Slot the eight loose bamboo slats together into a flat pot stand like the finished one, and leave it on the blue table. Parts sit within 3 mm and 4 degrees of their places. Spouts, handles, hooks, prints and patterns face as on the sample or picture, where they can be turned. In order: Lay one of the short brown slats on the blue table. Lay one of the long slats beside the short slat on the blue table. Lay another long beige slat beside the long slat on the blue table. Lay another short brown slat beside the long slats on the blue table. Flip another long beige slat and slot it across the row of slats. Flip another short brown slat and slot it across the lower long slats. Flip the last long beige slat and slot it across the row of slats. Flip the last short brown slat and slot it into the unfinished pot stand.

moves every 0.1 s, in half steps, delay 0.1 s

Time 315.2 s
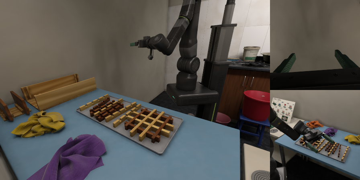C523 R506515498447507584415495447110e588444480

hold
B500500503
B501499511
B502497522
B502496533
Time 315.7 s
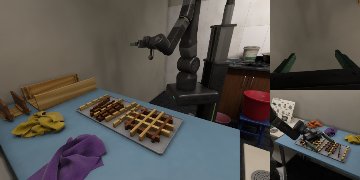C523 R505515494444507583417495444110e588444479

B503495544
B503494553
B504493561
B505492567
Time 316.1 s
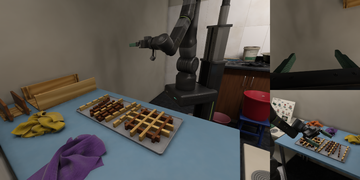C523 R503515481432507573427495432110e587444478

B505491573
B505491577
B505491579
B506491579
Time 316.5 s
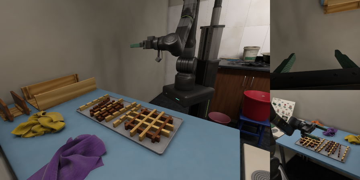C523 R504515460417507556444495417110e587444477

B506491578
B505491576
B505492572
B505493566
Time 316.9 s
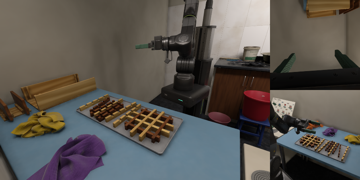C523 R509515442408507538462495408110e586444476

B504493558
B503494550
B502495541
B502497531
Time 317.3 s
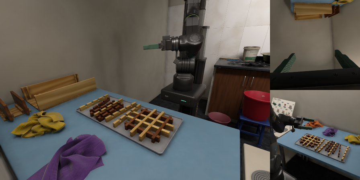C523 R516515428402507521479495402110e586444474

B502498519
B501499508
hold
hold
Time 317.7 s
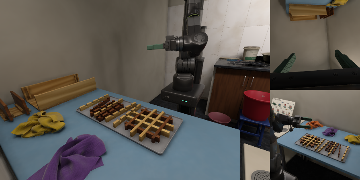C523 R518515425402507517482495402110e586444474

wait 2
E493496
E472485
E444471
E426462
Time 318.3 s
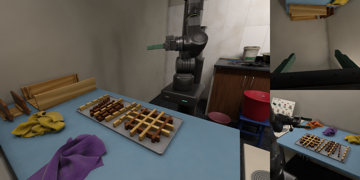C523 R518515425402507517482495402110e586444474

E429464
E453475
hold
hold
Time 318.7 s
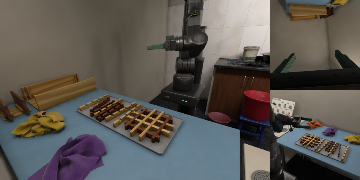C523 R518515425402507517482495402110e586444474

hold
hold
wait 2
R498500504499502498500
R492502507495506496500
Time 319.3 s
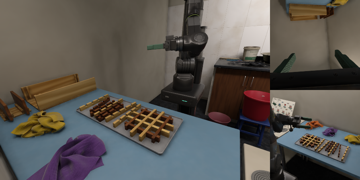C523 R518515425402507517482495402110e586444474

R487506513491510493500
R483508518489516493500
R480510521487520489500
R478514525483524487500
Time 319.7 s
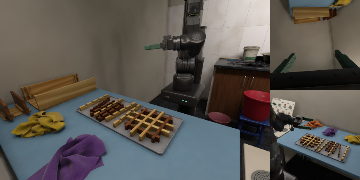C523 R515517428404513526473489404110e586444474

R477514528480526486500
R477516528479526485500
R482518527477526486500
R483518526477526486500
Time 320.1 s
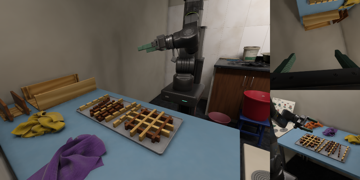C523 R510520433412526538456481412110e585444474

R486518523477526486500
R486518520477526488500
R490518518477526488500
R490518515476526487500
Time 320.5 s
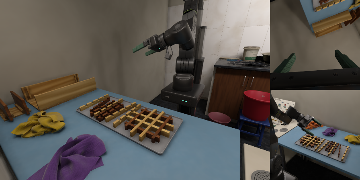C523 R506524438425544550436471429110e584444473

R491516512474524488500
R491516512475524489500
R492516510475524489500
R493516504475524489500
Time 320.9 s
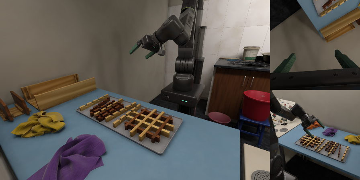C523 R504528441440560552421466448110e583444473

R494514501473524490500
R496512500473524490500
R495510499473524490500
R492508495472524491500
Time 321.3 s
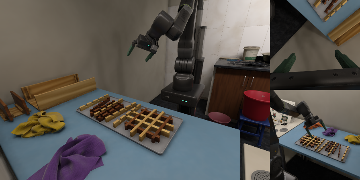C523 R503531441452573549412464468110e583444473

R492506491472522491500
R492506491472522491500
R491504489472522491500
R489502486472522491500
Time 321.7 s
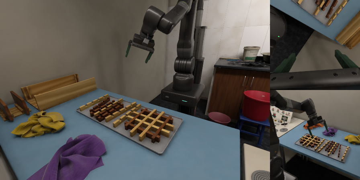C523 R501533440465585540406466491110e582445474

R490498483471522494500
R489496481471522494500
R486492480471522494500
R482490478471522494500
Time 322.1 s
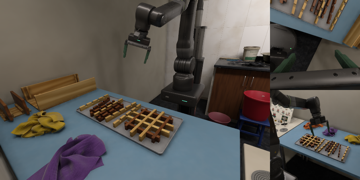C523 R499533436477595523405473517110e580445474

R482486478469522495500
R481484476469520495500
R478480476468520498500
R477476477468520498500
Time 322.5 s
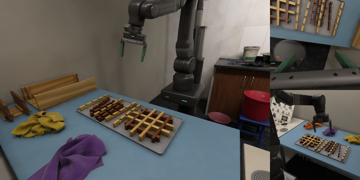C523 R495530431482598506408481535110e579445474

R475472478470520497500
R475472478472518496500
R479474480476516498500
R482478485479512501500
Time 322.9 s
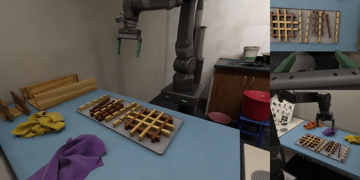C523 R489524425484598485415494552110e578445475

R488484491486508499500
R491488493490504499500
R498494497496502500500
hold
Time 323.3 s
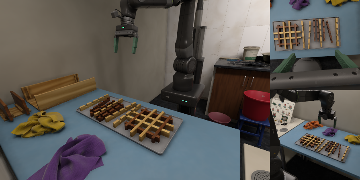C523 R486521424484596476418500557110e578445475

hold
hold
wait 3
R503502501
R503512501e500514500
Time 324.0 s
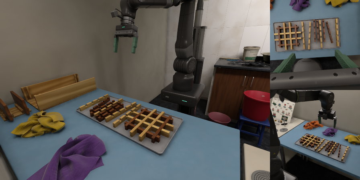C523 R486521423483596476418500557110e578445475

R503526501e500528500
R502540499e500538500
R500548500e499540498
R501548502e497542499
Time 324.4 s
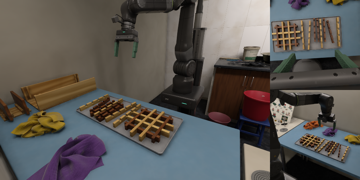C523 R486528423483596476418500557110e578450475

R501542502e500542500
R502542499e500542500
R502540499e500542500
R500538500e500542500
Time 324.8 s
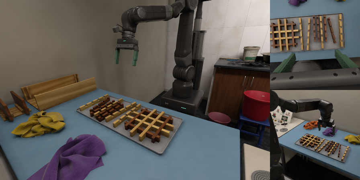C523 R486539423483596476418500557110e578461475

R500540500e500542500
R501542502e500542500
R503540501e500542500
R503538501e500542500
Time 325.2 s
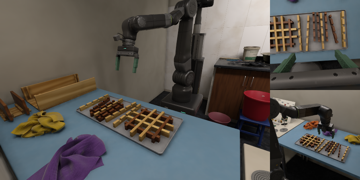C523 R486548424483596476418500557110e578470475

R502534499e501542502
R500522500e501536502
hold
hold
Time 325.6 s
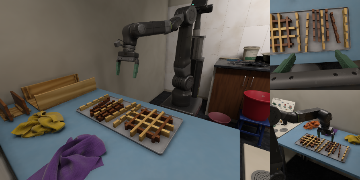C523 R486553423483596476418500557110e578477475

hold
hold
hold
R508504493500500500460
R516508481498500501460
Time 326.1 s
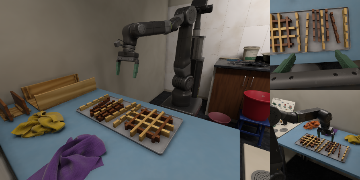C523 R486553423483596476418500557110e578477475

R529514464497500502460
R541522447497500502460
R553528433495500503460
R561530423493502504460
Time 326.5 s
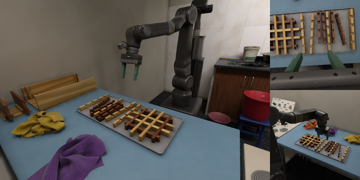C523 R492556416482595475418500557069e580477475

R564532420493502504475
R563534418495500503500
R563534418495500503500
R564532420493500504500
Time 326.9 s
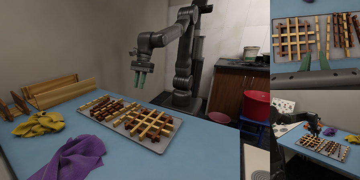C523 R505563399479593471419500558022e582477474

R564532420493500504500
R564532420493500504500
R561534419493500504500
R562532421493500504500
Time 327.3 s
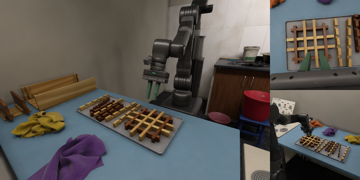C523 R518570381476591467419499559022e581477468

R562532421493500504500
R562532421492500502500
R562534421492500502500
R559534423495500503500
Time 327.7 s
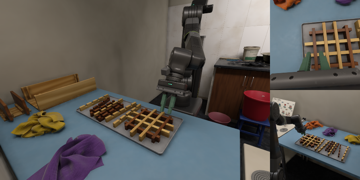C523 R532577364473589463419500559022e582479457

R550536435495500503500
R537540452
R521544473497498502500
R507546489
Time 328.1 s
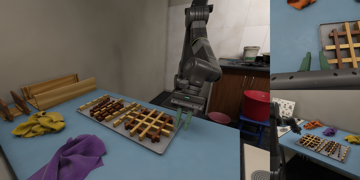C523 R543586350471587461419500559022e583483445

R497540502
R491530508
R484516512
R482506516
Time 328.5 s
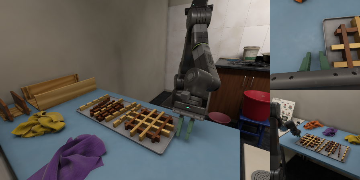C523 R543595349470587460419500559022e582485439

R480500517
R480498517
R480498517
R483498515
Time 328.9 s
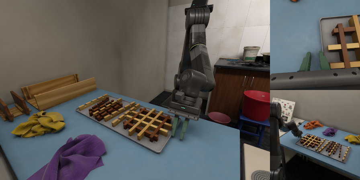C523 R539595351471587460419500559022e581485440

R487498510
R492498507500502500500
R496498505
hold
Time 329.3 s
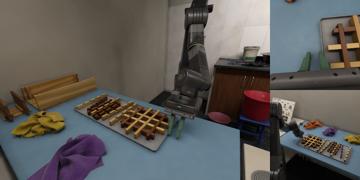C523 R536595353471587460419500559022e580485441

hold
hold
R499492503
R499482503
R499466503
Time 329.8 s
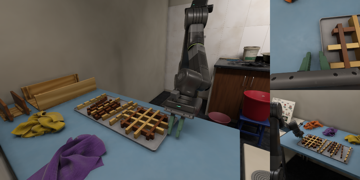C523 R536595353471587460419500559022e580484441

R496454505
R484452516
R469460530
R452472548
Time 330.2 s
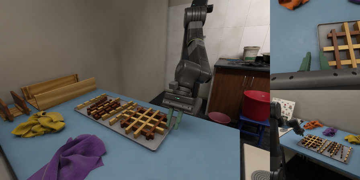C523 R533585356471587460419500559022e580482449

R435484563500502500500
R424494571
R422498575
R423500577
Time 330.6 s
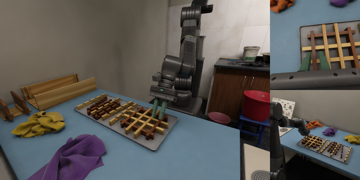C523 R519583369471587460420500560022e578480455

R423498577
R420498576500502500500
R420498576
R423498577501502502500
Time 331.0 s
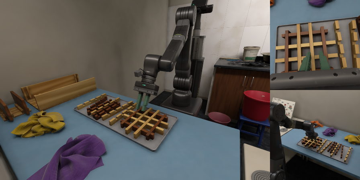C523 R502583385471587460420501560022e575479461

R423498577
R422500575501502502500
R423500574
R431500567
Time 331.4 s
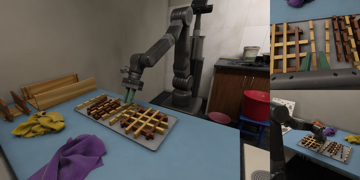C523 R483583403470586460421500561022e568479464

R442498558
R459498541
R475498524
R490500511500502500500
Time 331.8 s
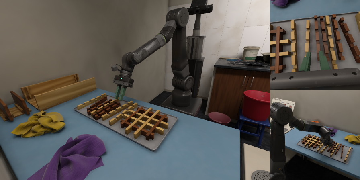C523 R474583412470586460421500561022e564480465

hold
hold
R498500497500500500495
R492500491
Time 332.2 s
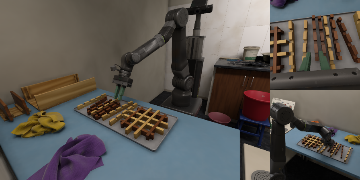C523 R473583413469586460421500562022e563480465

R484500482
R479502473
R474508469
R473514467499500503500
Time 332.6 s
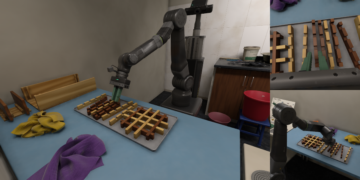C523 R468584408470587460421501561017e558482461

R474520469
R479526473
R484528482500500500500
R490526487
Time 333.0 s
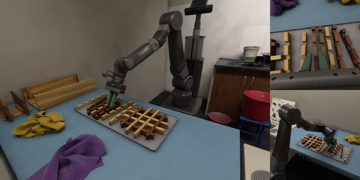C523 R464589402469586460421500562017e553485457

R494520490
R495516491
R497510495
R499504498
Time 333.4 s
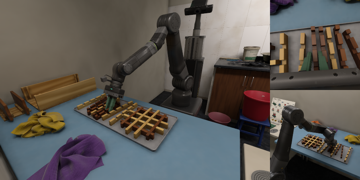C523 R462593400469586460421500561017e549487454

hold
R503500501
hold
hold
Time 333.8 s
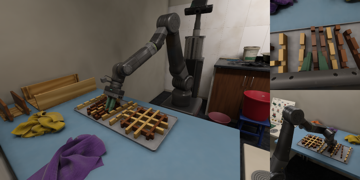C523 R462594400469586460421500561017e548488453

R501498502500500500483
hold
hold
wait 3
R503496501
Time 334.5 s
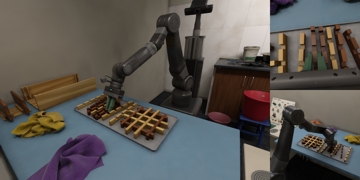C523 R462594400469586460421500562011e548488453

R503490501
R503482501
R503468501
R506458499
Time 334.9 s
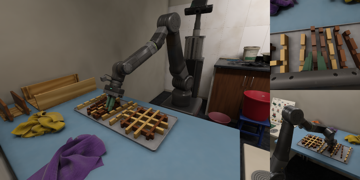C523 R462591400469586460421500562011e549487454

R518454491
R535458481
R556468469
R573482458
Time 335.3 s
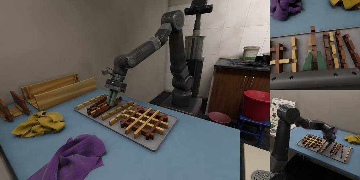C523 R467583397469586460421500562011e555484456

R585492451500498500500
R590498448
R592500447
R594498446
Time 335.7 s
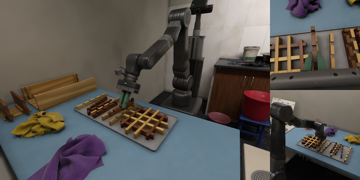C523 R485581386469586460421499561011e565482457

R595500448
R593500449
R592498447
R592498447499498498500
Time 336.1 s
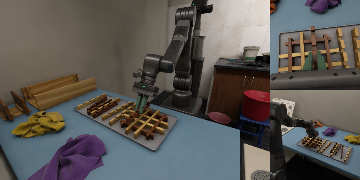C523 R505581374469586460421499561011e573480456

R592500447
R592500447
R592500447498498501500
R590500448
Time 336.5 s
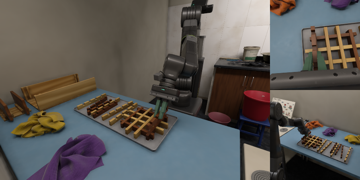C523 R527581361469586460420499560011e580480453

R590500448499498498500
R592498447
R592498447
R591500450
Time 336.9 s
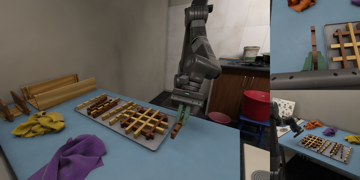C523 R545581351470586460420500560011e584481449

R590500448500498500500
R588500449
R578506455
R563512465
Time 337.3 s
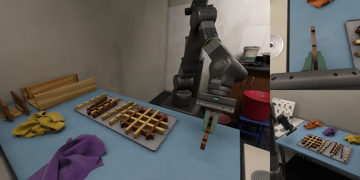C523 R564582339469586460419499559011e590484442

R544518476
R525522487
R511518496
R503512501
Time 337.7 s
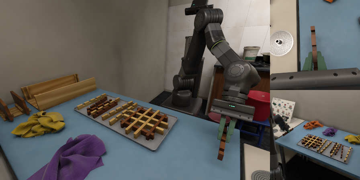C523 R572586335470586460419499559011e594487436

R498506504
hold
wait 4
R498496504
hold
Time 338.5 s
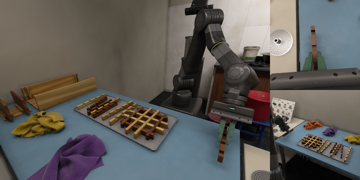C523 R572588335470586459419500559011e594487435

hold
hold
R499504503
R499510503
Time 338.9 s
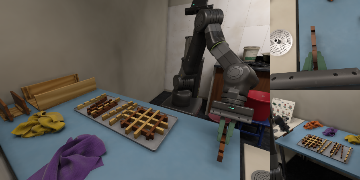C523 R572588335470586459419500559011e594487435

R499518503
R499522503
R499524503
R499520503
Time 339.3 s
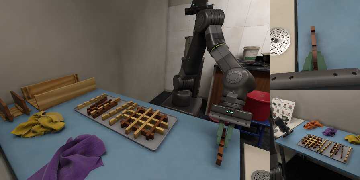C523 R572593335470586460419499559011e594488433

R499512503
R498504501
hold
R501500502
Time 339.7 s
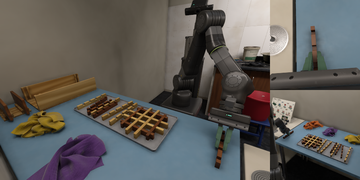C523 R572595335470586460419499559011e594489432

hold
hold
R498496501499500498500
R498498501499500498511
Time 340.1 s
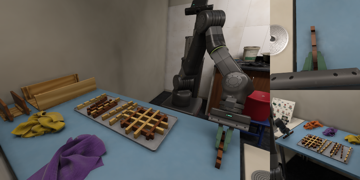C523 R572595335470586459419500559011e594489431

R499498503
hold
hold
hold
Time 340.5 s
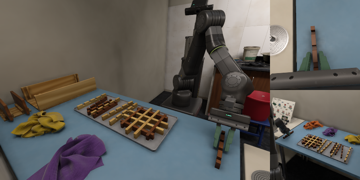C523 R572595335470586459419500559022e594489432

R500492500
R499482503
R498468504
R494458506
R484456516
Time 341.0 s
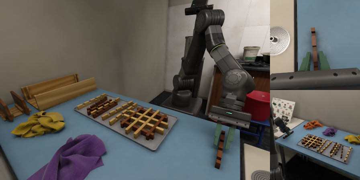C523 R572590335470586459419500559022e593487435

R471458529
R452470545
R437484559
R428492567
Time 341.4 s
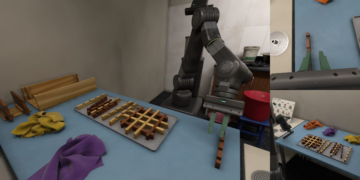C523 R566583341470586459419500559022e591484442

R422496572502500499500
R422498575
R423498574
R422498572
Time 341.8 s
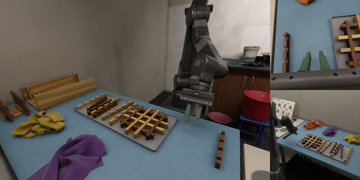C523 R550582356471587459419501559022e586480453

R422498572
R422498572
R422500572
R422500572503500501500
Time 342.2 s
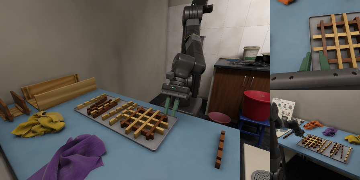C523 R531582373471587459419501559022e582478464

R422498572
R422498572
R422498572
R422498572
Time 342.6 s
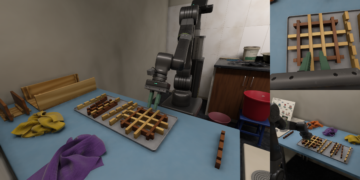C523 R516582387472587460419501558022e581477468

R424498571
R433500564
R443500553
R461500535
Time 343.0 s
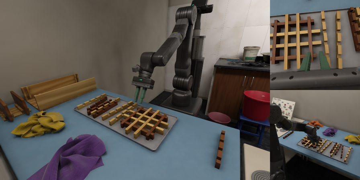C523 R500582402472587460419501559022e578477470

R476498522
R490500511
R498500504502500499500
hold
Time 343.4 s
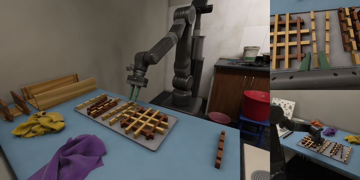C523 R494582407472587460419500559022e575478470

hold
hold
hold
R502500499
R503500498
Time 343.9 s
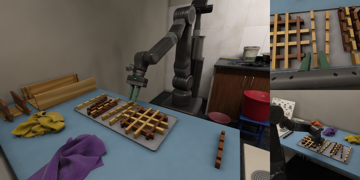C523 R494582407472588461419500559022e575478470

hold
hold
hold
R499504498
R498510497
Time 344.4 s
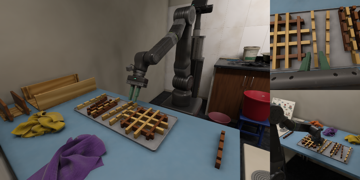C523 R494582407472588461419500559022e575478470

R495518491
R491526489
R489532486
R488534484
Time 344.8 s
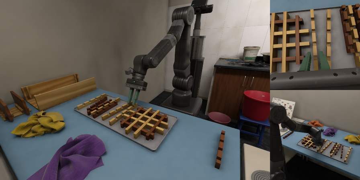C523 R493587405472588461419500559022e572478467

R492530486
R494522490
R497514495
R498506497
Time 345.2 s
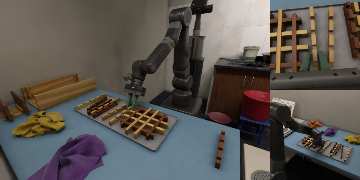C523 R491593402472588461419500559022e567480462

hold
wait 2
R501500502500500500478
hold
hold
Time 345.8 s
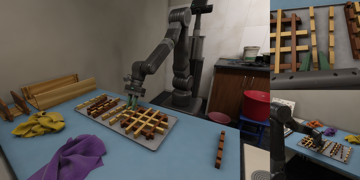C523 R491594402472588461419500559022e566480461

hold
hold
hold
R502494499
R502488499
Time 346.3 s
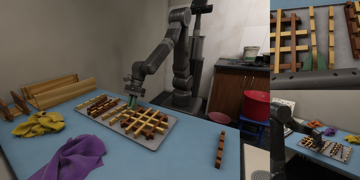C523 R491594402472588461419500559011e566480461

R503476501
R503462501
R511454496
R524454486
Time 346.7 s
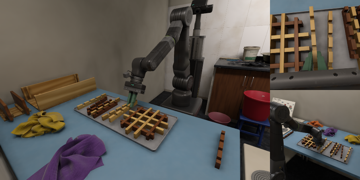C523 R491588402472588461419500559011e569480463

R544464471
R564478459
R578488451
R586496446
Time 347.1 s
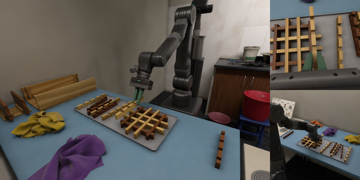C523 R502581395472588461419500559011e576478467

R589498442
R589500442
R590500444
R591500443
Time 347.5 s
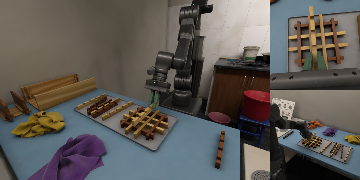C523 R523581381471588461419500559011e582477467

R591500443
R589500442
R589500442
R589500442
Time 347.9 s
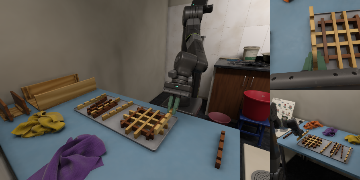C523 R543581368471588461419500559011e585478462

R590500444
R588500445
R580504447
R571510455
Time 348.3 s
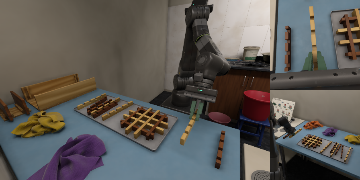C523 R561581356471588461419500559011e589480454

R554516465
R534520479
R517520490
R506516499
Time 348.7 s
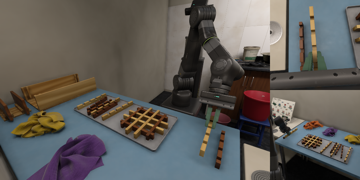C523 R570585350472588461419500559011e591481449

R499510503
hold
R498500501
hold
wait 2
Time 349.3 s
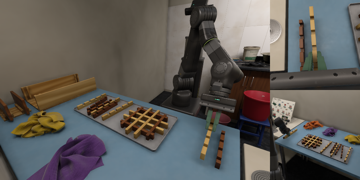C523 R570587350472588461419500559011e592482447

hold
R499496503
hold
hold
R498500501
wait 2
R499502503
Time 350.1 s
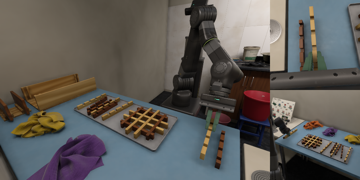C523 R570587350472588461419500559011e592482447

R499510503
R499518503
R499524503
R499526503
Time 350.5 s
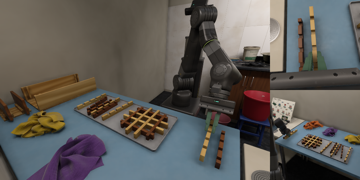C523 R570591350472588461419500559011e592483445

R498522501
R498514501
R499506503
hold
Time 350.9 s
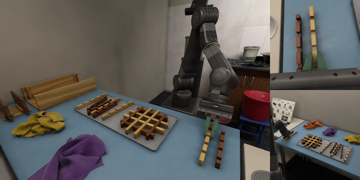C523 R570594350472588461419500559011e592484442

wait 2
R498498501500502500511
hold
R501500502500500500500
hold
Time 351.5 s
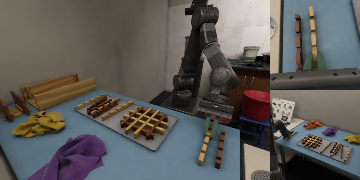C523 R569594350472588461419500559011e592484442

hold
R498498501
R498494501
R499488503
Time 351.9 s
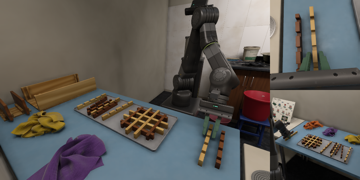C523 R570594350472588461419500559022e592484442

R499478503
R498464504
R489456509
R476456522
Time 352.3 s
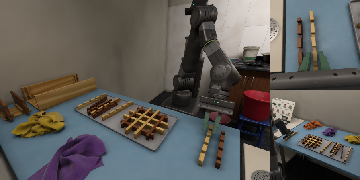C523 R569589351472588461419500559022e592483445

R459466536
R443478553
R430490563
R425496569
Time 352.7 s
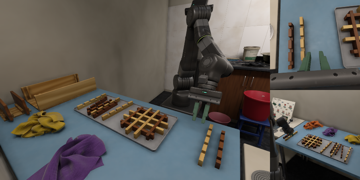C523 R557583361472588461419500559022e588479458

R421498571
R421498571
R421498571499500503500
R421498571
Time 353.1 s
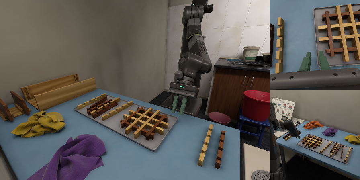C523 R543582374472588461419500559022e585477466

R421500571
R420500569
R421498571
R421498571
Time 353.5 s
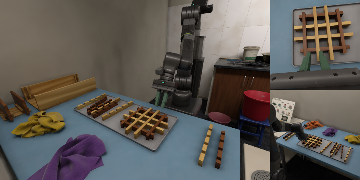C523 R523582392472587460419500559022e584477474

R421500571
R418500570
R418498570
R420498569
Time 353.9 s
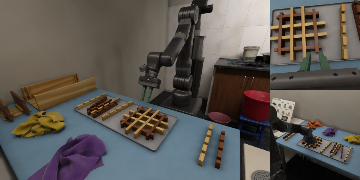C523 R508582405471587460419500559022e583476476

R421500571498500501500
R421500571
R420500569
R420500569
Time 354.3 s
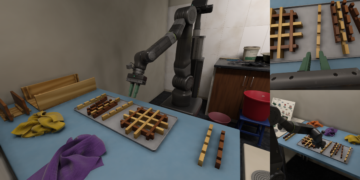C523 R491582420471586459419501558022e578477475

R427500565
R436498557
R451498543
R468500529
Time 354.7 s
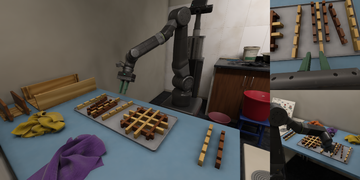C523 R476582433471587459419501558022e569478473

R486500515
R496498505
R500498500
hold
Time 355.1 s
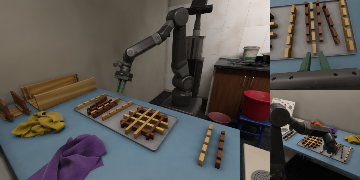C523 R473582436471587459419500558022e566479473

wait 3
R503500498
R505500497
hold
hold
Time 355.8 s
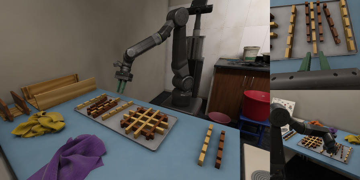C523 R473582436471587459419500558022e566479473

hold
R499504498
R498510497
R495518491
R492524486
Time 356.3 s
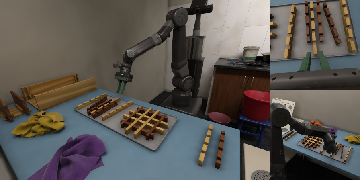C523 R473585435471587459419500558022e564479472

R490532483
R490534483
R492530486
R494522490
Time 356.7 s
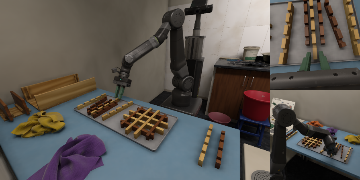C523 R470591432471587459419500558022e559481470

R497512495
R500506496
hold
hold
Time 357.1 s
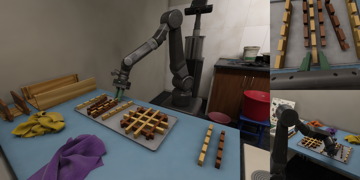C523 R469594430471587459419500558022e556482468

hold
hold
R501498502501500502478
hold
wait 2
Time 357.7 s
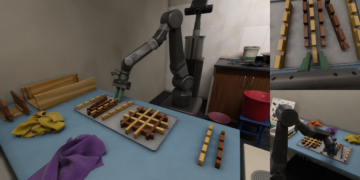C523 R469594430471587460419500558022e556482468

hold
hold
hold
R502492499
R502484499
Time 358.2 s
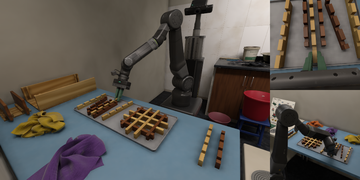C523 R469593430471587460419500559011e556482468

R504468500
R506458499
R517454490
R533458478
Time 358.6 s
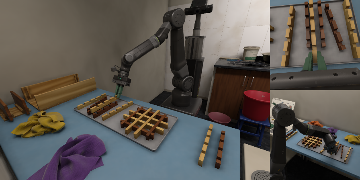C523 R470587430471587460419500559011e560481469

R556470464
R573482454
R582492446497500499500
R587498443
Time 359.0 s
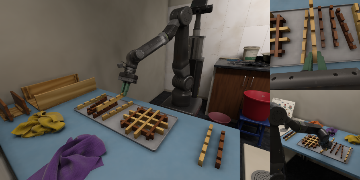C523 R485581420470587460419500559011e574478472

R589500442
R590498441
R590498441500500500500
R590500441
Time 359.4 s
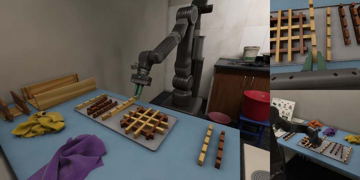C523 R504581407470587460419500559011e582477476

R589500442
R589500442
R589500442
R589500442
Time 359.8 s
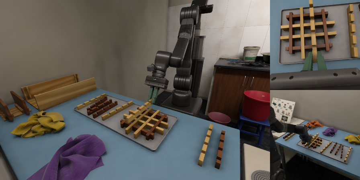C523 R524581395470587460419499559011e586476478

R589500442
R588500440
R588500440
R588500440
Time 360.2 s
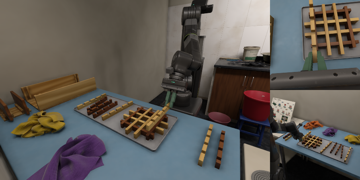C523 R540581384470586460419499559011e586476476

R589500442
R587502443
R575508450
R560514457
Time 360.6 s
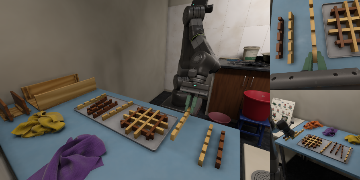C523 R559581371470586460419499559011e588477469

R541520471
R525522483
R510520494
R502514499
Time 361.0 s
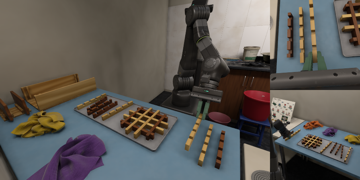C523 R567586365470587460419500559011e590478461

R498506501
hold
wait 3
R498498504
hold
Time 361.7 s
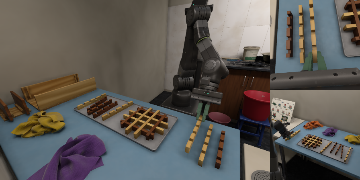C523 R567587365470587460419500559011e590479459

R497498502
hold
hold
hold
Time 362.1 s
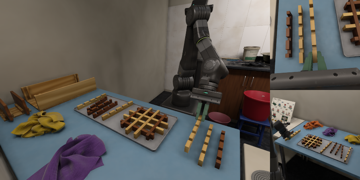C523 R567587366470587460419500559011e590479460

R501504502
R501512502
R498520501
R498524501
R500524500
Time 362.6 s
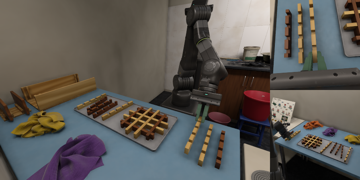C523 R567591366470587460419500559011e590479457

R501522502
R499514503
R499506503
hold
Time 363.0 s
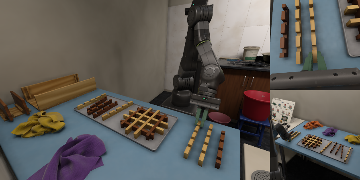C523 R567595366470587460419500559011e590480454

hold
hold
R500500500500500500511
hold
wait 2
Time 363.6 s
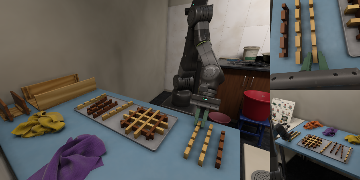C523 R567595366470587460419500559022e590480454

R498496501
R498490501
R498482501
R497468502
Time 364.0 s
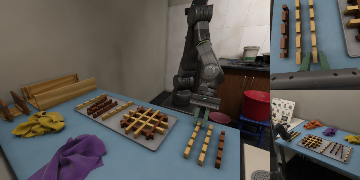C523 R567593366470587460419500559022e590480454

R491456505
R475454513
R454462521
R429476529
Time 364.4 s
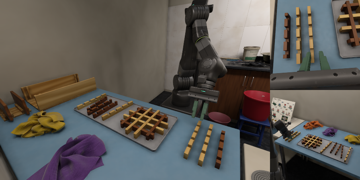C523 R563585367470587460419500559022e589478461

R411488538
R400496544
R398498543
R396498544
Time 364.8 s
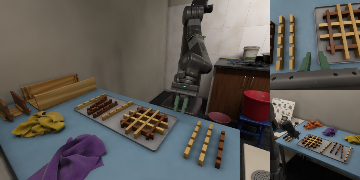C523 R544583375471587459419500559022e586477468

R396500544
R396500544
R396500544
R394500545
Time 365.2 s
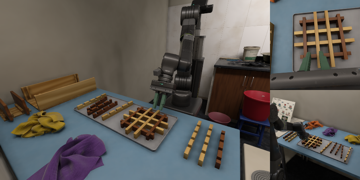C523 R522582385471587459419500559022e583477469

R394500545
R396500544
R396500544
R396498544
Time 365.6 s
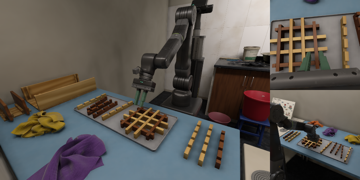C523 R497582395471587459419500559022e574478465

R396498544
R397500546
R399500545
R409500539499500503500
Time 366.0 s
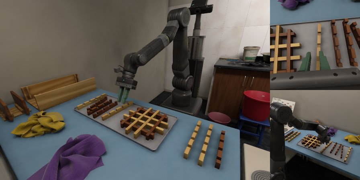C523 R474582405471587459419500559022e562481462

R422498533
R447498525
R469498514
R487498506
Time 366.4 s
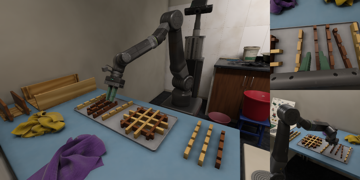C523 R462582410470586459419500558022e555483461

hold
R501498502
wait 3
R504498500
hold
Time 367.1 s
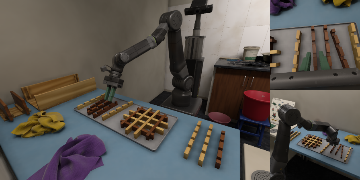C523 R461582410470586459419500559022e553484461

R504498500
hold
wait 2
R499502498
R498508497
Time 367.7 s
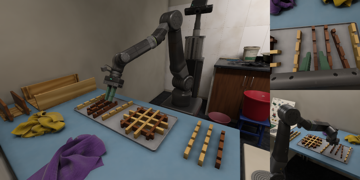C523 R461582410470586459419500559022e554484461

R495518491
R494524487
R491532485
R490534483
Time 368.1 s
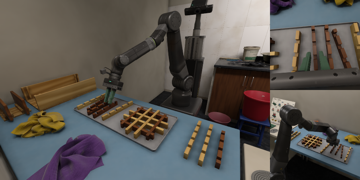C523 R460586408470586459419500559022e551485459

R492528486
R494520490
R497512495
R501506497499500498500
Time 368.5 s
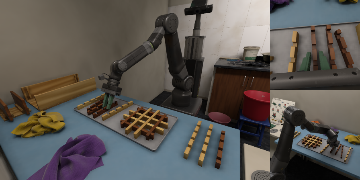C523 R457593405470586459419500559022e546488455

R502500499
hold
hold
R503498501500500500478
hold
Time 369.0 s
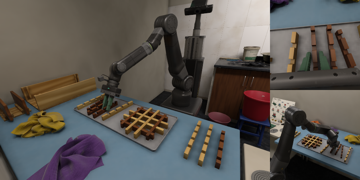C523 R457594405471586459419500559022e545488455

hold
hold
hold
hold
R503494501
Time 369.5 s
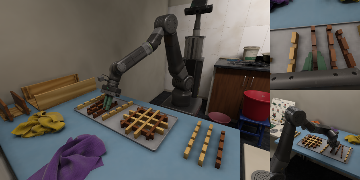C523 R457594405471586459419501559011e545488455

R503488501
R503474501
R504458500
R515450493
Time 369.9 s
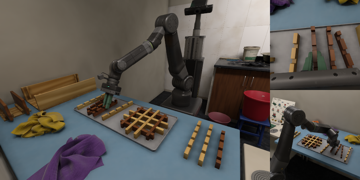C523 R458589405471586459419501559011e548487456

R530452484
R552466471
R575480457
R589492451
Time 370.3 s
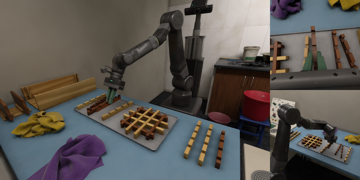C523 R468581398471586459419500559011e557483458

R596496447
R598498446
R598498446
R598498446
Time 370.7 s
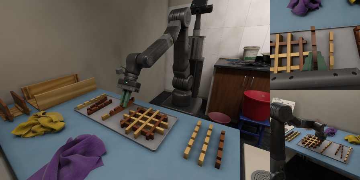C523 R486581388470586459419500559011e565481458

R598498446
R598500446
R599500447
R598500446
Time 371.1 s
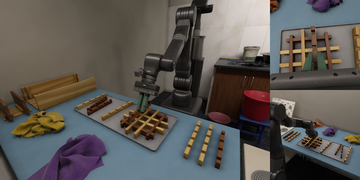C523 R507581376470586459419500559011e574480458

R598498446
R598500446
R596500447
R591504450
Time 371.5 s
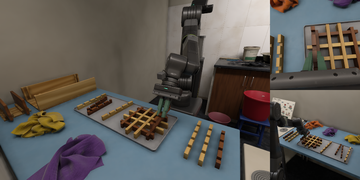C523 R528581364470586459419500559011e580479457

R583508455
R563514465
R540522478
R522522489
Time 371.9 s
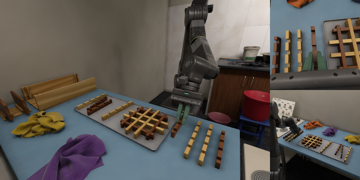C523 R545584355470586459419500559011e584481450

R508518498
R500510500500500500500
R498504501
hold
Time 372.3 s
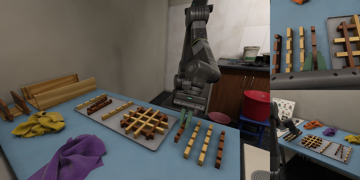C523 R546587354470586459419500559011e584482448

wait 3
R499498503
R498498504
hold
R499500503
hold
hold
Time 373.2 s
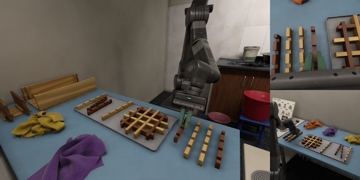C523 R545587354470586459419500559011e584482448

R501504502
R501510502
R501518502
R498524501
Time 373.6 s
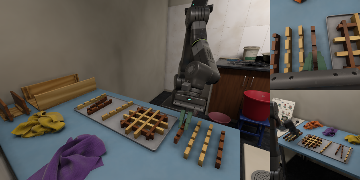C523 R546590354470586459419500559011e584482447

R499524503
R501522502
R501514502
hold
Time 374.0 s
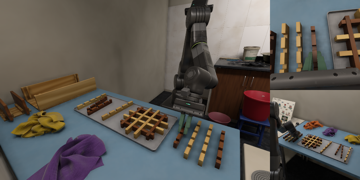C523 R546594354470586459419500559011e584483444

R499500503
hold
hold
R500498500500500500511
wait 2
R499500503
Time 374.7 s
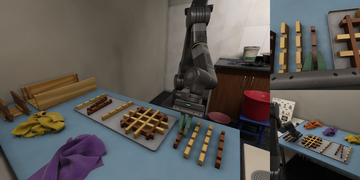C523 R546595354470586459419500559022e584483443

R499498503
R499492503
R501484502
R499470503
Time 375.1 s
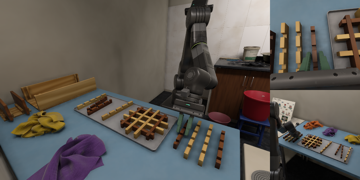C523 R545594355470586459419500559022e584483444

R496458505
R483454515500502500500
R467460527
R446472542500502500500
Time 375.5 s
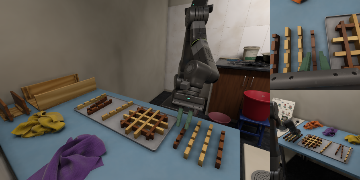C523 R544586356470586459419500559022e584481450

R431484553500504500500
R422494561502506499500
R418498566
R416500567500504500500
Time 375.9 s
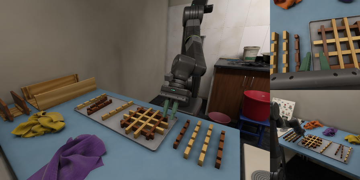C523 R528583368470587461421501562022e580479458

R416498567501506502500
R416498567
R416498567500504500500
R416498567500506500500
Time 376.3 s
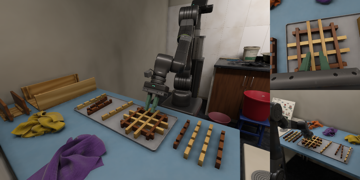C523 R512582381469587462423500563022e578479462

R416498567503506501500
R416498567503504501500
R417500564503504501500
R427500558500506500500
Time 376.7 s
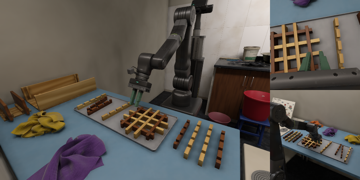C523 R492582397468587463425500566022e571479464

R440498548
R458496535501502502500
R476500522
R490500511
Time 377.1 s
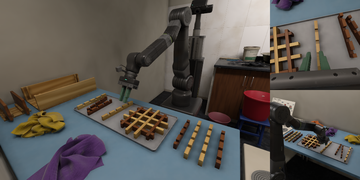C523 R481582405467587464426500568022e567480464

hold
hold
hold
hold
R502498499
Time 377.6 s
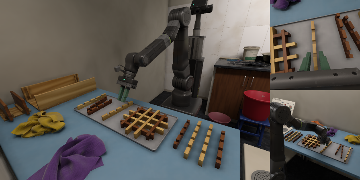C523 R479582406467587464427500568022e567480464

R503498498
hold
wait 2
R499504498
R498510497
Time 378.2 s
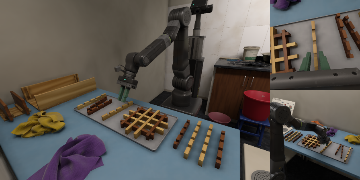C523 R479582406467587464427500568022e567480464

R493518492
R491526489
R489532486
R489534486
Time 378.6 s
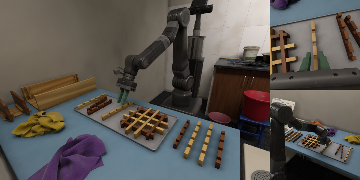C523 R478586404467587464427500568022e564481461

R489530490
R493522492
R495512496
R498506497
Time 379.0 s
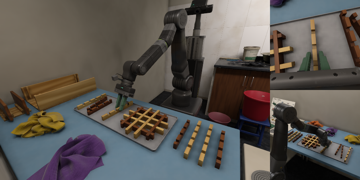C523 R476593402467587464427500568022e559483457

hold
hold
hold
R501498502500502500478
hold
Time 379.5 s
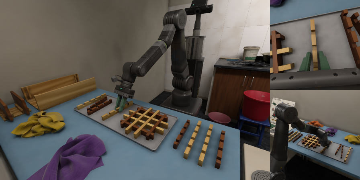C523 R475594401467587464427500568022e558484456

hold
hold
hold
hold
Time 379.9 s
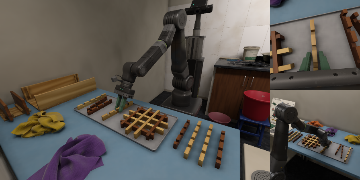C523 R475594401466587465427500569012e558484456

hold
hold
R503494501
R503488501
R502476499501500497500
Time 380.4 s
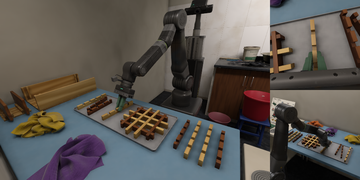C523 R475593401466587465427500569011e559483456

R500464500500502496500
R501458502499508491500
R503458501500514484500
R502464499498518478500
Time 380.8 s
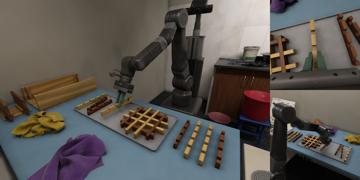C523 R475586401470589466430504571011e561482458

R502468499497520472500
R503472501498522469500
R502474499499524471500
R503474498499524471500
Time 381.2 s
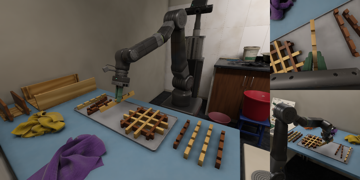C523 R475579401484593468445518581011e559483459

R503474498498522469500
R503474501498522469500
R503478501499522471500
R504478500499524471500
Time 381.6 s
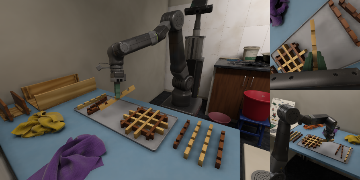C523 R476574401500595468465530589011e555484457

R503480498498524469500
R503480498498522469500
R503478498498522469500
R504480500499524471500
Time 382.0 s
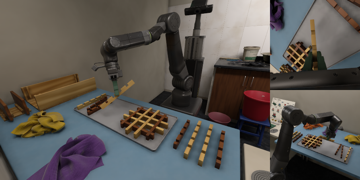C523 R476570400516593466489536593011e549487456

R504482500499524471500
R504484500498522469500
R503486498498522469500
R504486500499524471500
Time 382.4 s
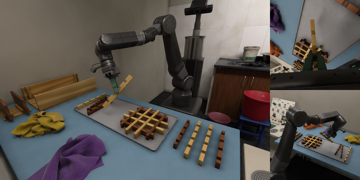C523 R477566400532586460517537592011e542490455

R504488500499524471500
R504488500499524471500
R503490498498522469500
R503490498498522469500
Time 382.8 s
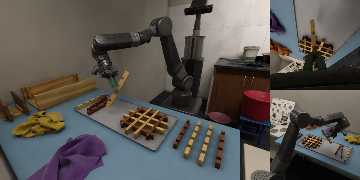C523 R477564399541578454538532587011e539491456

R503494498498524469500
R506498499499524471500
R506500499499524471500
R505502497499522471500
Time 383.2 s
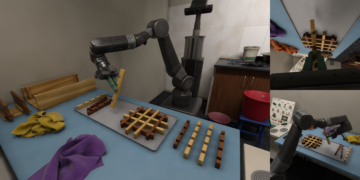C523 R478563399549567445558522578011e534493457

R503504498498522469500
R503506498497522472500
R504508500498522473500
R504514500498518478500
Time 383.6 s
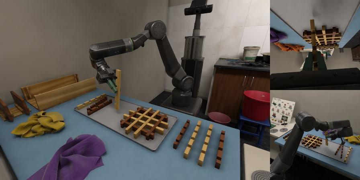C523 R478565398553553434576506565011e530495459

R502520499500512484500
R502522499499506491500
R503520501
R503514501500502500500
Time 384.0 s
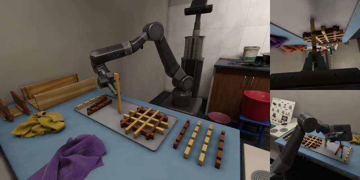C523 R478570398553548430580500561011e528497460

R503506501
R503502501
hold
hold
R503498501
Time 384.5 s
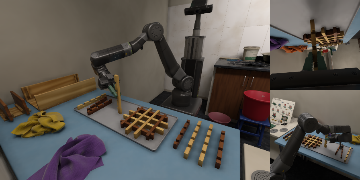C523 R478571398553549430580500560011e528497460

hold
hold
hold
R503498501500500500517
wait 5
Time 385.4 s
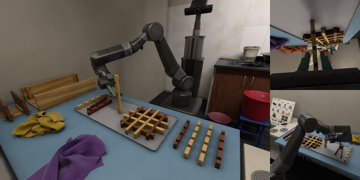C523 R478571398553549430580500560028e528497460

R503498501501500502500
R503498501505500504500
R504496500509500507500
R503492498514500512500
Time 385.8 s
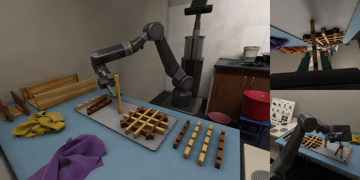C523 R478570398551552432580500560028e529496459

R503488498521500515500
R503484498526500520500
R503482501530500522500
R501480502531500524500
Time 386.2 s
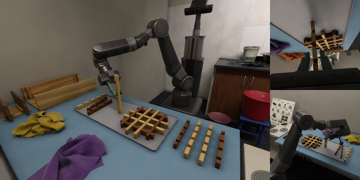C523 R478568398545567441580500560028e534493458

R500482500531500524500
R502482499531500524500
R503484501531500524500
R504484502531500524500
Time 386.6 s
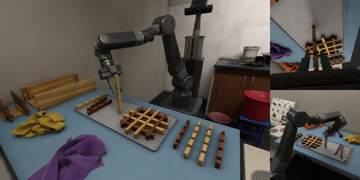C523 R478564398529587461580500560028e544489455

R501486502530500522500
R503486501530500522500
R503488501531500524500
R503490501531500524500
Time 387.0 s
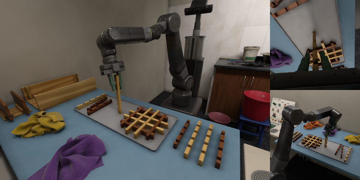C523 R478561398513598482580500560028e550487452

R501492502530500522500
R501496502530500522500
R501498502531500524500
R503498501531500524500
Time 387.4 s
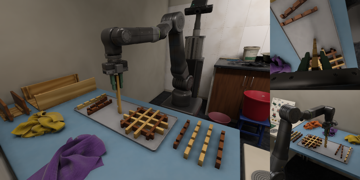C523 R478561398499600502580499560028e553487449

R503498501528500523500
R501500502530500522500
R501502502531500524500
R501506502531500524500
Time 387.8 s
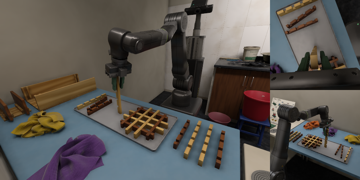C523 R478561398482595524580500560028e556488444

R502508503530500522500
R501514502530500522500
R501520502531500524500
R501526502531500524500
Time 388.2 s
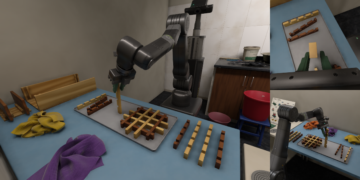C523 R478564398465581547580500560028e557491436

R501538502530500522500
R501550502530500522500
R501558502530500522500
R503556501526500520500
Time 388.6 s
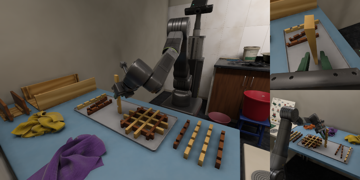C523 R478572398454564561580500560028e556496429

R501546502519500516500
R501530502513500511500
R501518502508500505500
hold
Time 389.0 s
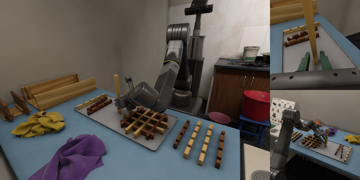C523 R478582398448550569580500560028e553503419

hold
hold
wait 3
R499498503
hold
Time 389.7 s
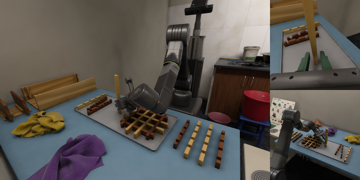C523 R478582398448550569580500560028e553503419

hold
R501500502
R501500502500500500472
hold
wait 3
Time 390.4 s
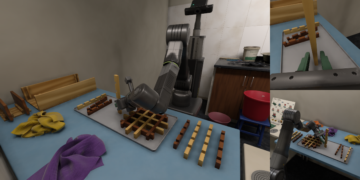C523 R478582398448550569580500560012e553503419

hold
hold
R501492502
R501484502
R508476498497500499500
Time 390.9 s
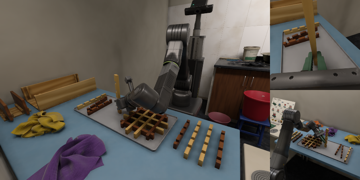C523 R478581398448550569580500560011e554503420

R518470491495498496500
R535468481489498490500
R550472470484498484500
R565480461479496477500
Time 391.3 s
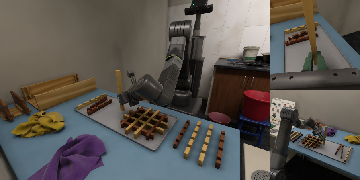C523 R483575395450557566579499561011e557500422

R575488455476494475500
R581492452475494473500
R582494453474496472500
R580496454472496473500
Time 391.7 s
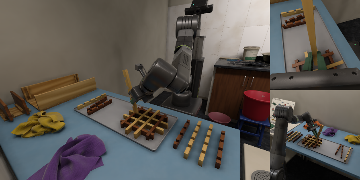C523 R499573385460575552576496564011e565494426

R580498454473494474500
R581500452475494473500
R579500453474496472500
R578502455472496473500
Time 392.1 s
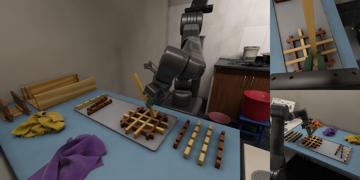C523 R519573373477592532572494569011e572490432

R579504457473494474500
R579506457475494473500
R576508456474494472500
R575510457474494472500
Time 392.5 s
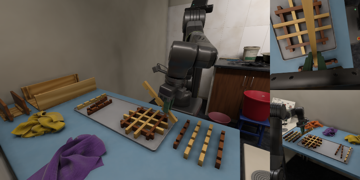C523 R536574363495599512568494573011e576487435

R576512459473496474500
R576514459473496474500
R576514459474494472500
R574514460474494472500
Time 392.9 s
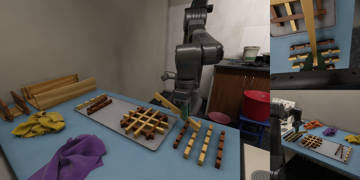C523 R552578354515599493564495577011e578486437

R572516464473496474500
R568520466473496474500
R564520466476494475500
R550522475481496481500
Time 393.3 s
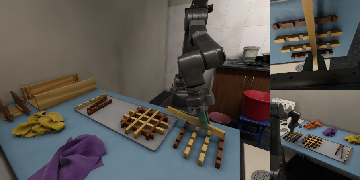C523 R566581347532592478561498580011e578486438

R536522483487498487500
R520518490492498491500
R508512498
R501506502
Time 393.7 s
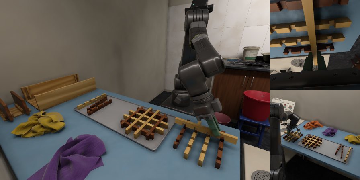C523 R573586343541587471559500581011e578487435

hold
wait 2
R501500502
R501502502
R502504503
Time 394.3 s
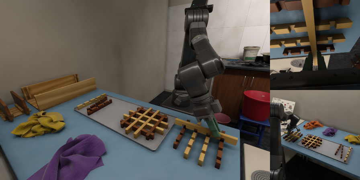C523 R573586343541587471559500581011e578487435

R500508504
R499512503498500501500
R498516501
R501518502
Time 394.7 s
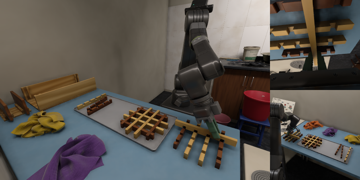C523 R573588343540587470559500581011e578488434

R501520502
R501522502
R501518502
R501518502
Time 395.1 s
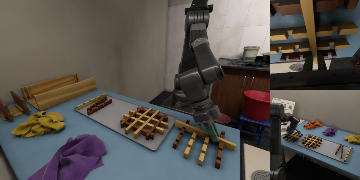C523 R573592343540587470559501581011e578489432

R501524502
R501526502
R501526502
hold
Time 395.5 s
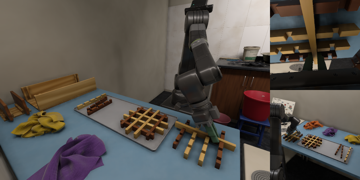C523 R573592343541586469559501581011e577489432

hold
hold
R501512502
R501502502503500501511
R501500502
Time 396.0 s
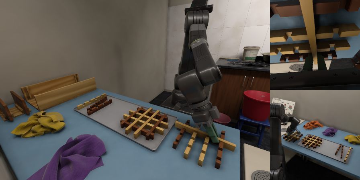C523 R573593343541586469559501581011e577489432

R499498503
hold
hold
R501492502
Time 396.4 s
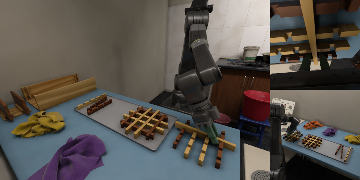C523 R573593343541586470559500581022e577489432

R501484502
R501474502498498501500
R499468503497494502500
R498470504498488504500
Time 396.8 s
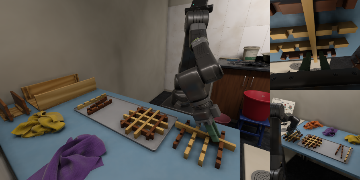C523 R573590343541586470558501581022e578488433

R497476507498480508540
R495486508497474511540
R493494509497468511540
R493500509498466513540
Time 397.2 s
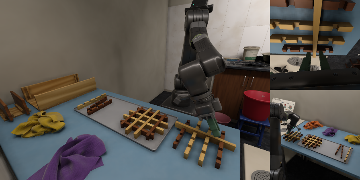C523 R572585344539588475544506590034e578488434

R493500509499466514540
R493498509498466513540
R493500509498466513526
R493500509498466513500
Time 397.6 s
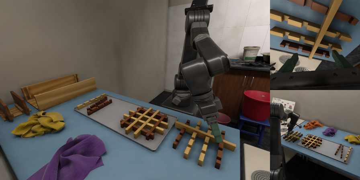C523 R570585345536592484519510598110e579489432

R493498509498466513500
R492498510499466514500
R491500508498466515500
R492500507498464513500
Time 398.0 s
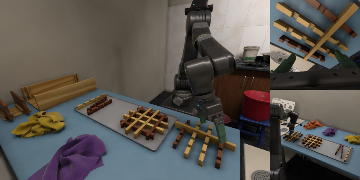C523 R569585346531595491495511599110e579489431

R492498507498466513500
R491498508498466513500
R492498510498466513500
R491500508497466514500
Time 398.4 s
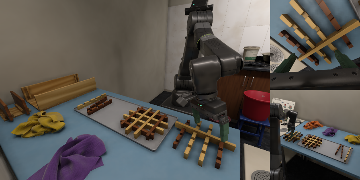C523 R567585348522597497465511593110e581490430

R492498507497466514500
R491498508499466514500
R491498508499466514500
R492498507498466513500
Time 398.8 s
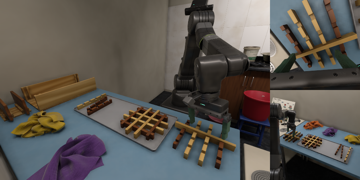C523 R565585349512599500442507581110e583489430

R491498505498466513500
R491498505498470513500
R492498507497474511500
R496498505497482507500
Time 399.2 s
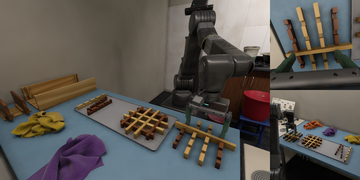C523 R563585349504600501425502566110e584489431

R497498502499490503500
R499498503501496502500
R499498503
hold
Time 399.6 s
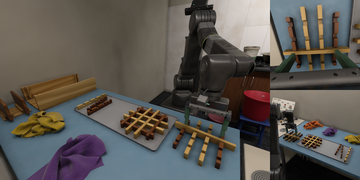C523 R563585350500600500419500559110e584489431

hold
R501504502
R501510502
R501512502
R501510502
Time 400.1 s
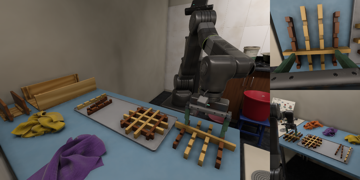C523 R563586350500600500419500559110e584489431

hold
hold
hold
R499504503
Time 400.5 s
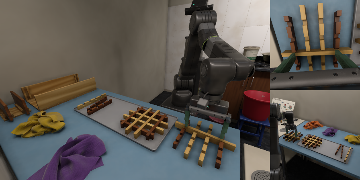C523 R563588350500600500419500559110e584489430

R499514503
R499520503
R499528503
R500528504
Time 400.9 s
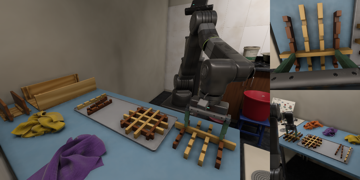C523 R563588350498600501419498559110e584489430

hold
R499512503
R499516503500500500500
R499520503
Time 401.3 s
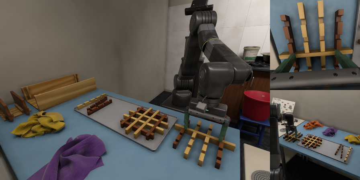C523 R563591350500600500419500559110e584490429

R499522503
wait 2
R499516503
R499508503
R498492504
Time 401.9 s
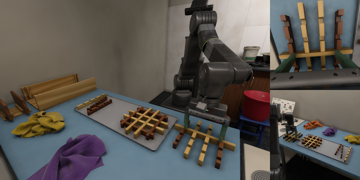C523 R563591350500600500419500559110e584490429

R492474507498500501500
R478460513495500503500
R462460525495500503500
R439474539493500504500
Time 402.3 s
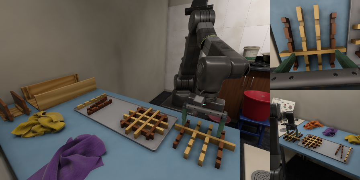C523 R560586352499600498419500559110e584488432

R424488548492500507460
R414494554491500508460
R412496555489500509460
R410498556489500509500
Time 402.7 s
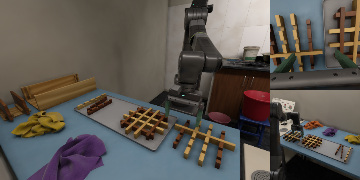C523 R541583363494599491419500559094e579483444

R410500556491500508460
R410500556491500508460
R410500556491502508460
R410498556491500508460
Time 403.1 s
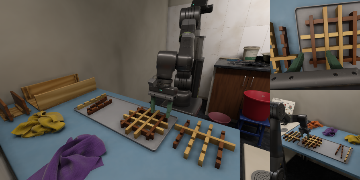C523 R521583375488598483419500559041e574481451

R410498556491500508500
R411498554489500509500
R412500555489500509500
R410500556491500508500
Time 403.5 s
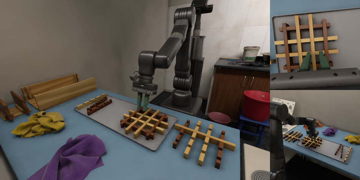C523 R504583385484596477419501559022e571481455

R410498556491502508500
R411498554491502508500
R412498555491500508500
R412498555491500508500
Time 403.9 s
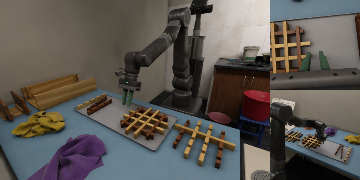C523 R484583397479593470419501559022e565481458

R412498555489500509500
R412498555489500509500
R414498554491502508500
R424498548492502507500
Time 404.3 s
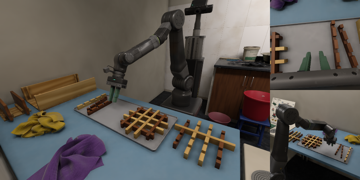C523 R465583409474589462419501559022e556483460

R436500541494500506500
R456498529496500505500
R475498517498500504500
R490496506
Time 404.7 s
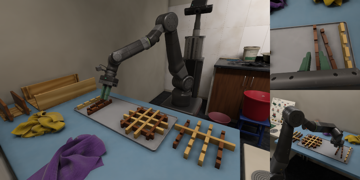C523 R452583417470586459419500559022e548486462

hold
hold
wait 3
R504498500
hold
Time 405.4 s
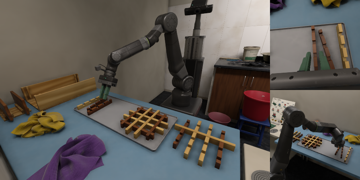C523 R451583417470586459419500559022e547486462

hold
hold
R502504499
R500508496
R495516491
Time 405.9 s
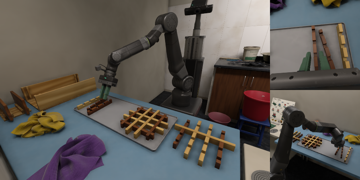C523 R452584417470586459419500559022e547486462

R492524486
R491532485
R490532483
R492528486
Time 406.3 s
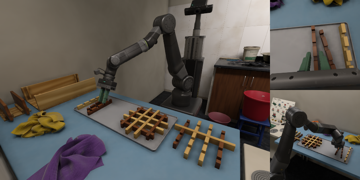C523 R450588414470586459419500559022e543488460

R494520490
R499510494
R500504496
hold
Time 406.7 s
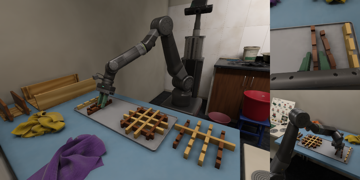C523 R448593412470586459419500559022e540490457

hold
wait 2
R503498501498500501478
hold
R501498502500500500500
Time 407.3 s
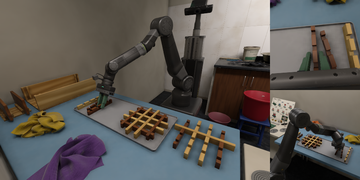C523 R448594412470586458419500559022e540491457

hold
hold
R503498501
R503496501
R503490501
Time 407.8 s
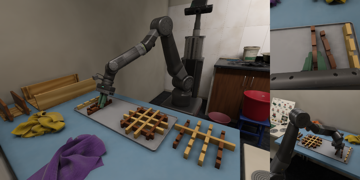C523 R448594412470586458419500559011e540491457

R503482501
R504472500501502497500
R506462499500506493500
R510460497500510488500
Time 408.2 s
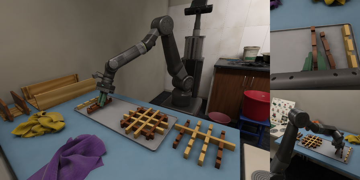C523 R448589412471586459420501560011e542489458

R512464497501514483500
R516470495500520477500
R519474493500522472500
R519478493499522471500
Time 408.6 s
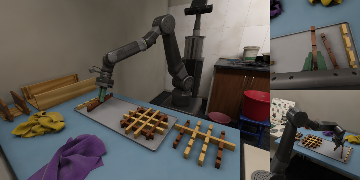C523 R451583411479590462429512569011e543489458

R519478493500524469500
R519478493501524471500
R520478490500522472500
R521480492499522471500
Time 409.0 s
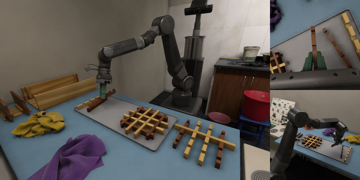C523 R454578409493593465447526580011e541490456

R519482493500524469500
R519484493501524471500
R519484493500522472500
R519482493499522471500
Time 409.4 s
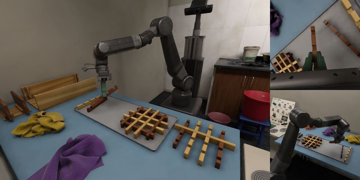C523 R458575407506594466466534587011e539491455

R519482493500524469500
R519486493500524469500
R521486492500524472500
R519486493500522472500
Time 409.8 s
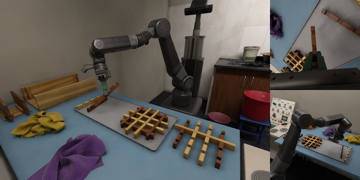C523 R462572406522590463493539592011e535494455

R521486492499522471500
R521490492499524471500
R521492492501524471500
R519492493501522471500
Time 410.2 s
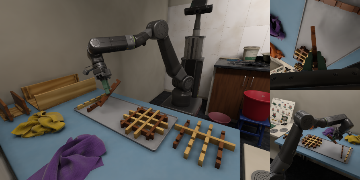C523 R465569404532585458515539591011e533495455

R519492493499522471500
R521490492499524471500
R521492492499524471500
R521496492501524471500
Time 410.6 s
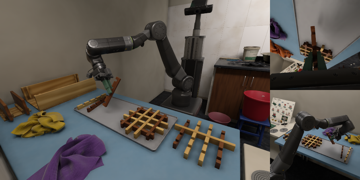C523 R470568402543576451541532585011e530496456

R519500493501524471500
R521502492499522471500
R521504492499522471500
R521504492500524472500
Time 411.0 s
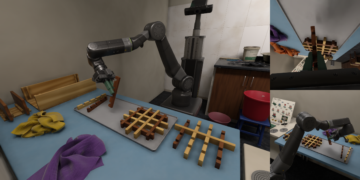C523 R474568400550565443561520577011e529497457

R519504493500524472500
R517508494501522474500
R515514493500518477500
R513518494499512482500
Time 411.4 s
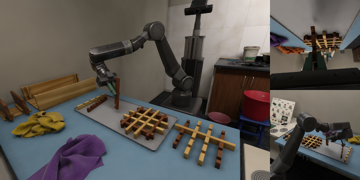C523 R477570399552555434576506565011e529497459

R510520497500508488500
R506520499
R504516500500502500500
R503510501
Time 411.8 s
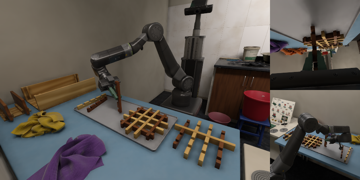C523 R478574398552551432579500561011e527498459

hold
R503500501
hold
hold
R503500501500500500517
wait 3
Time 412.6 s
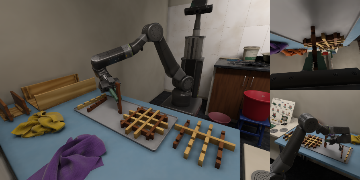C523 R478576398552551431580500560011e527498459

hold
hold
R502498499503500501500
R502496499505500504500
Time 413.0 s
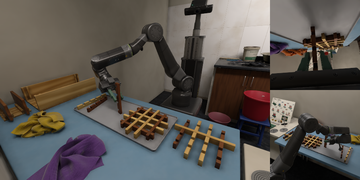C523 R478576398552551431580500560028e527498459

R503494501510500508500
R503494501514500512500
R504492500522500517500
R504492500527500521500
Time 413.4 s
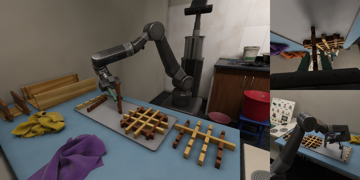C523 R478575398549558435580500560028e530496458

R504488500530500522500
R501488502530500522500
R501488502531500524500
R503490501531500524500
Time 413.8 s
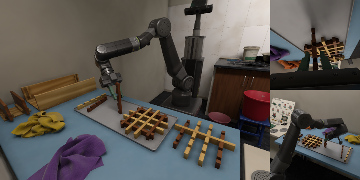C523 R478573398537579452580500561028e540491455

R503492501530500522500
R503492501530500522500
R503492501529500525500
R503492501529500525500
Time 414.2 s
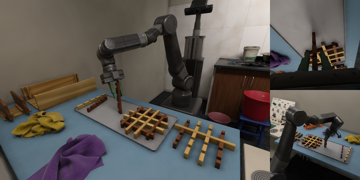C523 R478572398524592469580500561028e545489453

R501494502530500522500
R500496500530500522500
R501496502530500522500
R503496501531500524500
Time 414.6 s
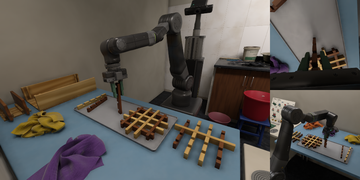C523 R478571398506600493580500561028e552488449

R501498502531500524500
R501500502530500522500
R502500503530500522500
R502500503530500522500
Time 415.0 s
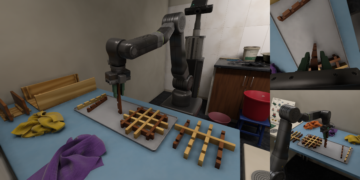C523 R478571398491599512580500560028e554488445

R501500502528500523500
R500502500529500525500
R503504501531500524500
R501506502530500522500
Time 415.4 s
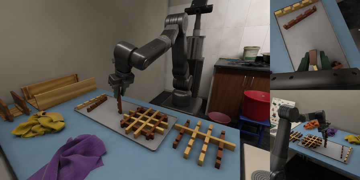C523 R478571398472589536580500560028e557491437

R501506502530500522500
R501508502530500522500
R501510502530500522500
R501512502530500522500
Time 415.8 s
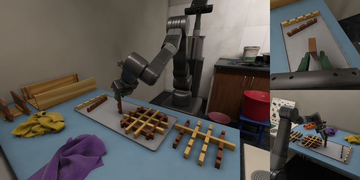C523 R478573398459573554580500560028e556495430

R501512502528500523500
R501510502524500521500
R501506502518500515500
R501504502512500509500
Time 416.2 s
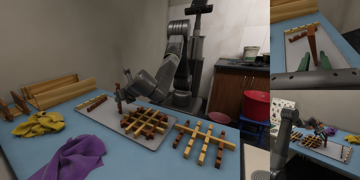C523 R478575398449555567580500560028e555500423

R501502502508500505500
hold
hold
hold
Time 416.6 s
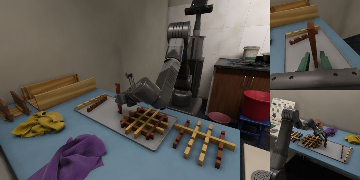C523 R478576398448550569580500560028e555501421

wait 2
R499500503
R498500504
hold
R501498502
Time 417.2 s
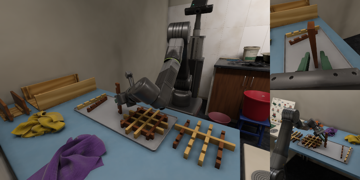C523 R478576398448550569580500560028e555501421

hold
R501498502500500500472
hold
hold
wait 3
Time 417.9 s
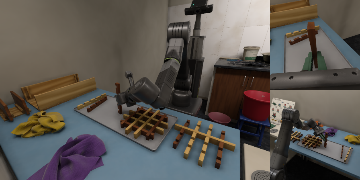C523 R478576398448550569580500560011e555501421

R501498502
R501492502
R503484501
R509474499496500498500
R519468496493498492500
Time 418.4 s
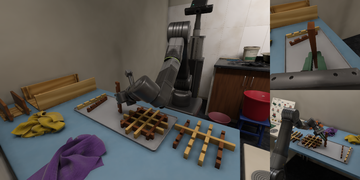C523 R478574398448550569580500560011e555500422

R535468488488498488500
R550476479482498483500
R564484471478496478500
R572490468476494475500
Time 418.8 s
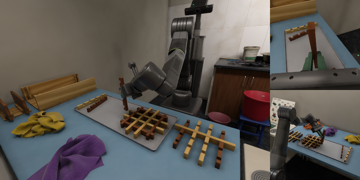C523 R487568395452562562578498562011e560496426

R576496468475494473500
R576498468472496473500
R576500468472496473500
R577500470475496473500
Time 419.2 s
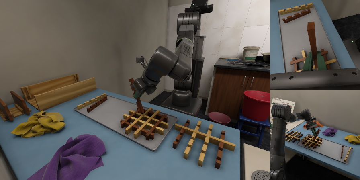C523 R505568386466583544575495566011e569489435

R575504469475494473500
R575504469475494473500
R575506469474496472500
R576510468474496472500
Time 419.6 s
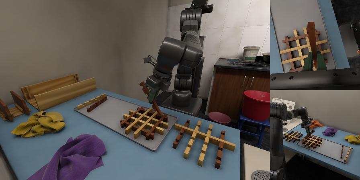C523 R522569379482595526571494570011e574485441

R576512468473494474500
R576514471473494474500
R574516472472496473500
R575518469474496472500
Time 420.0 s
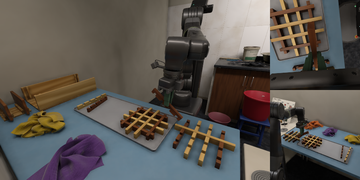C523 R536572373498600509567495574011e577483445

R575518469475494473500
R575520469475494473500
R575522469473494474500
R573524470473494474500
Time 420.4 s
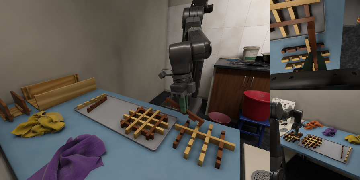C523 R554577365521597488562497578011e579482449

R570526472475496473500
R563526476477496477500
R550526482481496481500
R534524487487498487500
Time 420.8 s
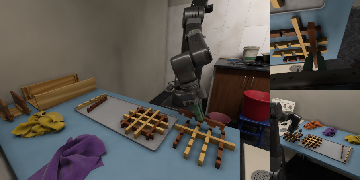C523 R567582360535590474560500580011e579482449

R517520494493498492500
R506512499
R501506502
hold
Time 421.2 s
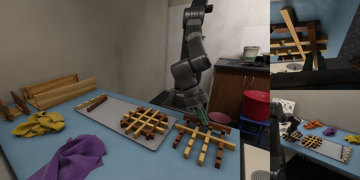C523 R570586358540587471559500581011e579483446

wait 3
R499500503
R499502503
R499506503
R501510502
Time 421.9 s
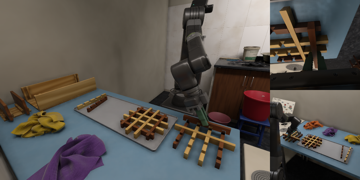C523 R570586358540587471559500581011e579483446

R501514502
R500516500
R498518501
R501520502
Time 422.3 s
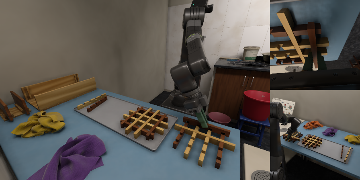C523 R570589358540587471559500581011e578483444

R501522502
R503522501
R503522501
R501518502
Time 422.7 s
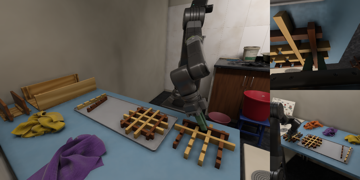C523 R570593358540587471559500581011e578484442

R501518502
hold
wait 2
R501508502
R501500502501500502511
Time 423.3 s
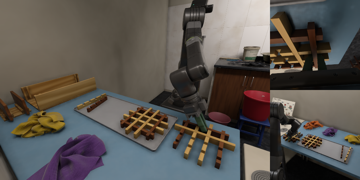C523 R570594358540586470559501581011e577484442

R501498502
hold
hold
hold
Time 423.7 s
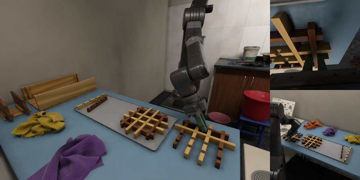C523 R570594358540587470559501581011e578484442

hold
hold
hold
R499498503
R499492503
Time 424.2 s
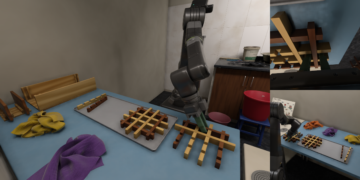C523 R570594358540587470559501581022e578484442

R499482503
R495468503
R491458508498496501500
R474458518497492507500
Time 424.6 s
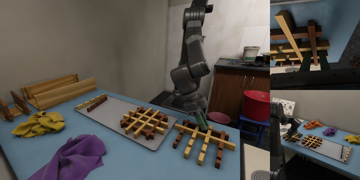C523 R570590358540587470559501581022e578483444

R453464531497486511497
R429480545497478518500
R411492554497474523500
R404500558498472524500
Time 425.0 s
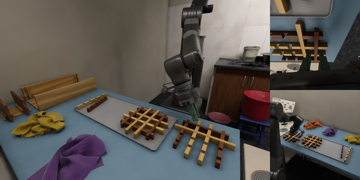C523 R558583366534590473547509588020e576481452

R401502560497470525500
R401502560497470525500
R402500562497470525500
R401500560497470525500
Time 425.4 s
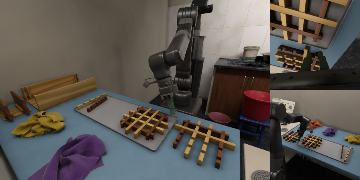C523 R539583377525594476528517595019e574481454

R399500561498470527500
R399502561498472527500
R401502560497472525500
R400502558497470525500
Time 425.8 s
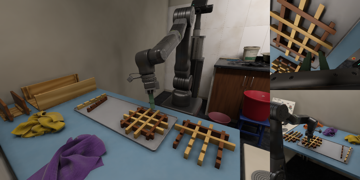C523 R517583390512597478503522597019e570480458

R400500558498470527500
R400500558498470527500
R400500558495470526500
R401500557495470526500
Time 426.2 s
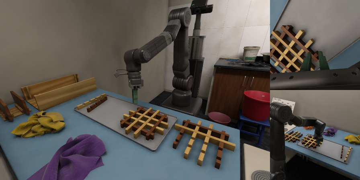C523 R493583404497597476474523594019e563481460

R401498557497472525500
R400498555497472525500
R400498555498472527500
R401498557498470527500
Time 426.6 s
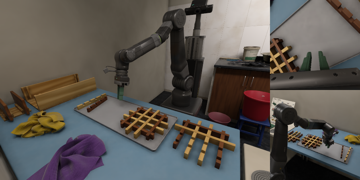C523 R474583414487595471453520586019e557482462

R403498556497470525500
R403498556497472525500
R405496555495472526500
R413496550496474524500
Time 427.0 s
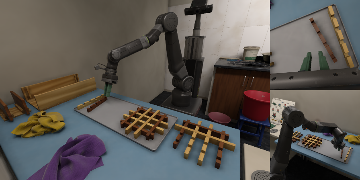C523 R452583426476591465432511573019e547486464

R427498542498478520500
R450498530499484514500
R471496518499490510500
R488496507
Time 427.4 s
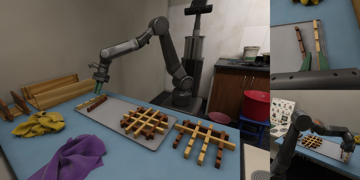C523 R436583436470586458420501560019e536490468

hold
hold
hold
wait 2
R505498497
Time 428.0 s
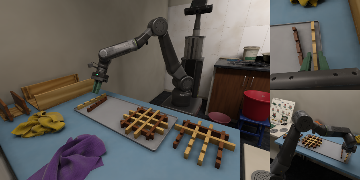C523 R434582437469585457419500559019e536490468

hold
hold
hold
R503500501500500500503
R502502499
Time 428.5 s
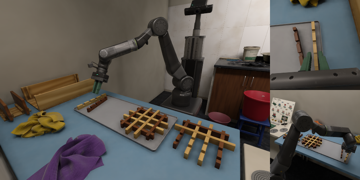C523 R435582436469585457419500559019e536490468

R501504497
R497508495
R495514491
R496518489
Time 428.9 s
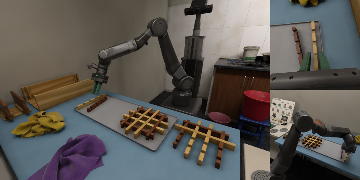C523 R434584435469585457419500559022e535491468

R494524487
R491528485
R491528485
R493524485
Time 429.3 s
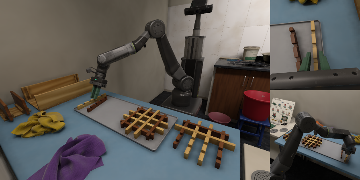C523 R432590432470585457419501559022e531493466

R497514490
R498508497
hold
hold
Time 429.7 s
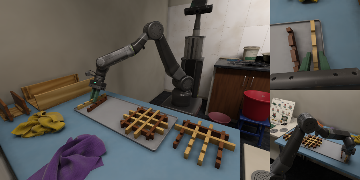C523 R431594431470585457419501559022e529495464

hold
hold
R503498501501500502478
hold
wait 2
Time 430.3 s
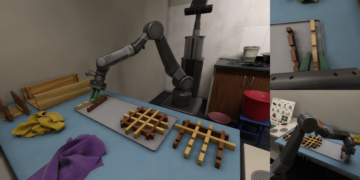C523 R431593431469585458419500559022e529495464

hold
hold
hold
R502490499
R502482499
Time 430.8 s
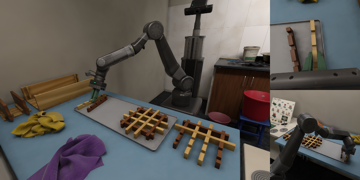C523 R431593431469585458419500559011e529495464

R506470499499502498500
R510462497499504494500
R513458494499510487500
R519460489500514481500
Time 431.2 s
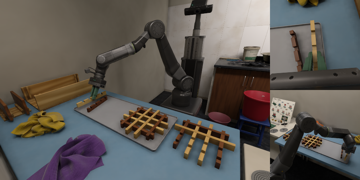C523 R431588430470586458420502560011e531494464

R523466484502518476500
R527472483501522471500
R529474482501524471500
R531474481500524472500
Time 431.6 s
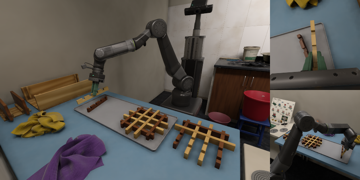C523 R436580427482591462433516572011e533493462

R531474481499522471500
R529476482499522471500
R528478481500524469500
R529478482501524471500
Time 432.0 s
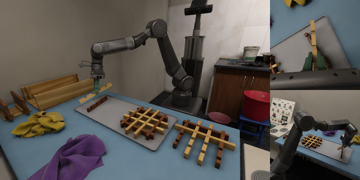C523 R442576423494593464449528581011e533493461

R529478482500522472500
R531478481499522471500
R531480481500524469500
R529480482500524469500
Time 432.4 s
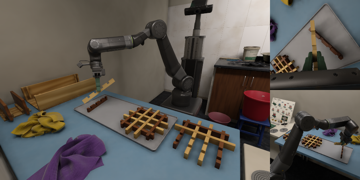C523 R448571419510593464474537589011e531495459

R529480482500522472500
R529480482500522472500
R531484481499524471500
R531484481499524471500
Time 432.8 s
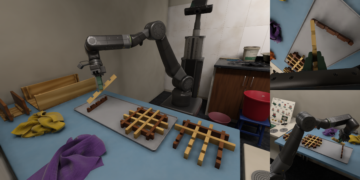C523 R453568415522590462495540592011e530496458

R531486481500522469500
R531488481500522469500
R529490482500524472500
R529488482500524472500
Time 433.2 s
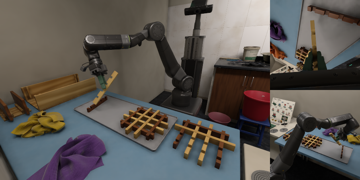C523 R460565411534584457520538590011e529497458

R531488481500522469500
R530490480500522469500
R529494482500524472500
R529496482500524472500
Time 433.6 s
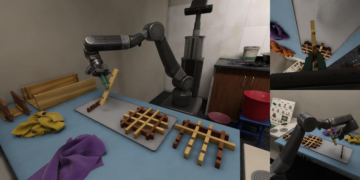C523 R466563406545574450546529584011e529497458

R531500481499524471500
R530502480499524471500
R531502481501522471500
R531504481501522471500
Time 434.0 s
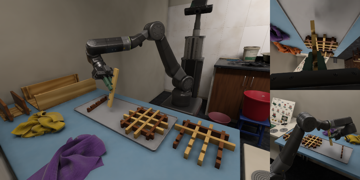C523 R472564402550563441566517573011e530496459

R527508483501522474500
R524510486498520478500
R519516489499514482500
R512520493500508488500
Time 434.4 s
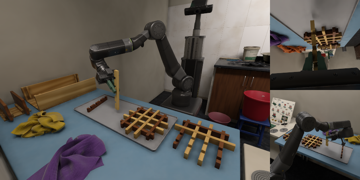C523 R477565399551555434577504564011e531495460

R508520498
R504516500
R503510501
R502506499
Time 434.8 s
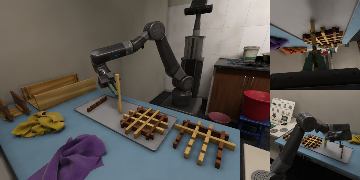C523 R478570398552552432579500561011e529496459

hold
hold
R503498501500502500517
hold
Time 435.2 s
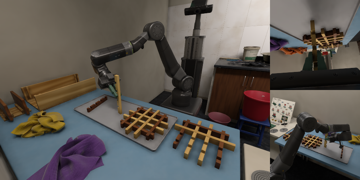C523 R478571398552552432579500561011e529496459

R503498501500500500500
hold
hold
hold
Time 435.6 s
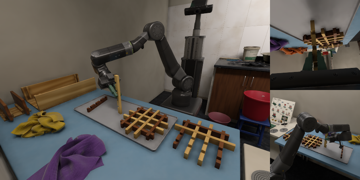C523 R478571398552552432580500560011e529496459

hold
hold
hold
hold
hold
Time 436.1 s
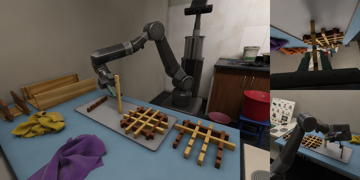C523 R478571398552552432580500560028e529496459

R503498501502500503500
R503496501506500506500
R504490500513500511500
R503488501520500514500
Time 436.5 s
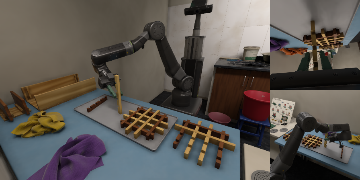C523 R478570398551554433580500560028e530496459

R503486501525500518500
R503484498527500521500
R503480498529500525500
R503480501531500524500
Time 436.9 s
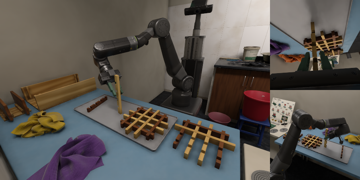C523 R479568398543571444580500560028e537492457

R501482502530500522500
R503484501530498522500
R503486501530500522500
R502486499529500525500
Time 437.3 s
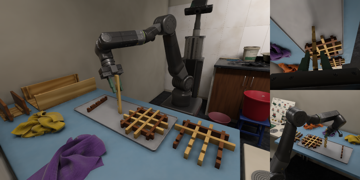C523 R479564398528589464579500561028e546488454

R501486502529500525500
R503488501530500522500
R503490501530500522500
R501490502530500522500
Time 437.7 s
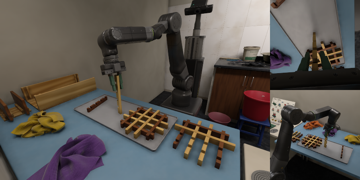C523 R478561398512598485579500561028e552487451

R502492503530500522500
R501496502530500522500
R503498501529500525500
R501500502529500525500
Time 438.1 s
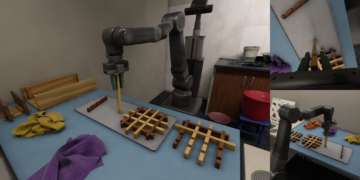C523 R478560398495600507579500561028e555487447

R501500502530500522500
R501502502530500522500
R503506501530500522500
R504506502530500522500
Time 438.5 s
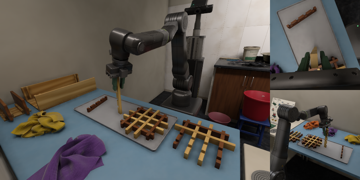C523 R478561398478593529580500561028e557489441

R501510502530500522500
R501516502528500523500
R501526502529500525500
R501534502531500524500
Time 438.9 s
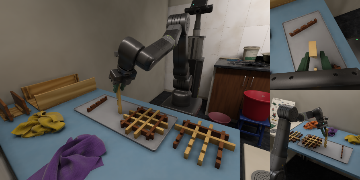C523 R478563398466582545580500561028e558491436

R501548502530500522500
R501556502527500521500
R501556502526500520500
R501550502522500517500
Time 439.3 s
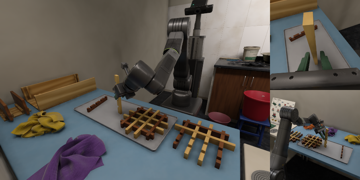C523 R478573398453563561580500561028e556497427

R501536502514500512500
R501520502509500507500
R501508502504500502500
hold
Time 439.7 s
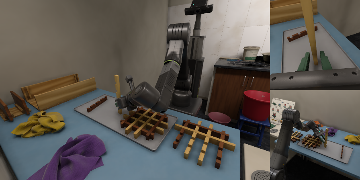C523 R478581398448551569580500561028e554502419

hold
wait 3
R499500503
R498500504
hold
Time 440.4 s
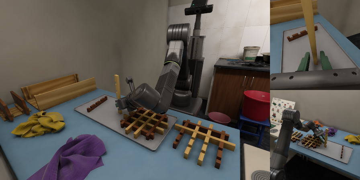C523 R478582398448550569580500561028e554503419

R501498502
hold
R501498502500500500472
hold
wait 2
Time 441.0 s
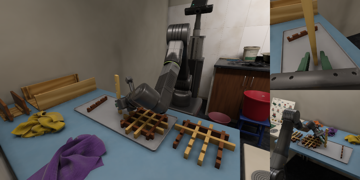C523 R478582398448550569580500560028e554503419

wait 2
R501498502
R501492502
R503484501
R510474497496500498500
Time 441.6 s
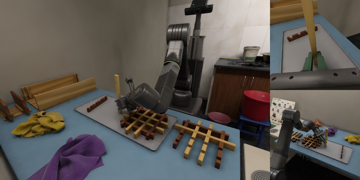C523 R478581398448550569580500560011e554502420

R519468489494498494500
R534468475488498488500
R550474463482496483500
R563482453478496478500
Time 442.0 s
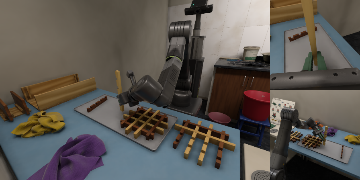C523 R482576395450556566579499561011e557499422

R571488448476496475500
R575494446475494473500
R576496445474494472500
R575496446474496472500
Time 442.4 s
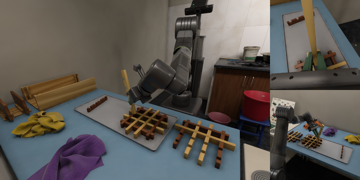C523 R499573382460577551576496565011e566494426

R575498446475496473500
R576500447473494474500
R574500448472494473500
R574502448472496473500
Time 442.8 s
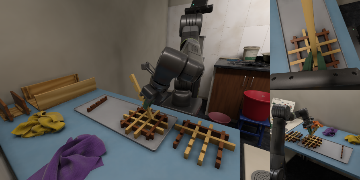C523 R515573370475591533572494569011e571491429

R571504448475496473500
R572508449475494473500
R571510451474494472500
R570510453472496473500
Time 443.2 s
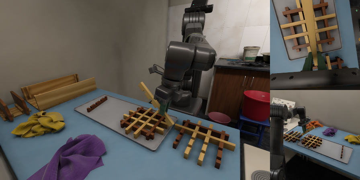C523 R529574360491598516568494573011e573490430

R569510452473496474500
R570512453475494473500
R570514453475494473500
R568516454472496473500
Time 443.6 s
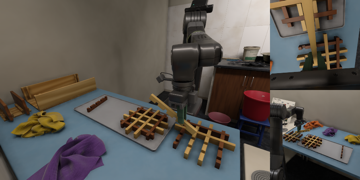C523 R544577349511599497564495577011e575490431

R565516456472496473500
R561518458476494475500
R557522463478494476500
R544522471481496481500
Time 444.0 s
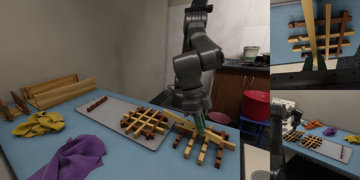C523 R559580339530593479561498580011e575490430

R529520482487498487500
R516516492493500492500
R506512499
hold
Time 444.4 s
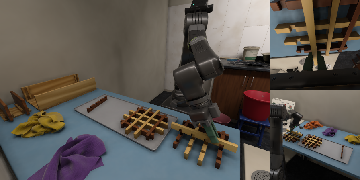C523 R566585334541586470559500581011e575491428

hold
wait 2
R499500503
R499502503
R498504501
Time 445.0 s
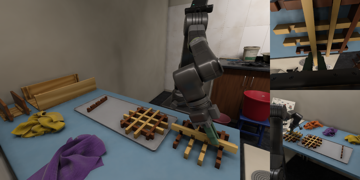C523 R566586334541587470559500581011e575492428

R500504500
R501508502
R499514503
R499516503
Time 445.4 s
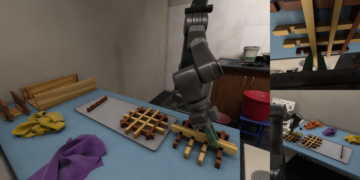C523 R566587334541587470559500581011e575492427

R499518503
R501520502
R501522502
R501522502
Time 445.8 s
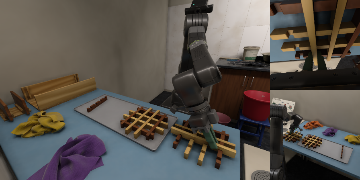C523 R566591334541586470559500581011e574493426

R502522503
R502522503
R501526502
hold
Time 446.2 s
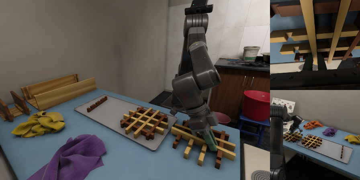C523 R566592334541586469559501581011e574493425

hold
hold
R501512502
R499502503504498502511
R499500503
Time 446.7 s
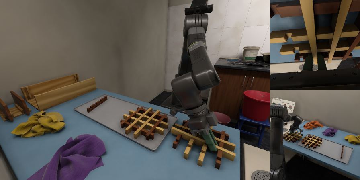C523 R566593334541586469559501581011e574493425

R499500503501500502500
hold
hold
hold
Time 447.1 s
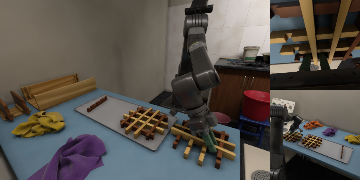C523 R566593334541586470559500581022e574493425

R501496502
R501490502
R501484502
R499476503498498501500
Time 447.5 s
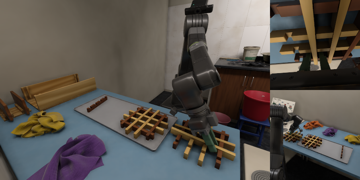C523 R566592334540586470559500581022e574493426

R499470503498494501500
R498470504498488504500
R497474507497482507540
R495484508496474509540
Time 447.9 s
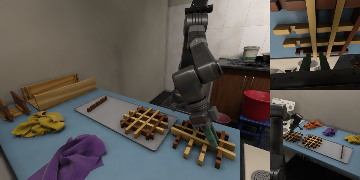C523 R566586334540587472553503584022e575492427

R495494508497468511540
R495498508498466513540
R495498510499466514540
R495500510498466513540
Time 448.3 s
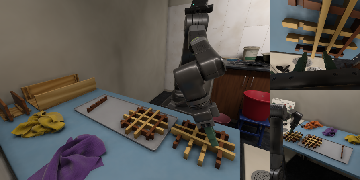C523 R565585336538590479532508594065e575493426

R493500509498464513538
R492500510499464514500
R492498507497466514500
R492498507497466514500
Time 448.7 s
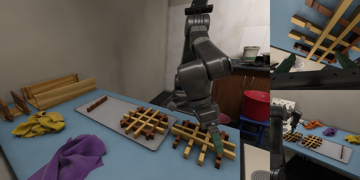C523 R563585337534593487508510599110e575494424

R492498510498466513500
R492500510498466513500
R491500508499466514500
R492498507499466514500
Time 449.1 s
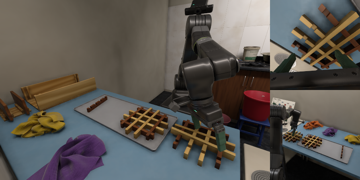C523 R561585338526596494478512597110e577494423

R492498507497466514500
R491498508497466514500
R491498508498466513500
R492498507498466513500
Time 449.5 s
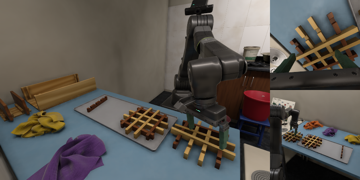C523 R559585340517599498453510588110e579494423

R492498507499466514500
R491498508498466515500
R490498506497466514500
R491498505497470511500
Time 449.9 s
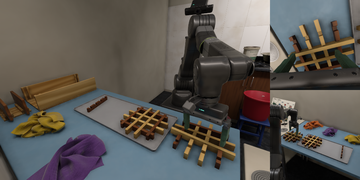C523 R558585341507600500431505573110e580494423

R493498504499476510500
R496498505500482507500
R498498504500488504500
hold
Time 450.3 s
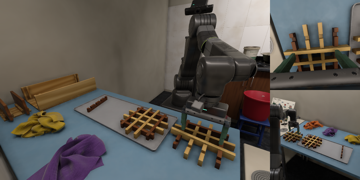C523 R556585341501600500421501561110e581493424

hold
hold
R501504502
R501510502
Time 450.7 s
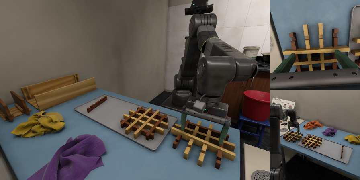C523 R556585341500600500419500559110e581493424

R501512502
R500510500
R500506500
hold
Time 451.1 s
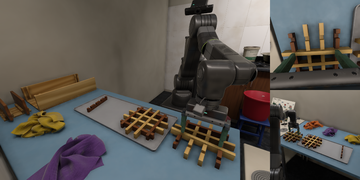C523 R556588341500600500419500559110e581494423

hold
R499500503
R499508503
R498516504
R498522504
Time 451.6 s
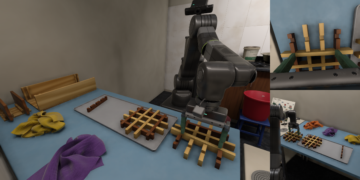C523 R556589341500600501419500559110e581494422

R499522503
R499516503
R500520504500500500500
R500524504
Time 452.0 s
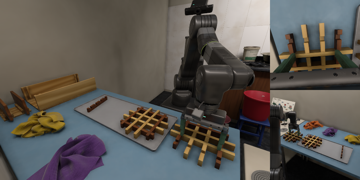C523 R556591341500600500419500559110e581495421

R500526504
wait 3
R500520504
R500512504
R499494505500500500500
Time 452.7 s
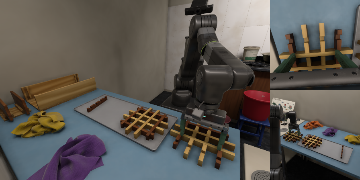C523 R556591341500600500419500559110e581495422

R493476509
R480460517497500502500
R464460529493498504500
R445474545491496505500
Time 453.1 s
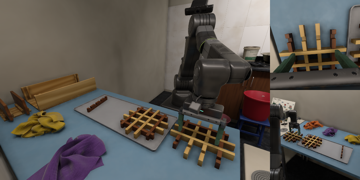C523 R553586343499600498419500559110e581493425

R431486556491496505460
R421494562491496505460
R416498567491496505460
R416500567490496506500
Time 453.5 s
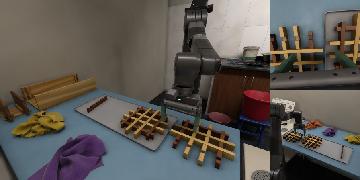C523 R538583355496600492417501556110e577487435

R416498567490496506460
R418498566491496508460
R418498566491496508460
R418498566490496506476
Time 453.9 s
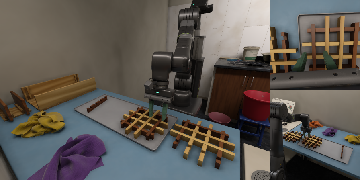C523 R518583371491598483415501553026e571483447

R416500567490496506500
R418500566491496508500
R417498564492496507500
R418498566491496505500
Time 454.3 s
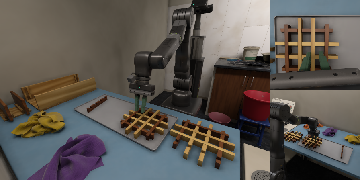C523 R499583385488596475413502550022e567482453

R418498566490496506500
R418498566491498508500
R417498564491498508500
R417500564490496506500
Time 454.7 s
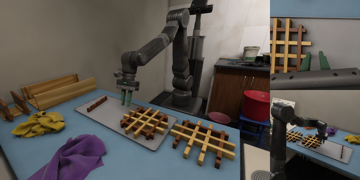C523 R481583398484593468412501548022e561482458

R418500566491496505500
R418498566492496507500
R420498565491496508500
R420498565490496506500
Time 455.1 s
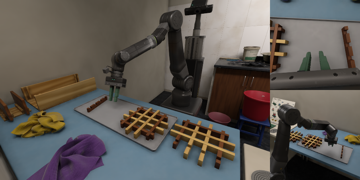C523 R465583411482591462411501545022e554484460

R422498564490496506500
R429498557491496505500
R442498547493498504500
R460498534496498505500
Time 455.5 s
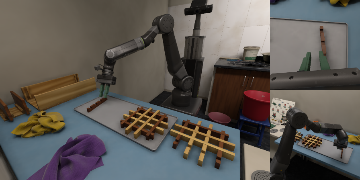C523 R449583424480587455409501542022e543487464

R477498521
R492496510498500501500
R499498503
hold
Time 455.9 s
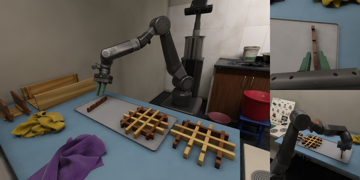C523 R444583428479586453409500541022e539489466

hold
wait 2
R503498498
R505498497
hold
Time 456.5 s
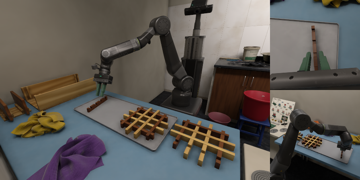C523 R444583427479586453409500542022e539489466

hold
hold
R502502499
R500506496
R498516489
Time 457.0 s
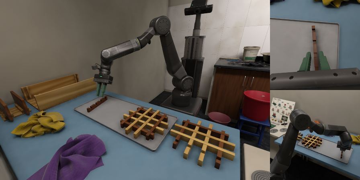C523 R444584427479586453409500542022e539489466

R495522484
R494528483
R494530483
R495526484
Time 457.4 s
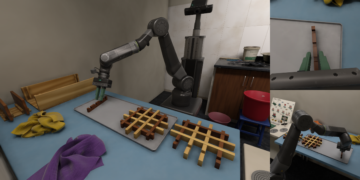C523 R443589423479586453409500542022e536491464

R497518488
R499510491
R500506496
hold
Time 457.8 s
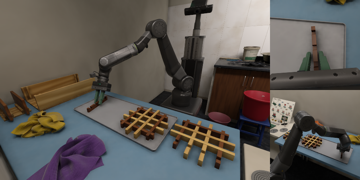C523 R442593421479586453409500542022e533493462

hold
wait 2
R503498501501500502478
hold
R503498501500500500500
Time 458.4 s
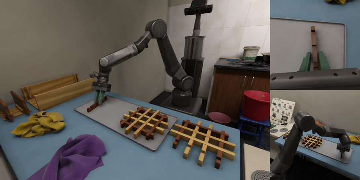C523 R442594421478586453409500542020e533493462

hold
R503496501
R503490501
R503482501
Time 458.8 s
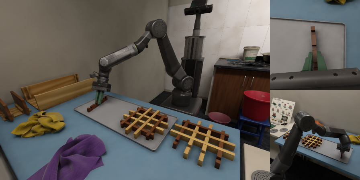C523 R442593421479586453409500542011e533493462

R504472500501502497500
R506464499501506495500
R510460494500510488500
R514462492501514483500
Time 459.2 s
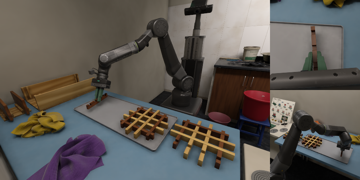C523 R442587421480587454410503544011e535492462

R518470491503520477500
R522476489502524473500
R522480487502524473500
R522480487502524473500
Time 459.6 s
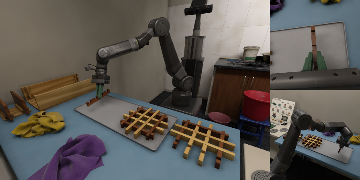C523 R446581418490590459422519560011e536492461

R521480488504524472500
R522480489503524470500
R523482488501524471500
R522482487502524473500
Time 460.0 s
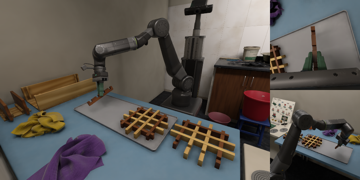C523 R451577415503592461440532573011e535493459

R522484487502524473500
R522484489504524472500
R522484489501524471500
R523484488501524471500
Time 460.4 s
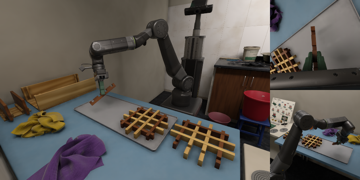C523 R455574413515591462462541583011e533494457

R523484488502524473500
R522484487504524472500
R522486489504524472500
R522488489501524471500
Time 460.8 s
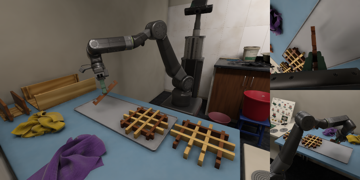C523 R459571410526588461484544588011e532495457

R523488488501524471500
R522490487502524473500
R522492487502524473500
R523492488501524471500
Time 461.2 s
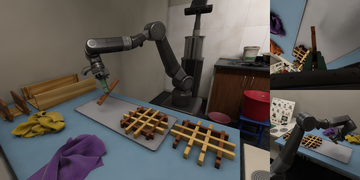C523 R464569407537582456513542590011e529497456

R522490489501524471500
R523490488504522472500
R523492488504522472500
R522494487502524473500
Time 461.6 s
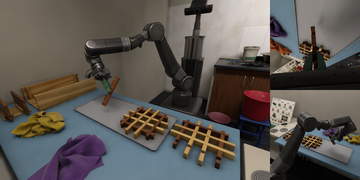C523 R467568405545575451534536587011e528497457

R522498487502526473500
R523500488502524473500
R523502488501524471500
R523502488501524471500
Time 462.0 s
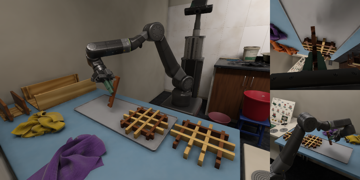C523 R472568402551565443558523578011e528497458

R523504488502524473500
R521504488502524473500
R519508489503522475500
R517512490503518477500
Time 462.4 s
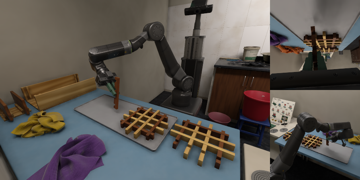C523 R476570399552555435574508566011e528497459

R515516493501514483500
R511520496501510490500
R506520499
R504518500
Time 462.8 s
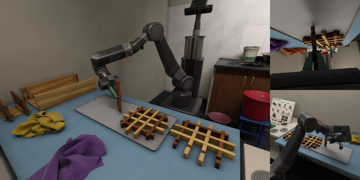C523 R478573398552551431580501560011e528497459

R503510501500500500500
R502504499
hold
hold
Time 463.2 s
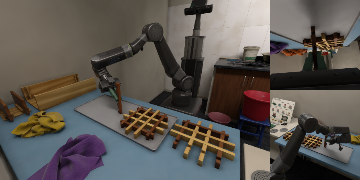C523 R478576398552551432580500560011e527498458

hold
R503500501500500500517
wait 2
R503498501
hold
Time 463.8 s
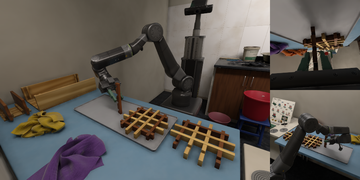C523 R478576398552551432580500560028e527498458

hold
R503498501501500502500
R503498501505500504500
R503496501510500508500
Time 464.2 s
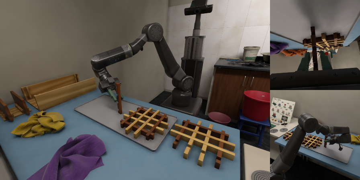C523 R478576398552552432580500560028e527498458

R502492499516500511500
R503490498522500517500
R504492500527500521500
R504490500530500522500
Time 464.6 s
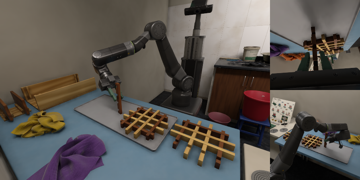C523 R479575398546566440580500561028e534494457

R503490501530500522500
R503488501531500524500
R503488501531500524500
R503490501528500523500
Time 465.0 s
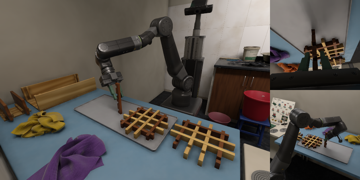C523 R479573398533584457580500561028e542490454

R501492502528500523500
R503492501531500524500
R503494501531500524500
R503494501530500522500
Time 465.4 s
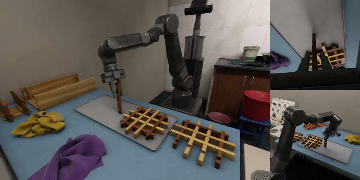C523 R479571398520595474580500561028e547488452

R501494502530500522500
R501496502530500522500
R501498502530500522500
R503498501531500524500
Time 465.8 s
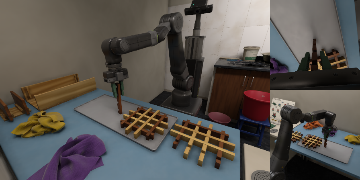C523 R479570398504600496580500561028e552488448

R503498501529500525500
R501498502528500523500
R501500502530500522500
R501502502530500522500
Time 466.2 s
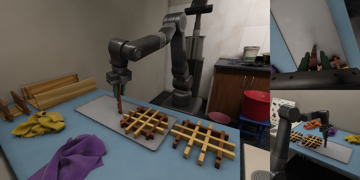C523 R479570398487598517580500560028e555488444

R501502502530500522500
R501504502531500524500
R501506502531500524500
R501506502530500522500
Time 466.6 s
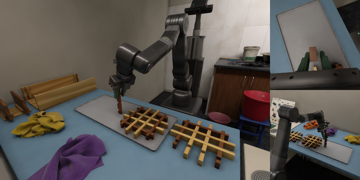C523 R478571398471588539580500560028e557491437

R501508502530500522500
R501510502530500522500
R501512502528500523500
R503512501527500521500
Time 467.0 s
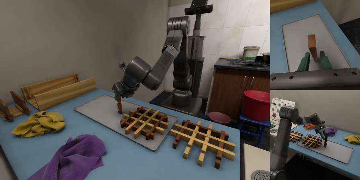C523 R478573398456568558580500560028e556496427

R503510501525500518500
R501506502518500515500
R501504502512500509500
R501502502506500506500
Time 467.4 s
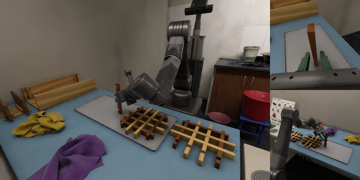C523 R479575398449553567580500560028e555500422

hold
hold
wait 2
R499500503
R499500505
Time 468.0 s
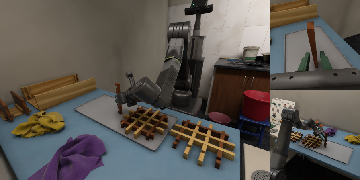C523 R479576398448550569580500560028e555501421

hold
R499498503
hold
hold
R501498502500500500472
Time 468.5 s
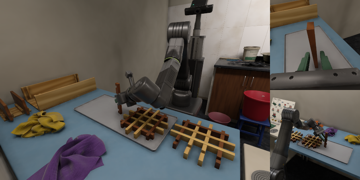C523 R478576398448550569580500560028e555501421

hold
hold
hold
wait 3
R501492502
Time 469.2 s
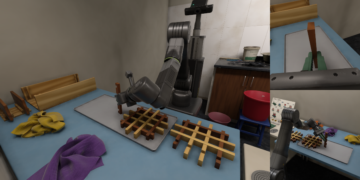C523 R478576398448550569580500560011e555501421

R503484501
R507474496498500497500
R514468489494500494500
R528470476488498488500
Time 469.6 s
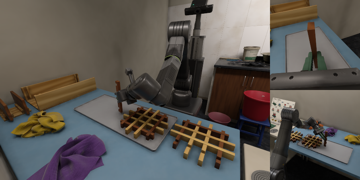C523 R480571397449553568580500560011e557499423

R539476465482496483500
R550484456478494478500
R557490452476496475500
R561494447475496473500
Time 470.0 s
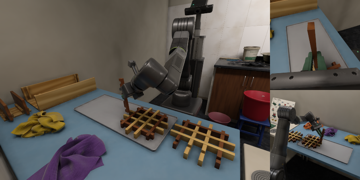C523 R490568388456570557577497563011e562495426

R560498445475494473500
R559500446472494473500
R560502448472496473500
R560502448473496474500
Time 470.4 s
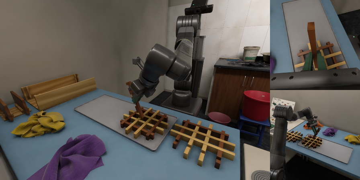C523 R501568377468585542574495567011e565494427

R560504448475494473500
R557508447474494472500
R559510446472494473500
R560512448473494474500
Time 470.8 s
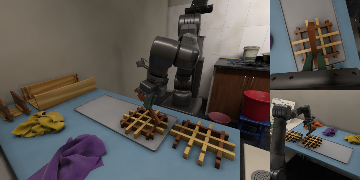C523 R516570363487597521570494572011e568492429

R560514448475494473500
R558516449475496473500
R558518449472496473500
R558518449472494473500
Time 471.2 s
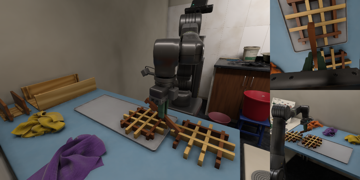C523 R527573353504600504566494575011e569492429

R558520449473494474500
R558522449475496473500
R558524449475496473500
R554526451475494473500
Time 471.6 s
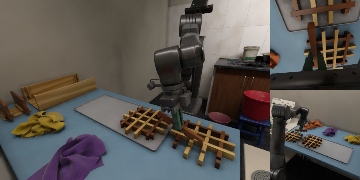C523 R541578340526595483562497579011e569493427

R549528457477494477500
R537526468481496481500
R527524479487498487500
R514518489491500493500
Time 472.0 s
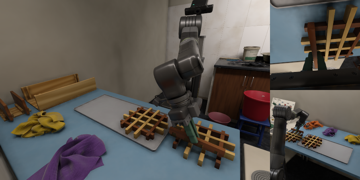C523 R549583333539588472559499581011e568495425

R505512497496500498500
R501504502
hold
hold
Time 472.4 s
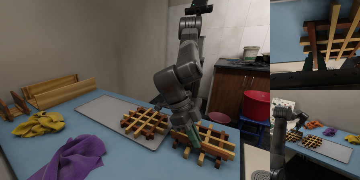C523 R550586331541586470559500581011e567495424

R499500503
hold
R499502503
R499506503
R499510503
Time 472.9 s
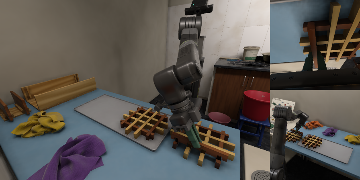C523 R550587332540586470559500581011e567496423

R502514503
R502516503
R501518502
R501520502
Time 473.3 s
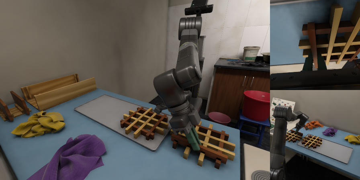C523 R550589332540586470559500581011e567496423

R501522502
R501524502
R501530502
R501522502
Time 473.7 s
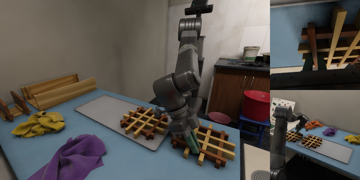C523 R550593332541586470559500581011e566497421

R501518502
hold
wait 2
R501510502
R499502503503500501511
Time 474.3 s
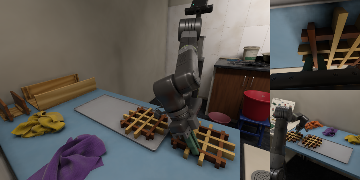C523 R550594332541586470559501581011e566498421

R499500503
hold
hold
R501496502
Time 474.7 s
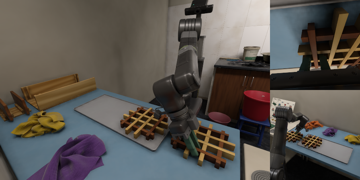C523 R550594332541586471559500581022e566498421

R501490502
R501482502
R501468502498498501500
R502458503
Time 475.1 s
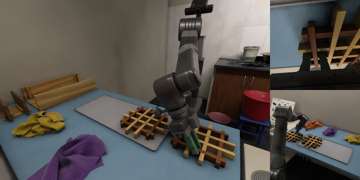C523 R550590332540587471559500581022e567496422

R502454508497494507500
R507458512497488511500
R511466519498482515500
R515478521496478521540
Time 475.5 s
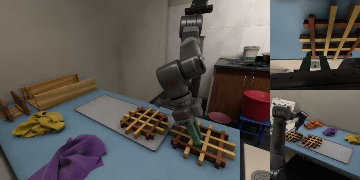C523 R551582333537588471553505584022e569494426

R514482524496474524540
R515484526496472524540
R515486526496472524540
R517484525497474525540
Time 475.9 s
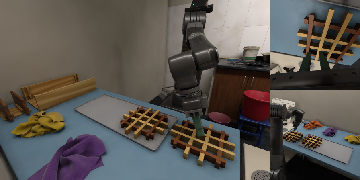C523 R555579338527593475534515593028e574490431

R516484523497474525540
R514484524497472525540
R514484524497472523531
R517484525497474523500
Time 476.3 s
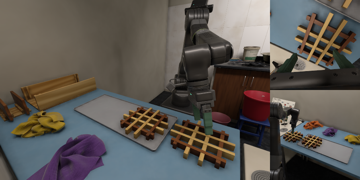C523 R558576343514596476511522597109e580486437

R515484526497474525500
R514484524497474525500
R514482524496472524500
R516482523496472524500
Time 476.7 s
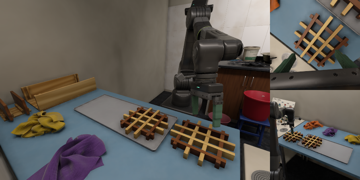C523 R562572348500597475484525596110e585482447

R516482523497474525500
R515484521497474525500
R512486521496476521500
R510486517497480518500
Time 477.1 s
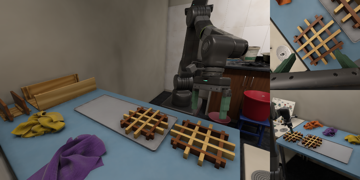C523 R565569353487595471462522590110e588480454

R507490512498486513500
R504494507500492507500
hold
R501498502
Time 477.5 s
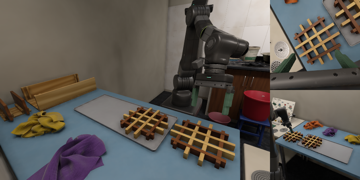C523 R566567354483594469454520586110e588479457

hold
hold
hold
hold
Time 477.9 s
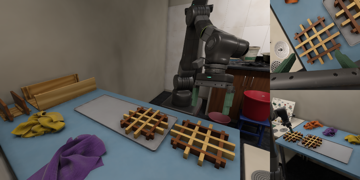C523 R566567354483594470454520586110e589479457

hold
hold
hold
hold
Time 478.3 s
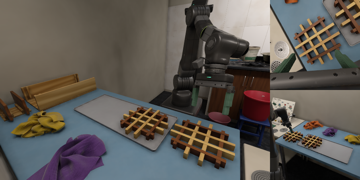C523 R566567354483594470454520587110e589479457

done
